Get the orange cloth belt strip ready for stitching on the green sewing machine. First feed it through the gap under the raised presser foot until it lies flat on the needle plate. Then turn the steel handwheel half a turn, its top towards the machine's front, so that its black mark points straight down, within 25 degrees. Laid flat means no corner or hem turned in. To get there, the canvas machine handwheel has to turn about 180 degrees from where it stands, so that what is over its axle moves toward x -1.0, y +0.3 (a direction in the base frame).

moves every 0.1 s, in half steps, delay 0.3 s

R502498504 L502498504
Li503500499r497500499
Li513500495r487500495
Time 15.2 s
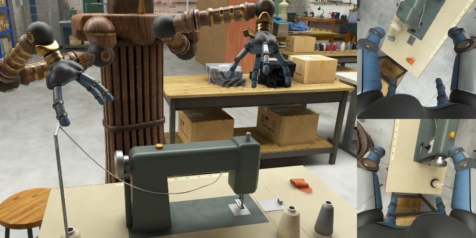C520 R421587515548587488471503404195t500390679i609500679m500609679r391500679e321577586 L578567564491589455400494507195t500610679i610500679m500390679r390500679e484525616

Li523500489r477500489
Li529500483r471500483
Li523500484r477500484
hold
Li507500494r493500494
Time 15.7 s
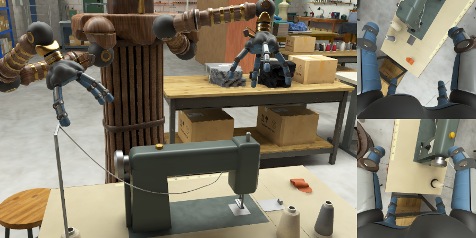C520 R421587515548587488471503404195t500390679i609500679m500609679r391500679e321577586 L578567564491589455400494507195t500610679i631500669m500390679r369500669e484525616

hold
Lt500499500m500501500
R503500496499502498500t500506500i494500500m500494500r506500500 L504508503t500494500m500506500
R505504488498506492500t500512500i489500500m500489500r511500500 L511522499502498499500t500489500m500512500
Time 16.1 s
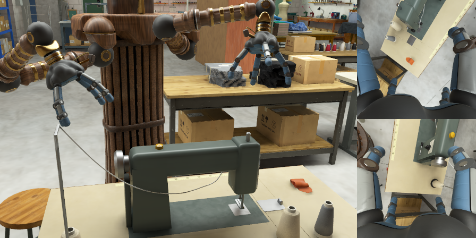C520 R421587515548587488471503404195t500390679i609500679m500609679r391500679e321577586 L578567564491589455400493507195t500610679i646500658m500390679r354500658e484525616

R512510476495512487500t500511500i489500500m500489500r511500500 L522542495504496498500t500489500m500512500
R518516461494518480500t500509500i489500500m500489500r511500500 L533560489505494497500t500491500m500511500
R523522449494522476500t500506500i489500500m500489500r511500500 L541576488506492499500t500494500m500511500e525544482
R524524447493524474500t500505500i489500500m500489500r511500500 L544584486506492499500t500495500m500511500e527546483
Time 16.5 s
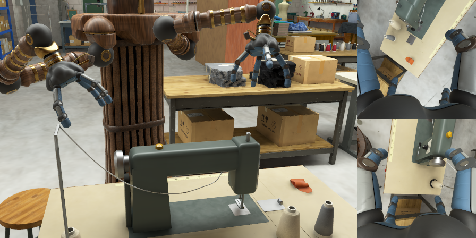C520 R422588512552584484466503406178t500401679i599500679m500599679r401500679e321581587 L580572563492589456400494506178t500599679i646500657m500401679r354500657e486529615

R524524447491526475500t500505500i489500500m500489500r511500500 L547584487507492496500t500495500m500511500e534552482
R524522447491526473500t500507500i489500500m500489500r511500500 L545584487507492496500t500493500m500511500e532560483
R525522448492526472500t500508500i489500500m500489500r511500500 L544584486507492496500t500492500m500511500e531558486
R527524448492526472500t500508500i496500500m500496500r504500500 L544586486507492496500t500492500m500512500e530556489
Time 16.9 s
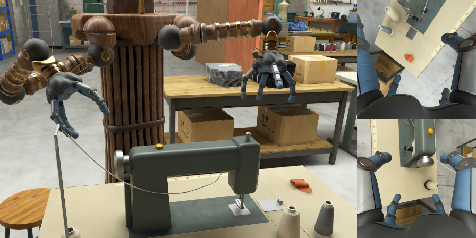C520 R427594499562572471451507413158t500408679i586500679m500586679r414500679e324594588 L589590560496592461400495500158t500592679i646500657m500414679r354500657e492539611

R526524446491526473500t500508500i496500500m500496500r504500500 L544586486507492496500t500492500m500512500e537556489
R526524446491526473500t500509500i497500500m500497500r503500500 L544586486507492496500t500492500m500512500e537558492
R525522448491524473500t500501500i493500500m500493500r507500500 L544584486505492497500t500492500m500512500e536558495
R524522451491524475500t500512499i475500497m500475497r525500497 L546584485504492495500t500492500m500512500e543554496
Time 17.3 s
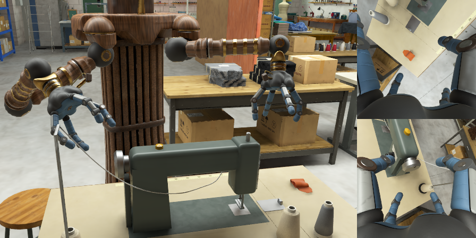C520 R433599486569557455438514423140t500418679i578500679m500578679r422500679e330609591 L599610556499594467400497494134t500582679i646500657m500428679r354500657e500550608

R522518459493520479500t500501500i500500499m500500499r500500499e525538505 L546584485506492495500t500492500m500512500e542554498
R516512471494516485500t500509499i493500499m500493499r507500499e529538503 L544586486507492496500t500489500m500512500e546556501
R506502486495510491500t500497500i513500501m500513501r487500501 L544584486507492496500t500489500m500513500e548556504
Rt500498500 L544586486507492496500t500488500m500513500e551554507
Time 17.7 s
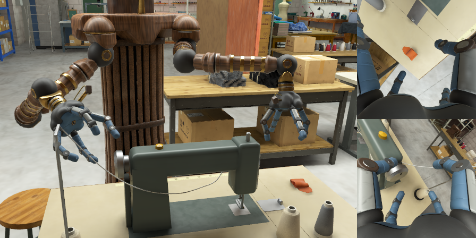C520 R438604474569543442429523433114t500428679i562500678m500562678r438500678e336620592 L609629552503596472401500487110t500572679i646500657m500442679r354500657e509562607

L544582486504492495500t500488500m500513500e552550509
L541576488504492495500t500487500m500513500e553548511
L533562489504494498500t500487500m500513500
R501498502 L523544492502496499500t500487500m500513500
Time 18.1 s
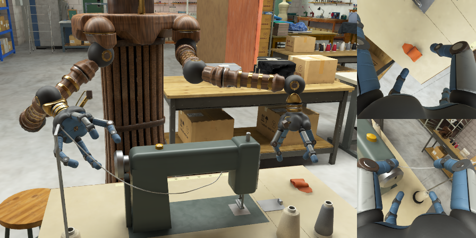C520 R439604472568539438427524436128t500426679i574500679m500574679r426500679e339624593 L619648548507597479402503481080t500557679i646500657m500457679r354500657e520572609

L514524497501498497500t500487499m500513499
Lt500487499m500507499
Lt500487500m500506500
Lt500489500m500503500
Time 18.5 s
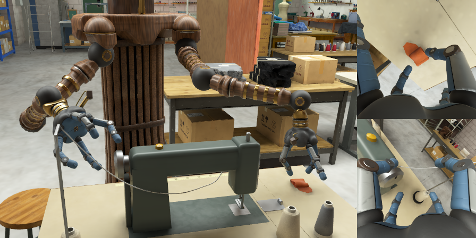C520 R439604472568539438427524436130t500425679i575500679m500575679r425500679e339624593 L625659547509598482403505478049t500540679i646500657m500472679r354500657e528579610

Lt500495500m500501499
Lt500492496i497500502m500514493r503500502
R502496504 Lt500498500i499500500m500501500r501500500
R503494505 L500498504t500497499i499500500m500504499r501500500
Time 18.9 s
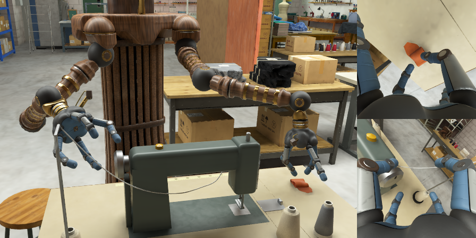C520 R439604472568539438427524436130t500425679i575500679m500575679r425500679e339624593 L625658546509598482403505478030t500527679i646500657m500477679r354500657e527579610

Lt500490495i496500504m500512493r504500504
Lt500500501i502500499m500496502r498500499
L502498504t500499500i501500500m500501500r499500500
Lt500496498i496500503m500506497r504500503
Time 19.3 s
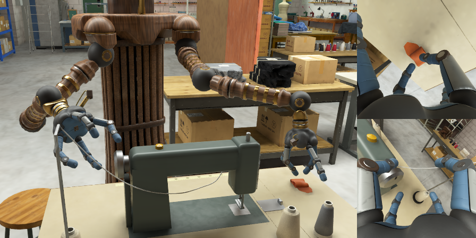C520 R439604472568539438427524436130t500425679i575500679m500575679r425500679e339624593 L625658547509598482403505478017t500521676i644500659m500485676r356500659e527579610

Lt500502501i501500499m500496501r499500499
L499506503504502503500t500503503i502500498m500492504r498500498
L501516502510502506500i505500496r495500496
L505528504518502509500i505500496m500494503r495500496
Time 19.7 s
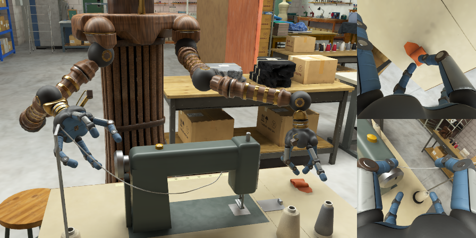C520 R439604472568539438427524436130t500425679i575500679m500575679r425500679e339624593 L625658547509598482403505478009t500517675i640500663m500489674r360500663e527579610

L505536504522504511500
L503536505519504510500
L501530506513502507500
L498524505
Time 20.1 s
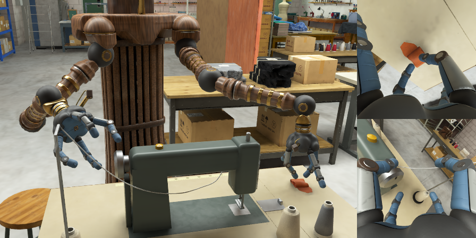C520 R439604472568539438427524436130t500425679i575500679m500575679r425500679e339624593 L625664547503600494402502481025t500522679i645500659m500478679r355500659e539581614

L497516504
L499506503498500501500
L499504503
hold
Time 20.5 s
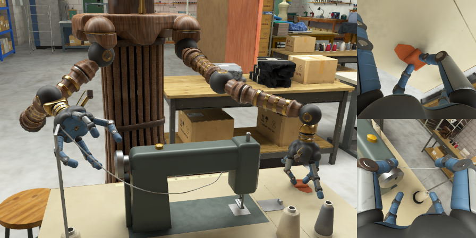C520 R439604472568539438427524436130t500425679i575500679m500575679r425500679e339624593 L625670548500600500402500482024t500522679i644500659m500478679r356500659e547583617

hold
hold
Lm500498501
Lt500501501
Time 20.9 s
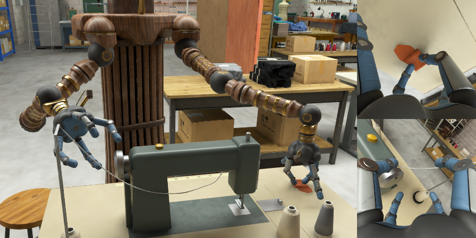C520 R439604472568539438427524436130t500425679i575500679m500575679r425500679e339624593 L625670548500600500402500482024t500522679i644500659m500478678r356500659e548584617

Lt500502501
hold
Lm500498501
Lm500497501
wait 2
Lt500498501m500501501
Lt500496500m500504500
Lt500495500
Lt500495500m500504500
Lt500496500m500504500
Lt500495500m500504500
Lt500495500m500505500
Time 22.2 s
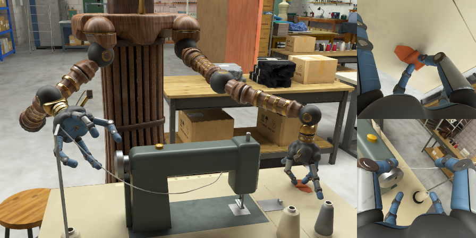C520 R439604472568539438427524436130t500425679i575500679m500575679r425500679e339624593 L625670548500600500402500482016t500517679i644500659m500481678r356500659e548584617

Lt500495500m500505500
Lt500500499m500505500
Lm500505500
L502502504t500502500m500505500
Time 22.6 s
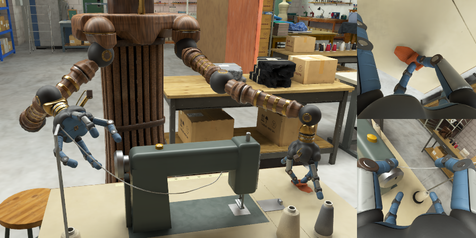C520 R439604472568539438427524436130t500425679i575500679m500575679r425500679e339624593 L625670547500600500402500482008t500512679i644500659m500485679r356500659e548583617

L500502504m500505500
Lm500506502
L497504504m500506501
Lt500497499m500504499
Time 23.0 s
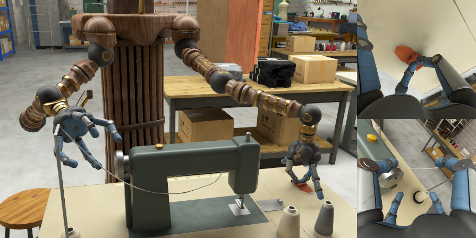C520 R439604472568539438427524436130t500425679i575500679m500575679r425500679e339624593 L625670548500600500402500482003t500513679i644500659m500491679r356500659e548583617

Lt500493497i499500500m500505495r501500500
Lt500490495i496500504m500508492r504500504
Li492500506m500510492r508500506
Li492500506r508500506
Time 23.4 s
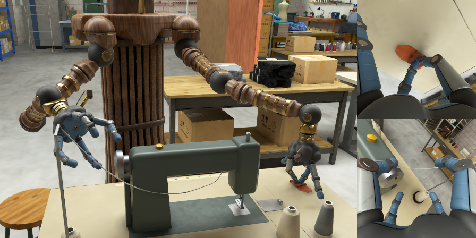C520 R439604472568539438427524436130t500425679i575500679m500575679r425500679e339624593 L625670548500600500402500482000t500513679i644500659m500497680r356500659e548583617

Lt500493496i492500506r508500506
Li492500505r508500505
Li492500505r508500505
Li494500504r506500504
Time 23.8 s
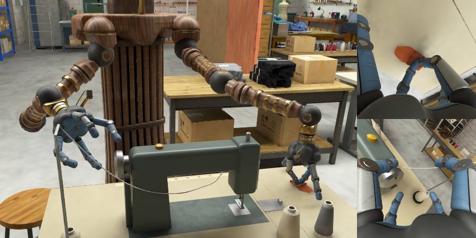C520 R439604472568539438427524436130t500425679i575500679m500575679r425500679e339624593 L625670548500600500402500482000t500510678i635500666m499496678r365500666e548584617

Li493500504r507500504
hold
L500498504i497500502r503500502
L499492507i497500501r503500501
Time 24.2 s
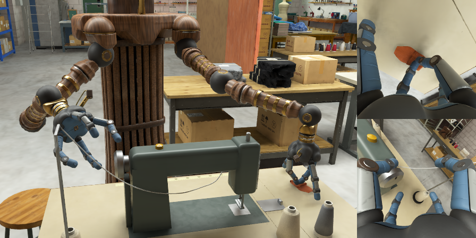C520 R439604472568539438427524436130t500425679i575500679m500575679r425500679e339624593 L625670548500600500402500482000t500510678i627500672m499496678r373500672e548584617

L499482512
L499468514i499500500r501500500
L498462517i497500501r503500501
L498468517i496500502r504500502
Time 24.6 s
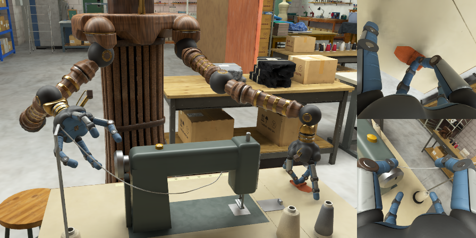C520 R439604472568539438427524436130t500425679i575500679m500575679r425500679e339624593 L625669548499600500402499482000t500510678i621500675m499496678r379500675e546583616

L498478513
L500488509i497500501r503500501
hold
hold
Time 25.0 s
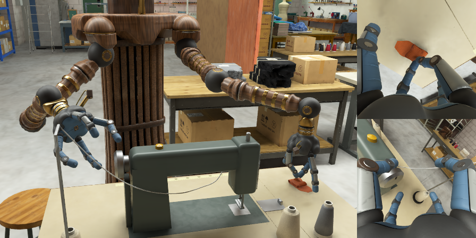C520 R439604472568539438427524436130t500425679i575500679m500575679r425500679e339624593 L624663551500600499402500482000t500510678i618500676m499496678r382500676e541581614

hold
L503502489500498500500t500498499m501503498
L509506475500494500500t500499499i507500497r493500497
L512508471500492500500i511500495m501503498r489500495
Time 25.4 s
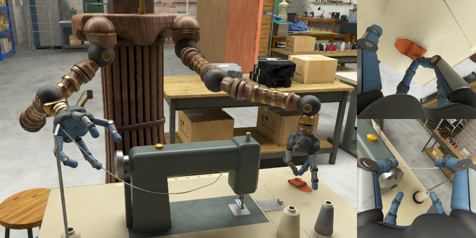C520 R439604472568539438427524436130t500425679i575500679m500575679r425500679e339624593 L624662551500600500402500482000t500510678i615500677m499496678r385500677e541581614

L511510469498492501500i512500494m500503498r488500494
L508514476498490501500i509500495r491500495
L503526492498484501500
L496530509497484499500i504500498r496500498
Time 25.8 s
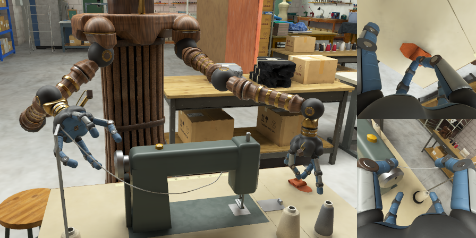C520 R439604472568539438427524436130t500425679i575500679m500575679r425500679e339624593 L626664544500600501403500477000t500511678i625500673m500495678r375500673e554580619

L488518524497488499500i502500498r498500498
L482504534t500496498i502500499m500506496r498500499
L483498541500498500500t500493496i498500501m500511493r502500501e433506476
L483498545500498500500t500492496i493500504r507500504
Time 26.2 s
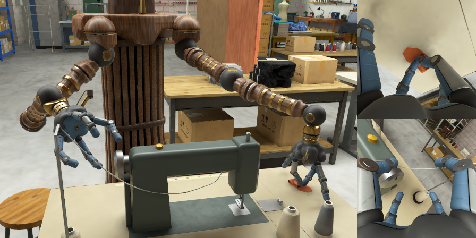C520 R439604472568539438427524436130t500425679i575500679m500575679r425500679e339624593 L626669545500600500406500467000t500511678i631500669m500495678r369500669e554583619

L483498545
L484498542i492500504m501511494r508500504
L489498531i492500504r508500504
L494498514i493500504r507500504
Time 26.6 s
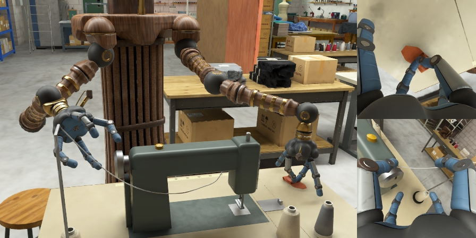C520 R439604472568539438427524436130t500425679i575500679m500575679r425500679e339624593 L622669553500600499406499465000t500510678i626500672m499496678r374500672e537584614

Li495500503r505500503
Li497500501r503500501
hold
L498492505i499500500r501500500
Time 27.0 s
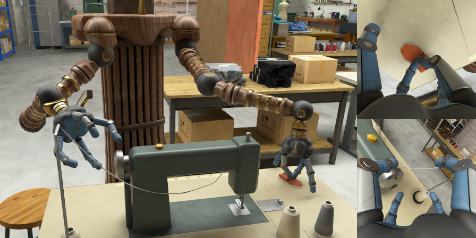C520 R439604472568539438427524436130t500425679i575500679m500575679r425500679e339624593 L621669557500600500406500465000t500510678i618500676m500496678r382500676e533585613

L497480508
L493476517
L490482528m500511493
L488498529
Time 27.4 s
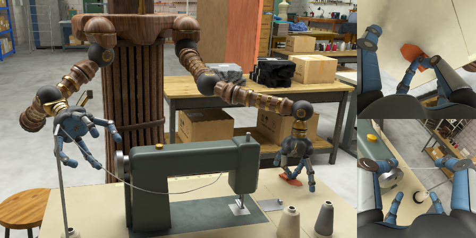C520 R439604472568539438427524436130t500425679i575500679m500575679r425500679e339624593 L620667557500600500406500465000t500510678i616500677m500496678r384500677e532584612

L492514523e491506500
L494520519
L494512523
L490506528
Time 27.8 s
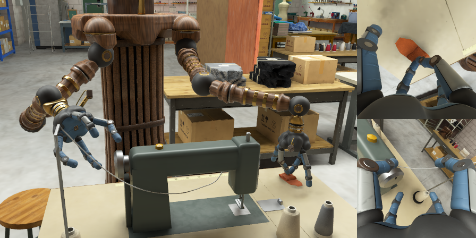C520 R439604472568539438427524436130t500425679i575500679m500575679r425500679e339624593 L618667562500600500406500465000t500510678i616500677m500496678r384500677e526585611

L488502533
L488502533
L489502535
L490504532
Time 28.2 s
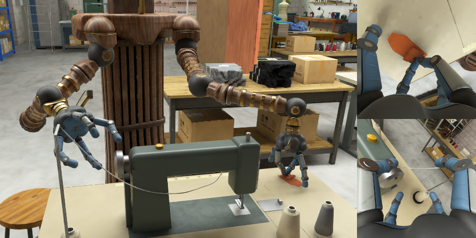C520 R439604472568539438427524436130t500425679i575500679m500575679r425500679e339624593 L616669568500600500406500465000t500510678i616500677m500496678r384500677e522587611

L492504527
L495502521e497500499
L497502511
hold
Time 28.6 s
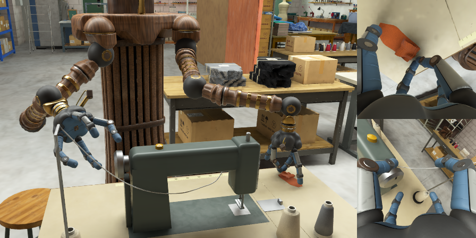C520 R439604472568539438427524436130t500425679i575500679m500575679r425500679e339624593 L614670574500600499406500465000t500510678i616500677m500496678r384500677e517589611

hold
Lt500495498i496500502m500507496r504500502
L501490502497500499500t500497498i499500500m500504497r501500500
L502476499495500498500t500504499i513500493m500495499r487500493
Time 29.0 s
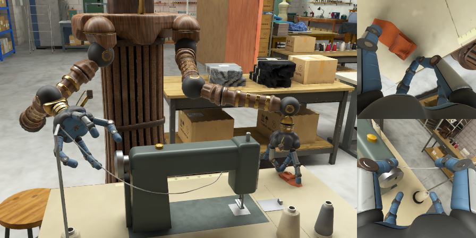C520 R439604472568539438427524436130t500425679i575500679m500575679r425500679e339624593 L614670575500600500406500465000t500510678i616500677m500496678r384500677e516588611

L504464486493500499500t500510500i528500484m501485500r476500486
L511456469490498498500t500512501i524500486m500482501r477500487
L520464451i516500489r484500489
L523482436496498500500i506500494r489500491e550480501
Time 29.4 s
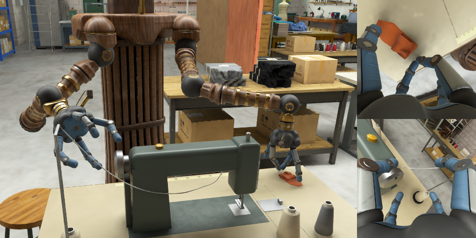C520 R439604472568539438427524436130t500425679i575500679m500575679r425500679e339624593 L614666573500600497406499465003t500514678i627500671m500492677r374500672e516586610

L525498431498496501500t500501500i505500496m500497501r492500494e564486505
L525506431500496500500i505500496e571494510
L522512443504496500500t500499500m500501500
L514516463508498503500i504500496
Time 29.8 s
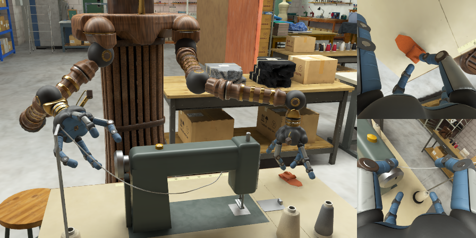C520 R439604472568539438427524436130t500425679i575500679m500575679r425500679e339624593 L618661560501600494407498463026t500523679i640500663m500477679r356500659e525581610

L507516483508498503500
L503508496i502500498
hold
hold
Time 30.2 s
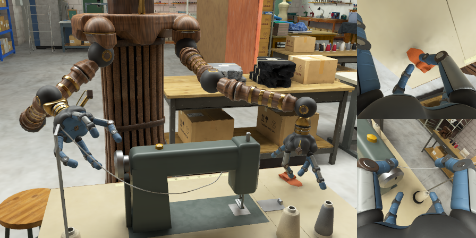C520 R439604472568539438427524436130t500425679i575500679m500575679r425500679e339624593 L622665551499600500408500461025t500522679i645500659m500478679r354500657e539582614

hold
L502514504
L502526504
L500526504
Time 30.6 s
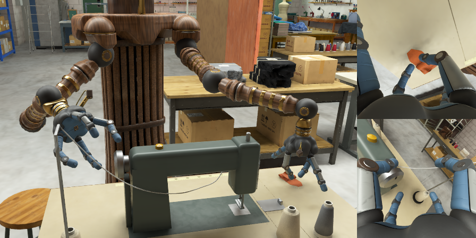C520 R439604472568539438427524436130t500425679i575500679m500575679r425500679e339624593 L622665551500600500408500461025t500522679i646500657m500478679r354500657e539582614

L499518503
L499508503
L499502503
hold
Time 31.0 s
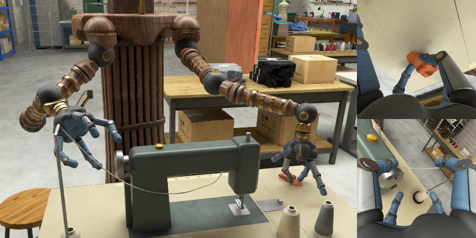C520 R439604472568539438427524436130t500425679i575500679m500575679r425500679e339624593 L622670551499600500408500461025t500522679i646500657m500478679r354500657e540585615

hold
hold
L500502504t500501500
Lm501499500
L499504503m501499501
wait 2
Lt500499501m500501501
L499504503t500496501m500504501
hold
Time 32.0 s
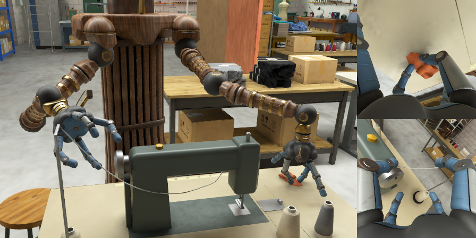C520 R439604472568539438427524436130t500425679i575500679m500575679r425500679e339624593 L622670551500600500408500461023t500522678i646500657m500479678r354500657e541585615

L500506504t500495500m500505500
Lt500495500m500505500
Lt500496500m500504500
L499504503t500496501m500504501
Lt500496501m500503501
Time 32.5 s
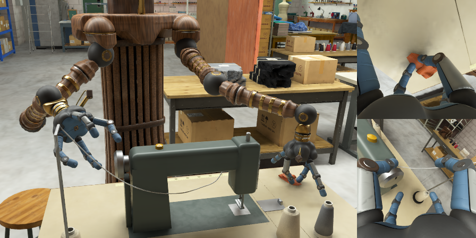C520 R439604472568539438427524436130t500425679i575500679m500575679r425500679e340624593 L622670551500600500408500461011t500515678i646500657m500485678r354500657e541585615

Lt500496501m500504501
L500506504t500495500m500505501
Lt500498499
L500508504t500493497i498500502m500508496r502500502
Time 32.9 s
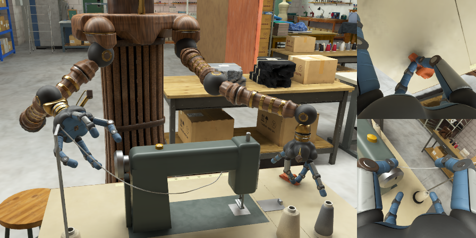C520 R439604472568539438427524436130t500425679i575500679m500575679r425500679e340624593 L622670550500600500408500461000t500510679i646500657m500490679r354500657e541585615

L500508504t500488494i493500506m500512492r507500506
Lt500486493i493500506m500514491r507500506
L500506504i492500506r508500506
Li492500506m500516491r508500506
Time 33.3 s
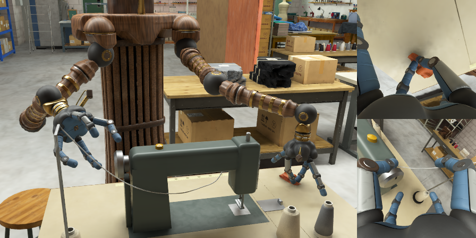C520 R439604472568539438427524436130t500425679i575500679m500575679r425500679e340624593 L622670550500600500408500461000t500510681i646500658m500492680r355500658e541585615

Li492500506r508500506
Li492500505r508500505
Li492500505r508500505
Li492500505r508500505
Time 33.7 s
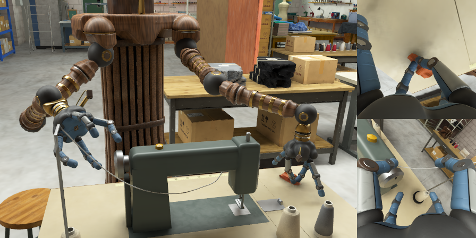C520 R439604472568539438427524436130t500425679i575500679m500575679r425500679e340624593 L622670550500600500408500461000t500509681i636500666m500491680r364500666e541585615

Li492500505r508500505
L500498504i491500505r509500505
L500490504497502499500r506500503
L498478505495502498500r504500502
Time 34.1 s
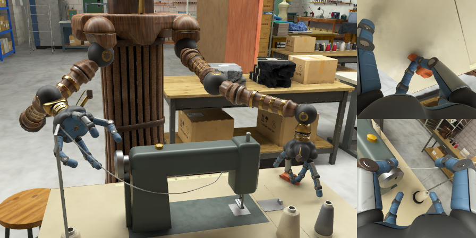C520 R439604472568539438427524436130t500425679i575500679m500575679r425500679e340624593 L622670550500600500408500461000t500509681i626500672m500491680r374500672e541585615

L496460509493502499500i497500501r503500501
L495448512490502498500i497500501r503500501
L496444514486504496500i497500501
L496448514484504495500r502500501e457476487
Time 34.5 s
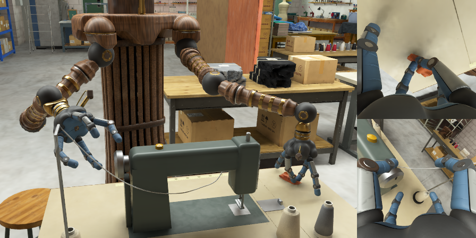C520 R439604472568539438427524436130t500425679i575500679m500575679r425500679e339624593 L622667551500600497408499462000t500509681i619500676m500490680r381500676e536583613

L496458514485504497500r501500500
L497468511490502498500
L499484507
L499494503499500498500
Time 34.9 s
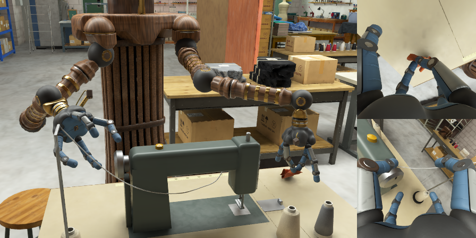C520 R439604472568539438427524436130t500425679i575500679m500575679r425500679e339624593 L621655553503599486407498465000t500509681i616500677m500490680r384500677e525578610

hold
L499498503500500500500
L502498504
hold
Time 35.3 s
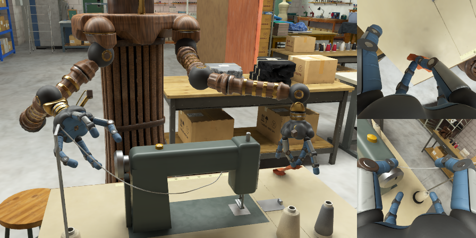C520 R439604472568539438427524436130t500425679i575500679m500575679r425500679e340624593 L620653553504598483406498465000t500509681i616500677m500490680r385500677e523577609

hold
hold
hold
L497486508497502499500
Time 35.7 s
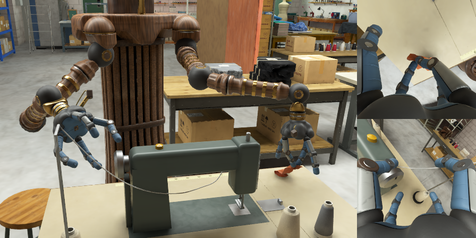C520 R439604472568539438427524436130t500425679i575500679m500575679r425500679e339624593 L620653553504598483406497465000t500509681i616500677m500490680r385500677e523577610

L494470514495504498500
L489454522492504497500
L485444528492504497500
L484440529490504498500e468470494
L485440528490506498500e469468496
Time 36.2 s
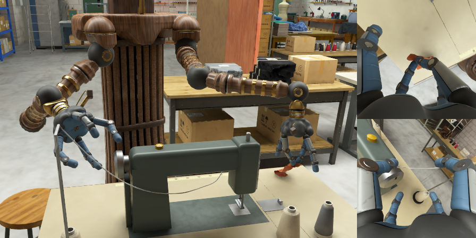C520 R439604472568539438427524436130t500425679i575500679m500575679r425500679e339624593 L620648555504598480406497467000t500509681i616500677m500490680r385500677e519575609

L484440529492506497500e471472497
L482440530494508497500e470472498
L481440528495508496500
L480444526495508496500
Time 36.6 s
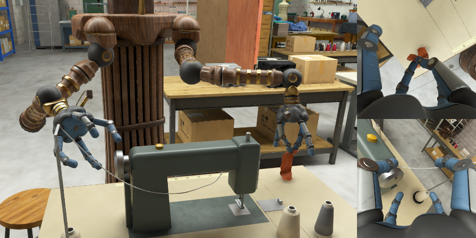C520 R439604472568539438427524436130t500425679i575500679m500575679r425500679e339624593 L616636561505596472404497471000t500509681i616500677m500491680r385500677e511569608

L484452522496508497500
L489466517497506499500
L496484509
L500494504
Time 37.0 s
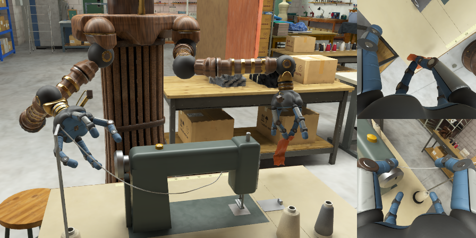C520 R439604472568539438427524436130t500425679i575500679m500575679r425500679e339624593 L612623566507594467403500477000t500509681i616500677m500491680r385500677e504563608

L501498502500500500500
hold
hold
hold
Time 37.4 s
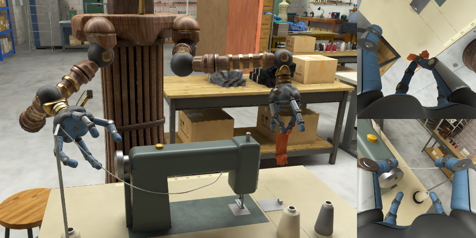C520 R439604472568539438427524436130t500425679i575500679m500575679r425500679e339624593 L611620567507594467402500479000t500509681i616500677m500491680r385500677e503562608

hold
hold
hold
hold
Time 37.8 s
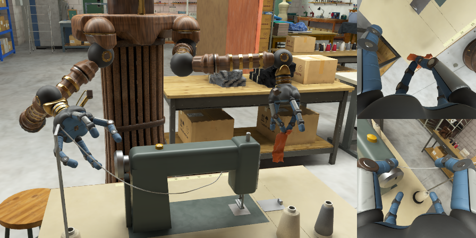C520 R439604472568539438427524436130t500425679i575500679m500575679r425500679e339625593 L610620567507594467402500479000t500509681i616500677m500491680r385500677e503562608

hold
hold
hold
hold
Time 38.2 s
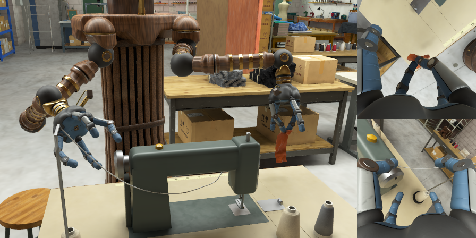C520 R439604472568539438427524436130t500425679i575500679m500575679r425500679e339625593 L610620567507594467402500479000t500509681i616500677m500491680r385500677e503563608

hold
hold
hold
hold
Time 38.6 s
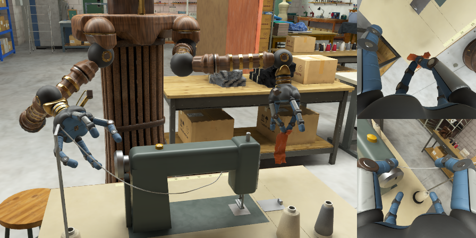C520 R439604472568539438427524436130t500425679i575500679m500575679r425500679e339625593 L610620567507594467402500479000t500509681i616500677m500491680r385500677e503563608

hold
hold
hold
hold
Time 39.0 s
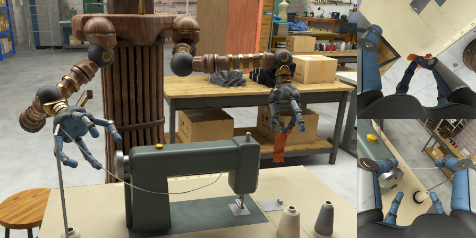C520 R439604472568539438427524436130t500425679i575500679m500575679r425500679e339625593 L610620567507594467402500479000t500509681i616500677m500491680r385500677e503563608

hold
hold
hold
hold
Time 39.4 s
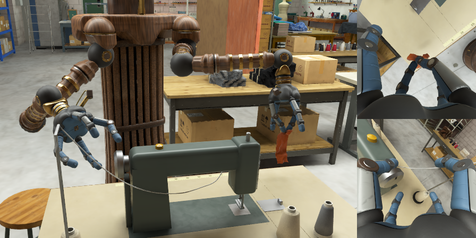C520 R439604472568539438427524436130t500425679i575500679m500575679r425500679e339625593 L610620567507594467402500479000t500509681i616500677m500491680r385500677e503563608

hold
hold
hold
hold
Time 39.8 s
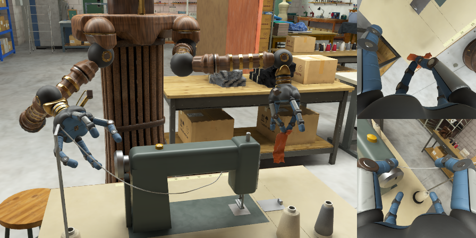C520 R439604472568539438427524436130t500425679i575500679m500575679r425500679e339625593 L610620567507594467402500479000t500509681i616500677m500491680r385500677e503563608

hold
hold
hold
hold
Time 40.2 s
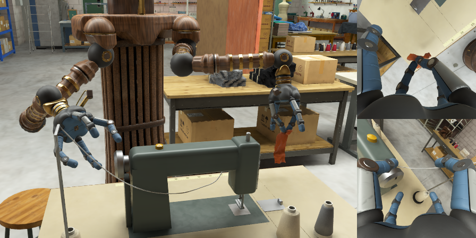C520 R439604472568539438427524436130t500425679i575500679m500575679r425500679e339625593 L610620567507594467402500479000t500509681i616500677m500491680r385500677e503563608

hold
hold
hold
hold
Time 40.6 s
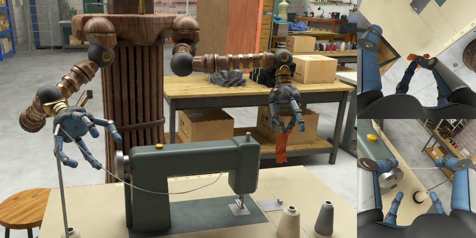C520 R439604472568539438427524436130t500425679i575500679m500575679r425500679e339625593 L610620567507594467402500479000t500509681i616500677m500491680r385500677e503563608

hold
hold
hold
hold
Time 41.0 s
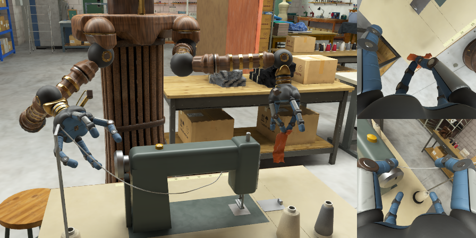C520 R439604472568539438427524436130t500425679i575500679m500575679r425500679e339625593 L610620567507594467402500479000t500509681i616500677m500491680r385500677e503563608

hold
hold
hold
hold
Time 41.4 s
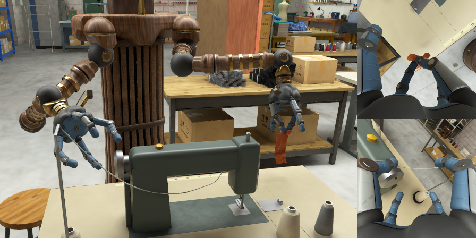C520 R439604472568539438427524436130t500425679i575500679m500575679r425500679e339625593 L610620567507594467402500479000t500509681i616500677m500491680r385500677e503563608

hold
hold
hold
hold
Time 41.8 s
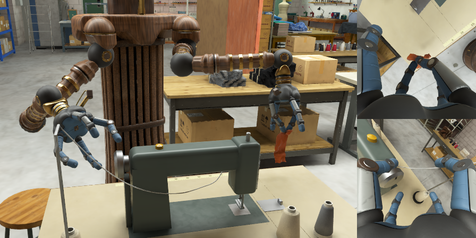C520 R439604472568539438427524436130t500425679i575500679m500575679r425500679e339625593 L610620567507594467402500479000t500509681i616500677m500491680r385500677e503563608

hold
hold
hold
hold
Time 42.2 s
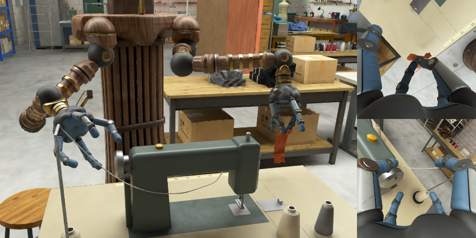C520 R439604472568539438427524436130t500425679i575500679m500575679r425500679e339625593 L610620567507594467402500479000t500509681i616500677m500491680r385500677e503563608

hold
hold
hold
hold
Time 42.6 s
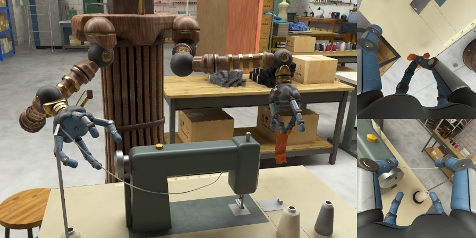C520 R439604472568539438427524436130t500425679i575500679m500575679r425500679e339625593 L610620567507594467402500479000t500509681i616500677m500491680r385500677e503563608

hold
hold
hold
hold
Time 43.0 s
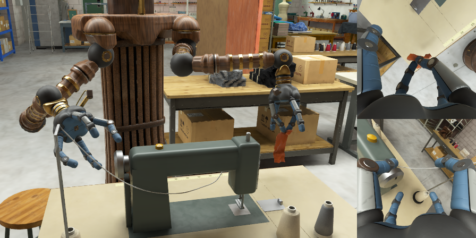C520 R439604472568539438427524436130t500425679i575500679m500575679r425500679e339625593 L610620567507594467402500479000t500509681i616500677m500491680r385500677e503563608

L490504515
L478510527
L470514534e470510502
L468516537e463508503
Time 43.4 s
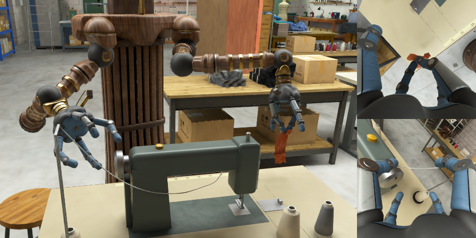C520 R439604472568539438427524436130t500425679i575500679m500575679r425500679e339624593 L610620567507594467402500479000t500509681i616500677m500491680r385500677e502563608

L466518538
L466520538
L469522532
L474532527
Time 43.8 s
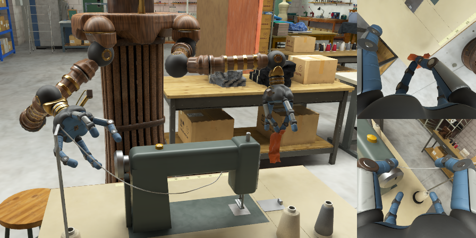C520 R439604472568539438427524436130t500425679i575500679m500575679r425500679e340624593 L604623574507594466402500479000t500509681i616500677m500491680r385500677e494565608

L480542517
L488548507e488524504
L496542488e496518502
L500532475
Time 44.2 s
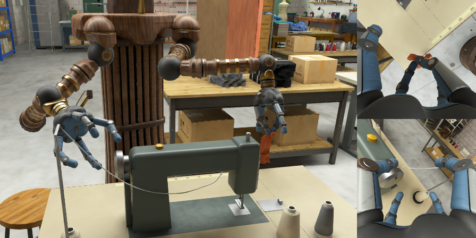C520 R439604472568539438427524436130t500425679i575500679m500575679r425500679e340624593 L597629580507594466402500479000t500509681i616500677m500491680r385500677e488570610

L508518460
L514508445
L516510435500500500500
L516516431503500501500e534506496
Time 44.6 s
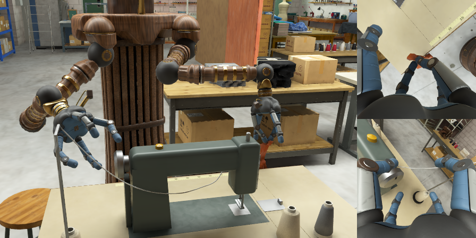C520 R439604472568539438427524436130t500425679i575500679m500575679r425500679e340624593 L596638576507594467402500479000t500509681i616500677m500491680r385500677e489573610

L517524433505500502500e538506496
L516530435507500501500e541510496
L517536437509500500500
L515540438510500502500
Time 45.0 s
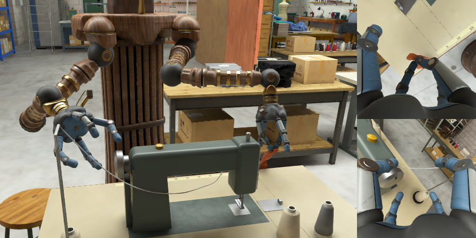C520 R439604472568539438427524436130t500425679i575500679m500575679r425500679e340624593 L599641562506595469402499479000t500509681i616500677m500491680r385500677e495574609

L513546443511500503500
L513550448514500504500
L512552451515500503500
L512550453515500503500
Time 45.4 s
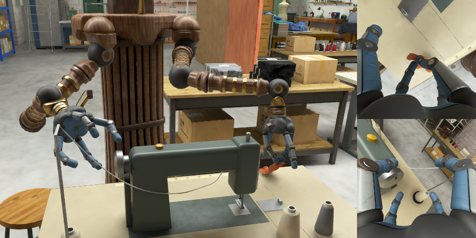C520 R439604472568539438427524436130t500425679i575500679m500575679r425500679e340624593 L602650548504597478402500479000t500509681i616500677m500491680r385500677e507578609

L511544460513500502500
L509536470511500503500
L506530477511500503500
L505520484507500501500
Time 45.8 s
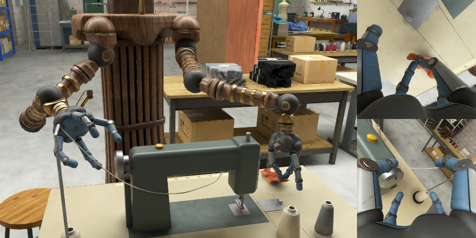C520 R439604472568539438427524436130t500425679i575500679m500575679r425500679e339624593 L605662537502600490402500478000t500509681i616500677m500491680r385500677e525582611

L505514488503500501500
L503512492504500503500
hold
hold
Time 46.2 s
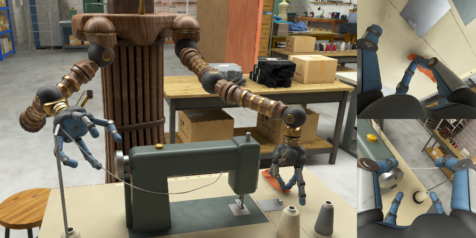C520 R439604472568539438427524436130t500425679i575500679m500575679r425500679e339624593 L606668532501600499402500478000t500509681i616500677m500491680r385500677e543583615

hold
hold
L496498509
hold
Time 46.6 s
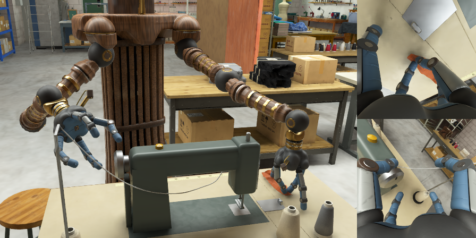C520 R439604472568539438427524436130t500425679i575500679m500575679r425500679e339624593 L607670530500600501402500478000t500509681i616500677m500491680r385500677e553582619

Lt500491494i503500499m500513492r497500499
L500494509t500503497i514500493m500499496r487500493
Lt500516499i521500487m500483499r475500485
Lt500522500i524500484m500478500
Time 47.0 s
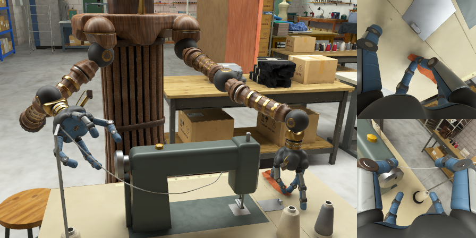C520 R439604472568539438427524436130t500425679i575500679m500575679r425500679e339624593 L606670530499600500402499478000t500509681i616500677m500491680r385500677e552582618

Lt500519500i518500487m500479501r485500490
Li511500491m500488501r491500493
Li505500496m500495500r493500495
hold
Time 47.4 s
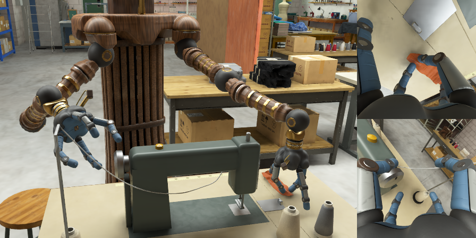C520 R439604472568539438427524436130t500425679i575500679m500575679r425500679e339624593 L607669530499600500402499478031t500526679i638500664m500476678r362500664e553581619

L496496509500502500500
L496492509499506498500
L497484508498512496500
L495476507498522496500r498500498
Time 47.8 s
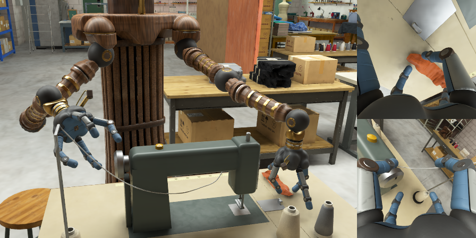C520 R439604472568539438427524436130t500425679i575500679m500575679r425500679e339624593 L607669530499600500402499478044t500532678i646500657m500468679r354500658e553581619

L497468508497528495500
L497464508499532494500
L497464508499534494500e468488490
L499470512499536494500e463486490
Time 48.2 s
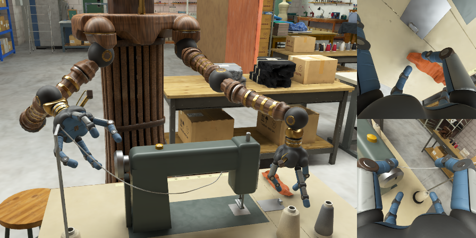C520 R439604472568539438427524436130t500425679i575500679m500575679r425500679e339624593 L606666530501600499400501491044t500532678i646500657m500468679r356500659e541581614

L494476514498536492500e455496488
L492482520498534492500
L493490526499534494500
L495496530499534494500
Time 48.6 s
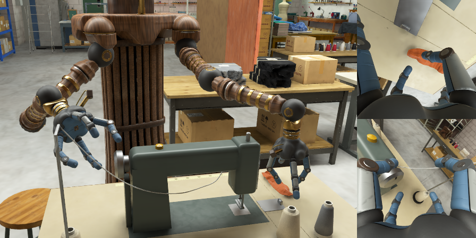C520 R439604472568539438427524436130t500425679i575500679m500575679r425500679e339624593 L606659532505600496402506517044t500532678i646500657m500468679r356500659e530579611

L493496529499534494500
L491496530499536494500
L493496531499536494500e462506500
L493496531501534493500
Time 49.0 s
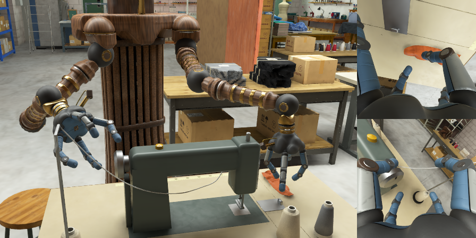C520 R439604472568539438427524436130t500425679i575500679m500575679r425500679e340624593 L605657536509599492410511542044t500532678i646500657m500468679r356500659e517582610

L493498529499534494500
L493502531499534494500
L494502532499534494500
L492504531499534494500
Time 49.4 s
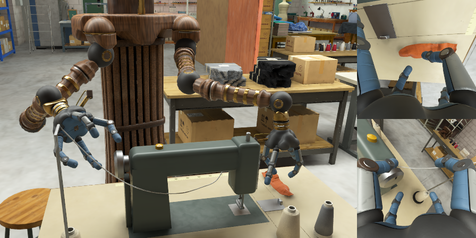C520 R439604472568539438427524436130t500425679i575500679m500575679r425500679e339624593 L603657542511599488425516565044t500532678i646500657m500468679r356500659e508584610

L493506533499534494500
L491506534499536494500e476516506
L493506533499536494500e479516507
L492508531499532494500e483520507
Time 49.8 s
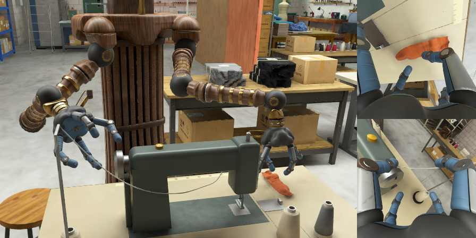C520 R439604472568539438427524436130t500425679i575500679m500575679r425500679e340624593 L602658548512598484446520582044t500532678i646500657m500468679r356500660e501588611

L495508530499530494500e485516506
L496504522498524496500e491512505
L498502517499516498500
hold
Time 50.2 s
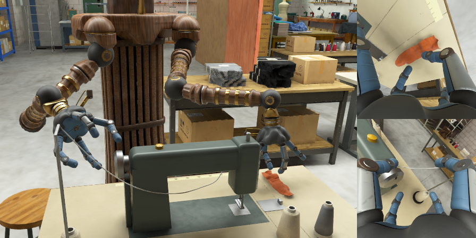C520 R439604472568539438427524436130t500425679i575500679m500575679r425500679e340624593 L600659555513597479470524592044t500532678i646500657m500468679r356500660e495591612

hold
L499498503
hold
L500498500
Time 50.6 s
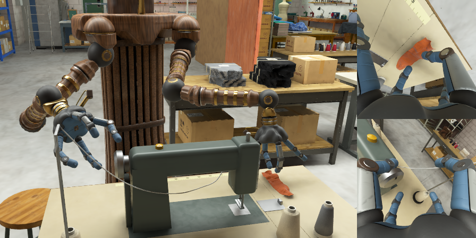C520 R439604472568539438427524436130t500425679i575500679m500575679r425500679e340624593 L599660557512597477480525595044t500532678i646500657m500468679r356500660e494593613

L505500488504500503500
L511504474507498505500
L518506457511494508500
L521508441515494510500
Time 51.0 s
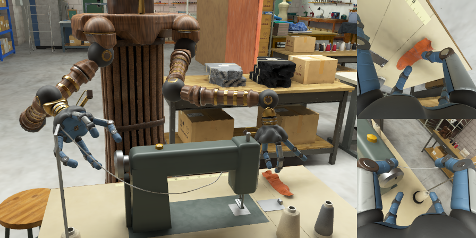C520 R439604472568539438427524436130t500425679i575500679m500575679r425500679e340624593 L599660556511597479480523595044t500532678i646500657m500468679r356500660e496592612

L521510441515494510500
L519510450512494510500e601474499
L515512456512496510500
L510518468510498506500
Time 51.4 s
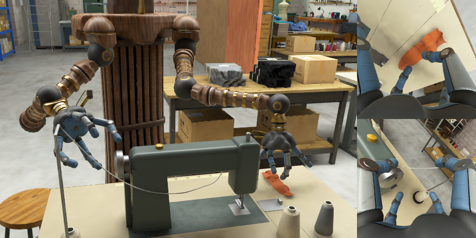C520 R439604472568539438427524436130t500425679i575500679m500575679r425500679e340624593 L603662545505599490474511596044t500532678i646500657m500468679r356500660e513589611

L507528483506500503500
L503530492504500503500
L503522496503500501500
L500510500
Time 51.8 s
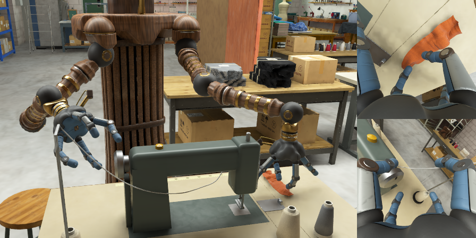C520 R439604472568539438427524436130t500425679i575500679m500575679r425500679e340624593 L605667537501600499472501596044t500532678i646500657m500468679r356500660e532586613

L499502503
hold
hold
Lm500500501
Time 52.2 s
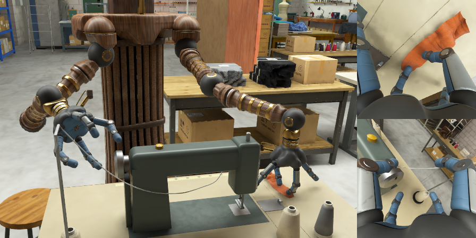C520 R439604472568539438427524436130t500425679i575500679m500575679r425500679e340624593 L606670537500600501472499596044t500532678i646500657m500468678r356500660e536586614

L500502504t500501500r498500498
Lt500497499i499500501m500505498r499500499
L500504504t500493497i495500504m500510495r503500502
Lt500492497i492500507m500511495r507500505
L500502504i492500506m500507497r508500506
Lt500499500i492500506m500501500r506500504
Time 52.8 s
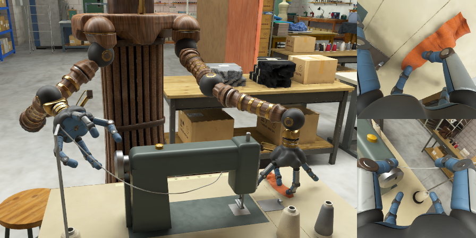C520 R439604472568539438427524436130t500425679i575500679m500575679r425500679e340624593 L606671536500600500472500596040t500531678i646500658m500471678r357500660e536587614

Lt500502502i492500506m500497502r502500501
Lt500503502i492500505m500496503r497500498
Lt500504502m500496502r493500495
Lt500503502i498500501m500497502r490500493
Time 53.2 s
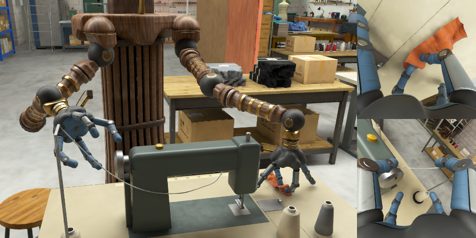C520 R439604472568539438427524436130t500425679i575500679m500575679r425500679e340624593 L606671537500600501472500596026t500524675i636500666m500479674r372500672e536587614

Lt500503502i502500498m500496502r490500493
L500498504i506500496r490500493
L499486507i507500495r492500493
L497472508i507500495r494500495
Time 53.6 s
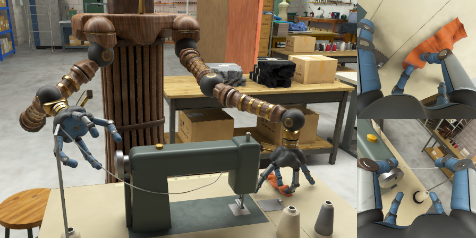C520 R439604472568539438427524436130t500425679i575500679m500575679r425500679e340624593 L606671536500600501472500596031t500526677i629500670m500476676r369500670e537587614

L493466517495500498500t500503501i511500491m500496502r492500493
L492470531491502496500t500503501m500495501
L487474541490504494500
L486476541490504494500i503500498
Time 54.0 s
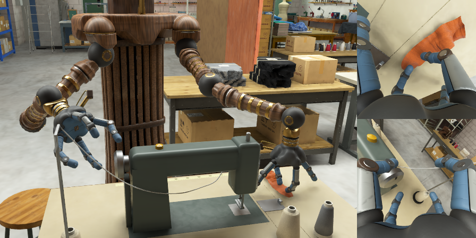C520 R439604472568539438427524436130t500425679i575500679m500575679r425500679e340624593 L606667537500600500472500596036t500528678i637500665m500473678r360500662e530586612

L485482549486504491500t500501500i502500499e419514497
L483488558485504490500e413520503
L482490559485504490500e418520507
L484492551486504491500
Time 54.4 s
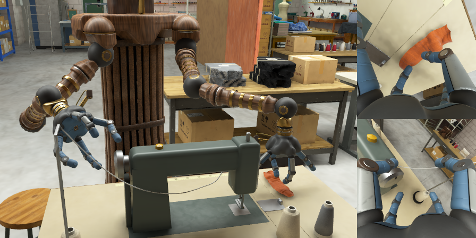C520 R439604472568539438427524436130t500425679i575500679m500575679r425500679e340624593 L603662545504599491475510596043t500531679i645500658m500468679r355500658e511589611

L487494541489504492500
L495498525
L500498509
hold
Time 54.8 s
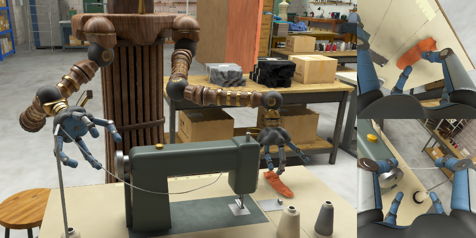C520 R439604472568539438427524436130t500425679i575500679m500575679r425500679e340624593 L599660556511597478479524595044t500532679i646500658m500468679r355500658e495593613

hold
L509500486505498506500
L519504472510496511500
L527514465516494514500
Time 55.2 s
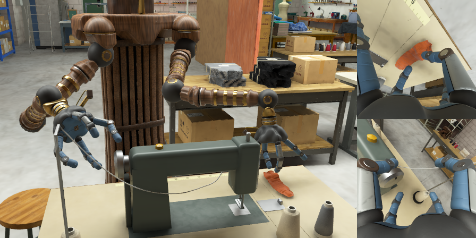C520 R439604472568539438427524436130t500425679i575500679m500575679r425500679e340624593 L599660558512597478480524595044t500532679i646500658m500468679r355500658e494594613

L528524467522494516500
L519530481522496511500
L506534499517498507500e561500504
L496532509511500503500e531506504
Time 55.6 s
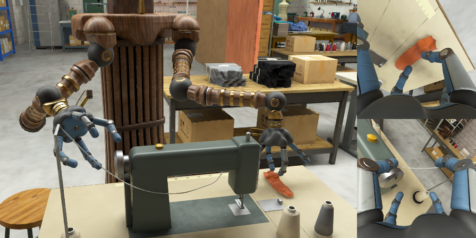C520 R439604472568539438427524436130t500425679i575500679m500575679r425500679e340624593 L603662552505599488475513596044t500532679i646500658m500468679r355500658e512590611

L496520509
L498510505500500500500
hold
L502500504
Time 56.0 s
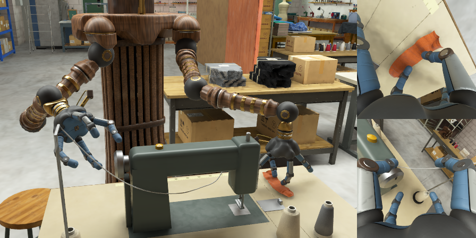C520 R439604472568539438427524436130t500425679i575500679m500575679r425500679e340624593 L604670551500600500474500596044t500532679i646500658m500468679r355500658e519591612

hold
hold
L499502503
hold
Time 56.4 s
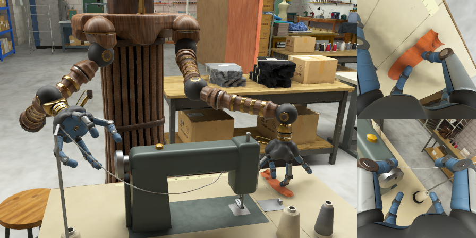C520 R439604472568539438427524436130t500425679i575500679m500575679r425500679e340624593 L604670551500600500474500596044t500532679i646500658m500468679r355500658e519591612

hold
L501504502
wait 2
L499504503m501499501
L491504505
L480504508500502500500
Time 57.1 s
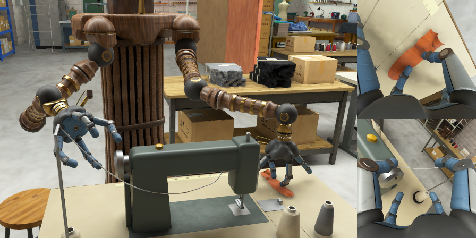C520 R439604472568539438427524436130t500425679i575500679m500575679r425500679e340624593 L604670551500600500474500596043t500531679i646500658m500469678r355500658e519591612

L462504509500504500500
L447504507500504500500t500502501
L433506501
L424506493501502502500m500498501
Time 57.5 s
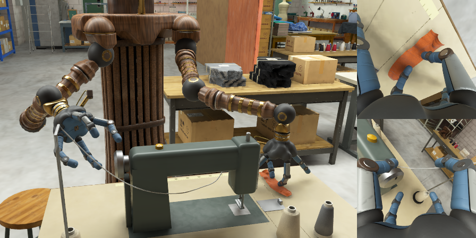C520 R439604472568539438427524436130t500425679i575500679m500575679r425500679e340624593 L600670552500600500475500597042t500531678i646500658m500469678r355500658e514592612

L418504486
L417504485t500503501
L415506484
L415506484
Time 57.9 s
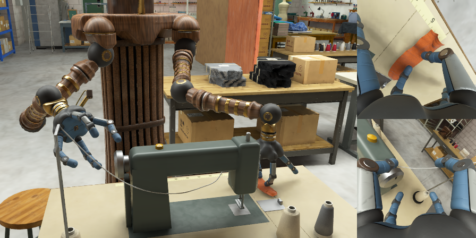C520 R439604472568539438427524436130t500425679i575500679m500575679r425500679e340624593 L584670550500600500476500597042t500531679i646500658m500469679r355500658e501594613

L417504485m501497502
L420506486
L425506487500500500500
L435506489
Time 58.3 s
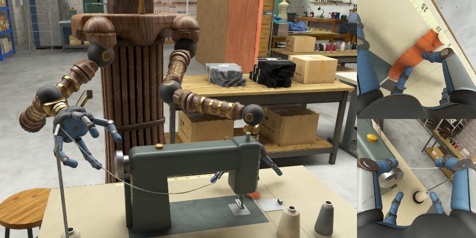C520 R439604472568539438427524436130t500425679i575500679m500575679r425500679e340624593 L566670546500600500476500597044t500532679i646500658m499469679r355500658e488596615

L451506492t500501501
L464506496m502496501
L479504500
hold
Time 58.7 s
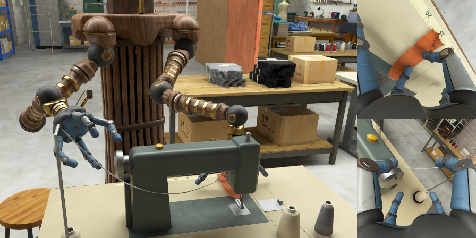C520 R439604472568539438427524436130t500425679i575500679m500575679r425500679e340624593 L553670544501600500476500597044t500532679i646500658m499469679r355500658e479597617

hold
hold
L498486505
L496474509
L486466525493502499500t500499500m499500500
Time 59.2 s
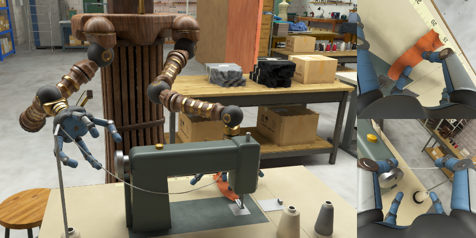C520 R439604472568539438427524436130t500425679i575500679m500575679r425500679e340624593 L551670543500600500476500597044t500532679i646500658m501468679r355500658e477597618

L478466543487504498500t500499499m499502499
L475476547486502496500
L481490537489502497500e452510525
L492500523495502498500
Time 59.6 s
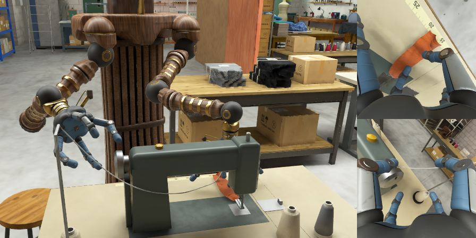C520 R439604472568539438427524436130t500425679i575500679m500575679r425500679e340624593 L549665546500600497477503597047t500533680i646500658m501466680r355500658e469597621

hold
hold
hold
hold
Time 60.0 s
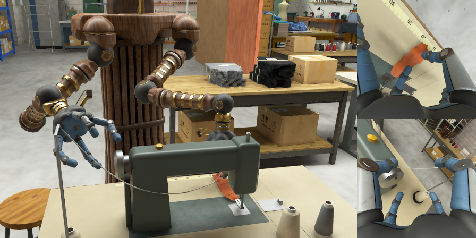C520 R439604472568539438427524436130t500425679i575500679m500575679r425500679e340624593 L545663553502599489479511597045t500532679i646500658m500467679r355500658e462599625

hold
hold
L498498501
hold
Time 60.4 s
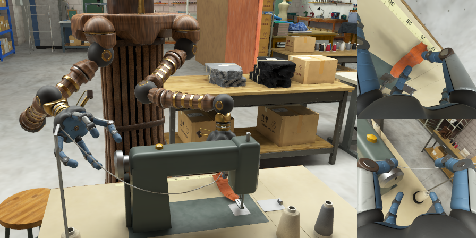C520 R439604472568539438427524436130t500425679i575500679m500575679r425500679e340624593 L545663553502599490479510597045t500532679i646500658m500467679r355500658e462599625

hold
hold
L502506504505500502500
L504514503513500502500
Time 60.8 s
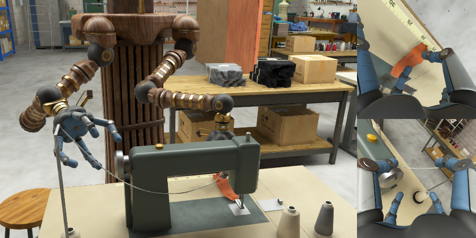C520 R439604472568539438427524436130t500425679i575500679m500575679r425500679e340624593 L545663552502599490479510597045t500532679i646500658m500467679r355500658e462599625

L505522502514500504500
L506528503511500503500
L503524505505500502500
L502516504
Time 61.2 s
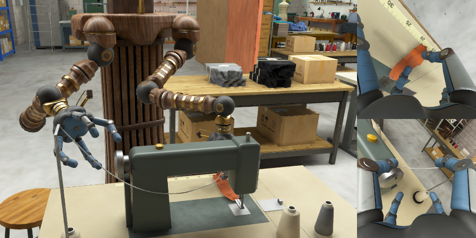C520 R439604472568539438427524436130t500425679i575500679m500575679r425500679e340624593 L545666553501600497479503598045t500532679i646500658m500467679r355500658e466599623

L499508503500500500500
hold
Lm500501500
hold
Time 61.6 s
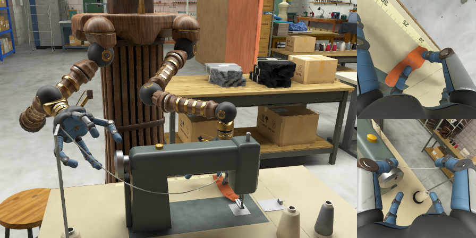C520 R439604472568539438427524436130t500425679i575500679m500575679r425500679e340624593 L546670553500600500479500598045t500532679i646500658m500468679r355500658e468601623

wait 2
L501500502
L501502502m499500501
Lt500500501
hold
Lm500499501
Lm500498501
hold
L501502502
L503502492t500501500
L506502481
L508502469m500497501
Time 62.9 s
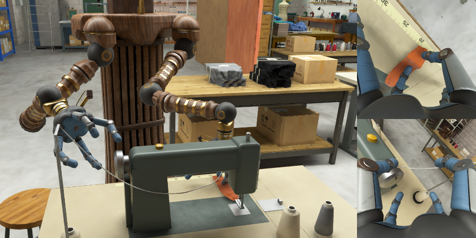C520 R439604472568539438427524436130t500425679i575500679m500575679r425500679e340624593 L546670553500600500479500598042t500531679i646500658m500469679r355500658e468601623

L511502460
L510500459493500499500
L511500460486500499500m500496501
L509496466477500499500
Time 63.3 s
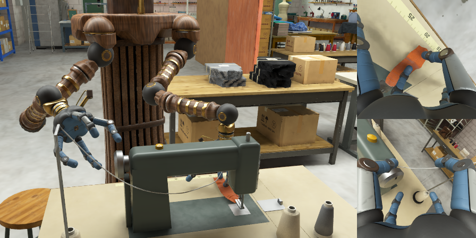C520 R439604472568539438427524436130t500425679i575500679m500575679r425500679e340624593 L547670546500600501479499598042t500532679i646500658m500470679r355500658e473599620

L508494473469498496500m500500499
L508494477464498496500m500502500
L507494478462500497500m500502500
L508496477461500495500t500502501m500501500
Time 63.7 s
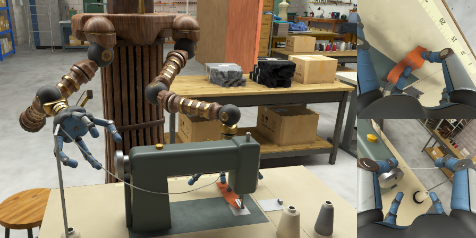C520 R439604472568539438427524436130t500425679i575500679m500575679r425500679e340624593 L549669538501599486478514597045t500531678i646500658m500466679r355500658e473599620

L509496479463498494500
L508496485470498495500
L506496490478498496500
L503498494486500499500
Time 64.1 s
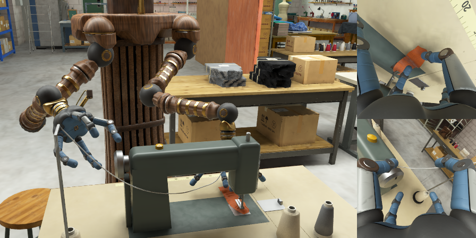C520 R439604472568539438427524436130t500425679i575500679m500575679r425500679e340624593 L550668532504592461479539590043t500530678i646500658m500468679r355500658e466604625

Lt500503501
hold
hold
L501502506
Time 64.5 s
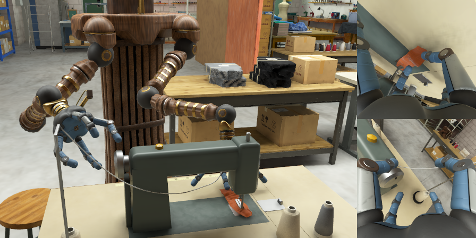C520 R439604472568539438427524436130t500425679i575500679m500575679r425500679e340624593 L551667530505587452479548585043t500531679i646500658m500468679r355500658e464606627

L500502509
L499504512
L498504513t500504502
L498504510
Lt500506503
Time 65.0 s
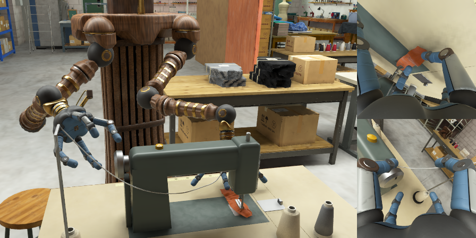C520 R439604472568539438427524436130t500425679i575500679m500575679r425500679e340624593 L551667530505587451479548585043t500531678i646500658m500468679r355500658e464607627

hold
Lt500507503
hold
L501504506t500508503
L500504509
L500504509t500509503
L499504507
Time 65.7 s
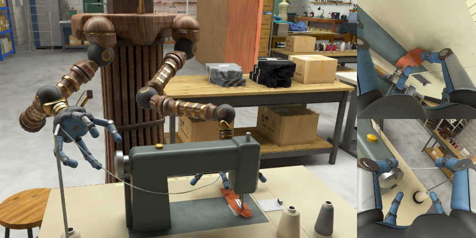C520 R439604472568539438427524436130t500425679i575500679m500575679r425500679e340624593 L551667531505587451479548585042t500529678i646500658m500468679r355500658e463607628

L499498507t500510504
L499490507
L499480512
L499466519
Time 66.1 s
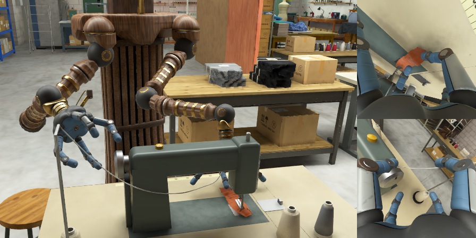C520 R439604472568539438427524436130t500425679i575500679m500575679r425500679e340624593 L550667533505587451479548585042t500530678i646500658m500468679r355500658e462607628

L496460527t500499499
L493464533t500494498e481486503
L494476528t500493498
L499488514t500495498
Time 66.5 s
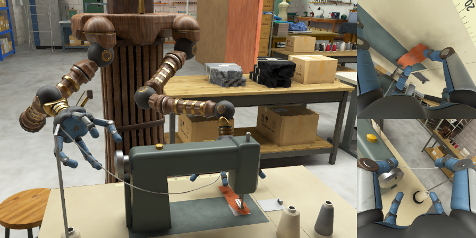C520 R439604472568539438427524436130t500425679i575500679m500575679r425500679e340624593 L550662535505587451479549585051t500539682i646500658m500468679r355500658e460606629

hold
hold
hold
hold
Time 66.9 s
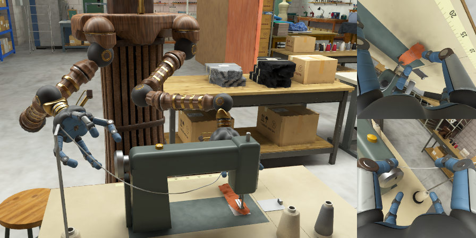C520 R439604472568539438427524436130t500425679i575500679m500575679r425500679e340624593 L549658540505587451479549585044t500532679i646500658m500468679r355500658e458605629

hold
L502498504
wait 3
L502502495493500499500
L502506487486498496500
L504512482479498495500
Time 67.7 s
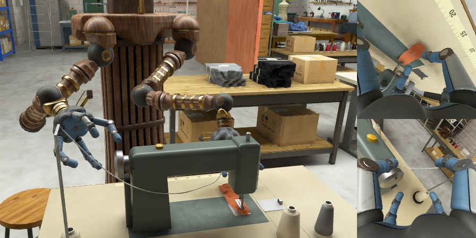C520 R439604472568539438427524436130t500425679i575500679m500575679r425500679e340624593 L549658540505587451479548585044t500532679i646500658m500468679r355500658e458605629

L504516478475498495500
L505522484479498495500
L502528495e499520512
L500524500496500500500e502510504
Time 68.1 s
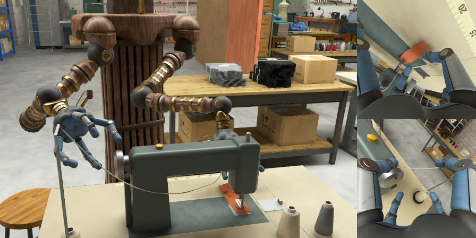C520 R439604472568539438427524436130t500425679i575500679m500575679r425500679e340624593 L550660535508581442479558579044t500532679i646500658m500468679r355500658e456610633

L501516502
L501508502
hold
hold
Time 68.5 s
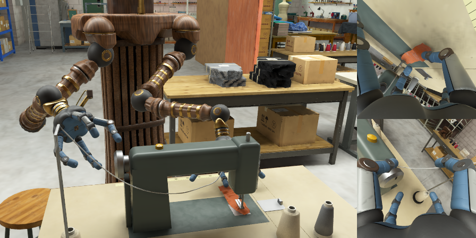C520 R439604472568539438427524436130t500425679i575500679m500575679r425500679e340624593 L550665533509577437479564574044t500532679i646500658m500468679r355500658e456613635

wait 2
L501500502
L502500499
L504500495
L503498489
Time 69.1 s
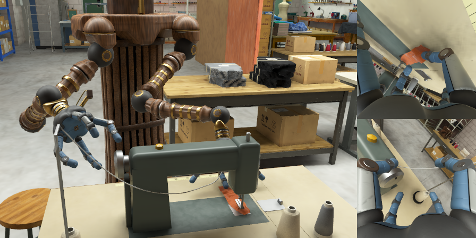C520 R439604472568539438427524436130t500425679i575500679m500575679r425500679e340624593 L550666533509577436480564574044t500532679i646500658m500468679r355500658e456613635

L503498485
L504496482
L507494483
L505492488
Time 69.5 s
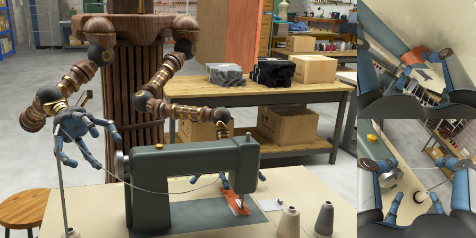C520 R439604472568539438427524436130t500425679i575500679m500575679r425500679e340624593 L550666530509577437480564574044t500531679i646500658m500468679r355500658e458613634

L503494494
L500496500
L499500507
L497502511
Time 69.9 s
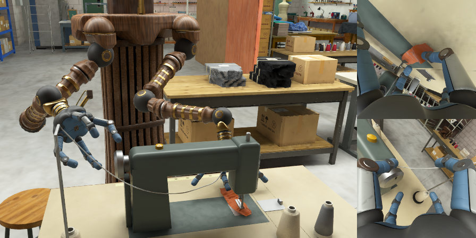C520 R439604472568539438427524436130t500425679i575500679m500575679r425500679e340624593 L551665527509577437479564574044t500531679i646500658m500468679r355500658e460612632

L498502513
L498502510
L501500506
hold
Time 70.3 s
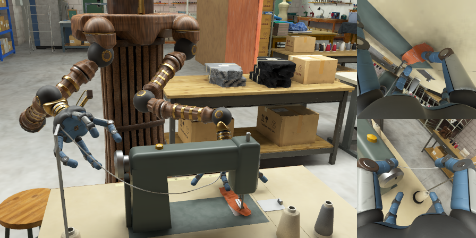C520 R439604472568539438427524436130t500425679i575500679m500575679r425500679e340624593 L551666529509577436480564574044t500531679i646500658m500468679r355500658e459613633

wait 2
L501492502
L501484502
L501476502
L500472504
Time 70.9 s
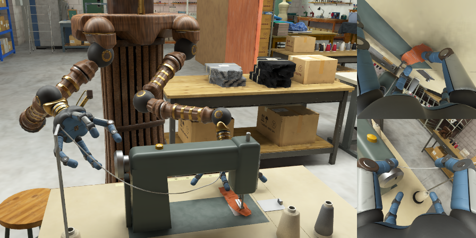C520 R439604472568539438427524436130t500425679i575500679m500575679r425500679e340624593 L551666529509577437480564574044t500531679i646500658m500468679r355500658e459613633

L497472515
L495472525
L493472538e480492508
L491474543e476494510
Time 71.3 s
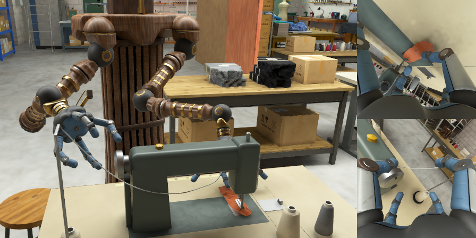C520 R439604472568539438427524436130t500425679i575500679m500575679r425500679e340624593 L551661530509577436479564574044t500531679i646500658m500468679r355500658e458611633

L493484531e486498507
hold
hold
hold
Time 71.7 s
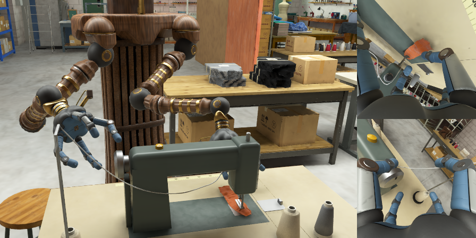C520 R439604472568539438427524436130t500425679i575500679m500575679r425500679e340624593 L549655537509576436479564574044t500531679i646500658m500468679r355500658e453610635

hold
hold
L514496506503500496500
L531496508506500490500
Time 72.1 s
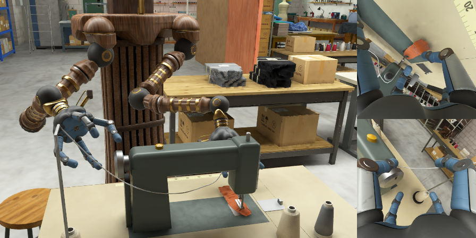C520 R439604472568539438427524436130t500425679i575500679m500575679r425500679e340624593 L549656537509577436479564574044t500531679i646500658m500468679r355500658e453610635

L554496512510500485500
L571492515512498480500e536508483
L584492517515498476500e540508481
L586492513516498476500e545512483
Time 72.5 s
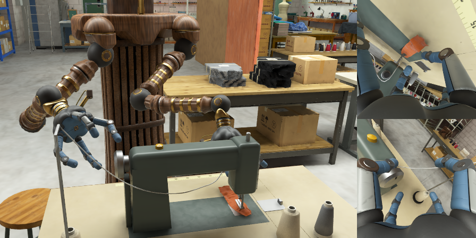C520 R439604472568539438427524436130t500425679i575500679m500575679r425500679e340624593 L556655539514579440484562577044t500531679i646500658m500468679r355500658e457612634

L586496500516498476500e551508480
L584498483516498476500
L574504465516498478500
L563512456512498480500
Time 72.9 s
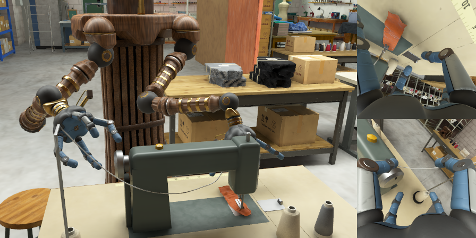C520 R439604472568539438427524436130t500425679i575500679m500575679r425500679e340624593 L575654541529582450493554584044t500531679i646500658m500468679r355500658e466613629

L538524469505498488500
L513534491e514512501
L501530502e501512506
L497520504499500498500e503510505
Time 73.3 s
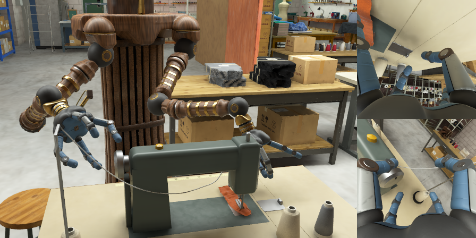C520 R439604472568539438427524436130t500425679i575500679m500575679r425500679e340624593 L588657533540582459499546589044t500531679i646500658m500468679r355500658e478614625

L498510501
L501504497
L504500495
L503500494
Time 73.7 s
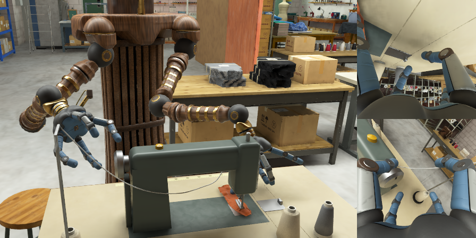C520 R439604472568539438427524436130t500425679i575500679m500575679r425500679e340624593 L588662533541581458499546589044t500531679i646500658m500468679r355500658e478616626

L502498495
L501496497
L502492499
L501484502
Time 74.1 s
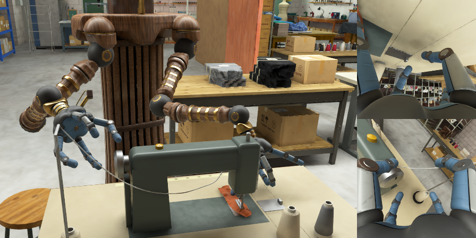C520 R439604472568539438427524436130t500425679i575500679m500575679r425500679e340624593 L589662531541581458499546589044t500531679i646500657m500468679r355500658e479616626

L500472504
L499464507
L499458516
L498456530e485486497
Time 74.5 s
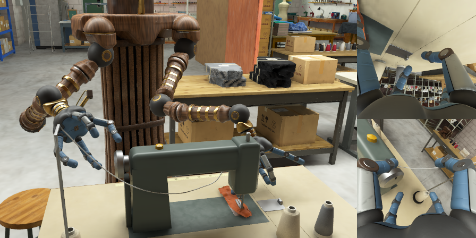C520 R439604472568539438427524436130t500425679i575500679m500575679r425500679e340624593 L589659531541581458499546589044t500531679i646500657m500468679r355500658e479615625

L497460547e479490502
L495466555e477498508
L496476552e481504508
L497484542
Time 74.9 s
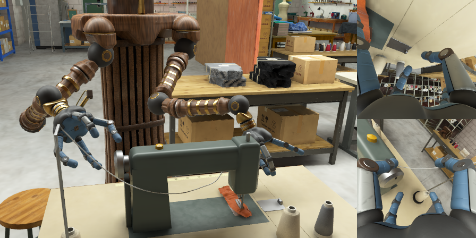C520 R439604472568539438427524436130t500425679i575500679m500575679r425500679e340624593 L588651537541581458499546589044t500531679i646500657m500468679r355500658e475612625

L499492523
hold
L502500504
hold
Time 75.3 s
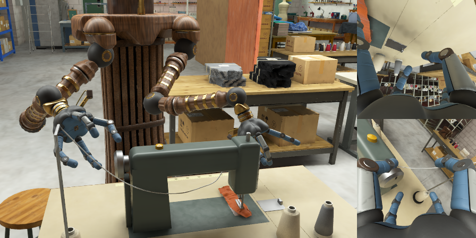C520 R439604472568539438427524436130t500425679i575500679m500575679r425500679e340624593 L587647545541581458499546589044t500531679i646500657m500468679r355500658e472613627

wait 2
L484496508500500504500t500506500m500495500
L465492516501500511500t500512500m500489500
L441488524502498517500t500512500m500488500
L422486532503498523500e458466502
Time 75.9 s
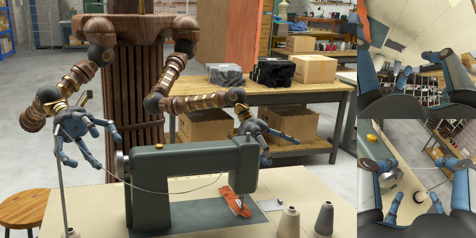C520 R439604472568539438427524436130t500425679i575500679m500575679r425500679e340624593 L587647545541581458499546589044t500532679i646500657m500468679r355500658e471613627

L410484539503498528500e454458502
L406486540504498529500e454456502
L407486538506498529500
L414486534506500529500
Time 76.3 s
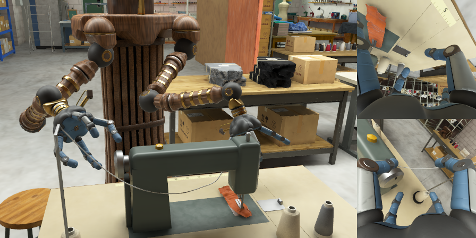C520 R439604472568539438427524436130t500425679i575500679m500575679r425500679e340624593 L573645551530587460492544589068t500544679i646500657m500456679r355500658e462607628

L433488528505500522500
L457492521503500514500
L479496511502500508500
L494498505
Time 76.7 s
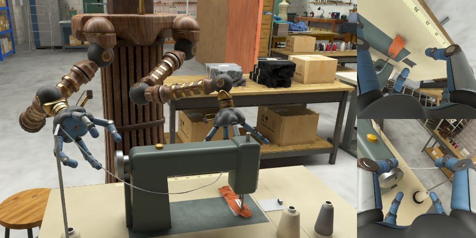C520 R439604472568539438427524436130t500425679i575500679m500575679r425500679e340624593 L553642558512592462482540590069t500545679i646500657m500456679r355500658e453600630

hold
hold
R502504495
R504512486
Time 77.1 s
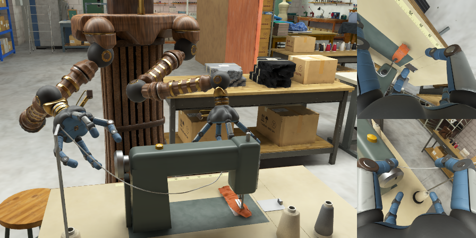C520 R439604472568539438427524436130t500425679i575500679m500575679r425500679e340624593 L548642560508593463480538591069t500545679i646500657m500455679r355500658e451599631

R508518480502500499500
R506522477
R505524479501500502500
R504524486
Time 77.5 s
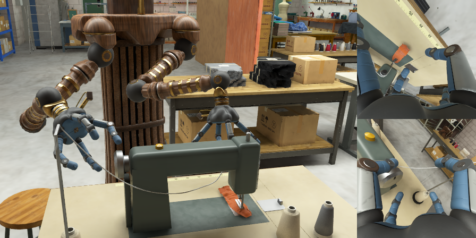C520 R440606470568539438427524436130t500425679i575500679m500575679r425500679e341625591 L548642560508593463480537591069t500545679i646500657m500455679r355500658e451599630

R500524500e505508504
R497524515e499514516
R494512528e495518521
R494510537498500501500e495522525
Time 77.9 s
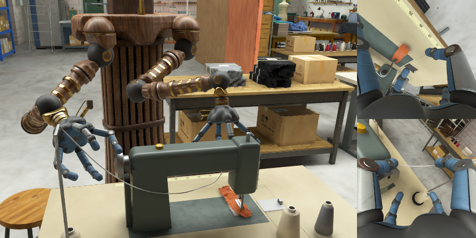C520 R440612465568540439427525436130t500425679i575500679m500575679r425500679e343626591 L548642560508593463480537591069t500545679i646500657m500455679r355500658e451599630

R495514539492498502500t500502500e495530534
R494516537486498503500t500503500
R495522534482500505500t500504500
R498528530481500503500t500506500
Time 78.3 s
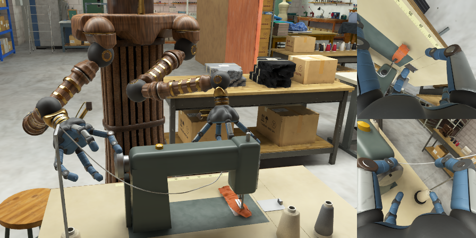C520 R439613471569537438427527437132t500423679i575500679m500575679r425500679e342631597 L548641560508593463480538591069t500545679i646500657m500455679r355500658e451599631

R500534525483500502500
R499536516483502502500t500507501
R499538507483502502500t500508501e516536539
R502540499485502501500t500509501e517530532
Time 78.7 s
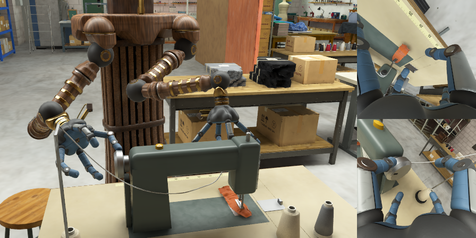C520 R437616478570529435429521433134t500421678i575500679m500575679r425500679e344641608 L548641560508593463480537591069t500545679i646500657m500455679r355500658e452599630

R503538489485504501500t500510500e521526523
R503534480484506499500t500511500e523522513
R504526473486506499500t500512500
R506518472490506498500t500513500
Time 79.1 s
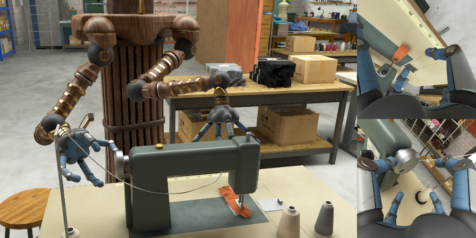C520 R437624480571521433430514430134t500421679i575500679m500575679r425500679e347648616 L548641560508593463480537591069t500545679i646500657m500455679r355500658e452599630

R503504480495508498500t500514500
R499494489
Rt500513500
Rt500513500
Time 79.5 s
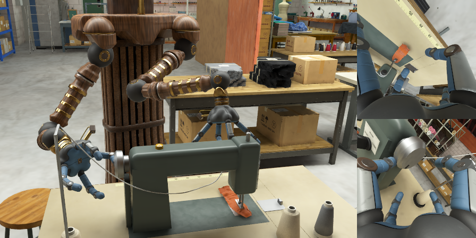C520 R439630476572514432431507428133t500422679i575500679m500575679r425500679e349649616 L548642560508593463480537591069t500545679i646500657m500455679r355500658e452599630

R495488496t500509500i503500500m500503500r497500500 Lt500503500m500497500
R494494501t500502501i509500500m500509500r491500500 L501496506t500508500m500492500
R492502506t500494501i514500500m500514500r486500500 L499492512t500513500m500486500
R491508514t500491501i512500500m500512500r488500500 L499488514t500515500m500485500e496492500
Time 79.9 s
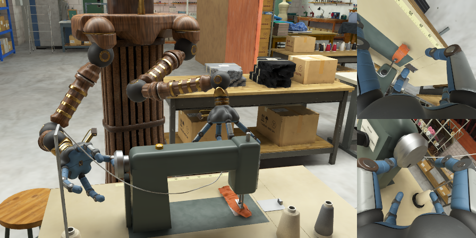C520 R439630476571514431430505429130t500425679i575500679m500575679r425500679e349650616 L548641560508593463480537591070t500545679i646500657m500455679r355500658e452599630

R492512523t500489500 L495486516t500510500e494492501
R480506535t500491500 L496486518e494492501
R471498547t500494499 L497486520
R462492556e494516553 L497484520
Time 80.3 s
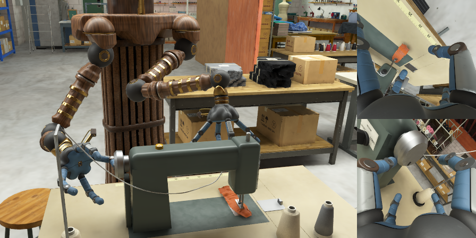C520 R437632478570514430429507430150t500418680i588500679m500588679r412500679e351653621 L548640562508593463480538591098t500559679i646500657m500441679r355500658e450598631

R463492558 L499484519
R468492546e513520543 L499488516
R480494531e530524527 L499492512
R492496515e522514511
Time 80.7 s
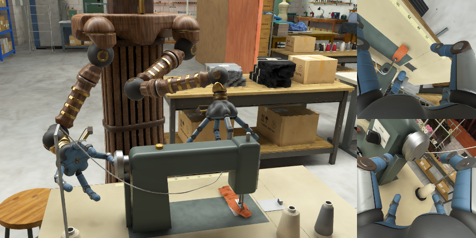C520 R430632488569513429428508431159t500410679i589500679m500589679r411500679e351657633 L547637566508593463480538591104t500562679i646500657m500438679r355500658e449597631

hold
R499498503 L499498503
hold
hold
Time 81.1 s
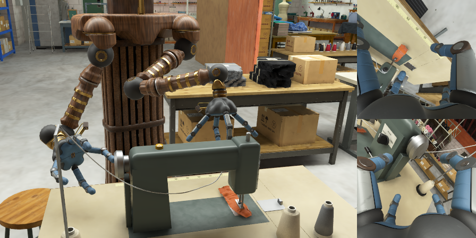C520 R427631493569513429428508431159t500410679i589500679m500589679r411500679e356661637 L547636567508593463480537591104t500562679i646500657m500438679r355500658e448597632

hold
hold
hold
hold
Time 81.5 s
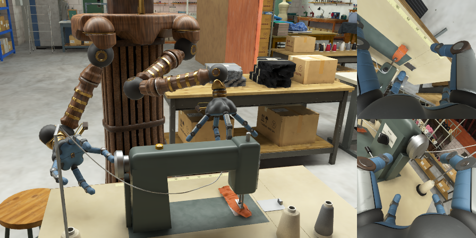C520 R426632493570514430428508431159t500410679i589500679m500589679r411500679e356661637 L547635568508593463480537591104t500562679i646500657m500438679r355500658e448597632

hold
hold
hold
hold
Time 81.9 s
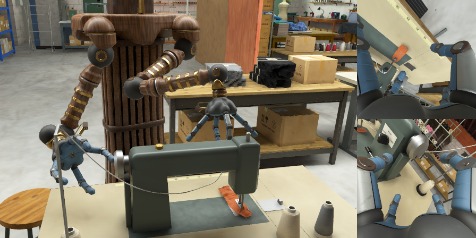C520 R426632493570514430428508431159t500410679i589500679m500589679r411500679e356661637 L547635567508593463480537591104t500562679i646500657m500438679r355500658e448597632

hold
hold
hold
hold
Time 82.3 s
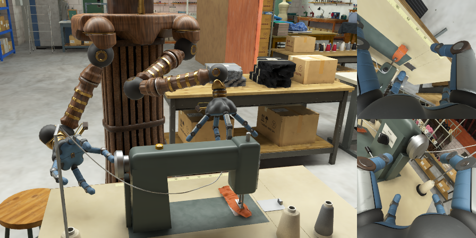C520 R426632493570514430428508431159t500410679i589500679m500589679r411500679e356661637 L547635567508593463480537591104t500562679i646500657m500438679r355500658e448597632

done
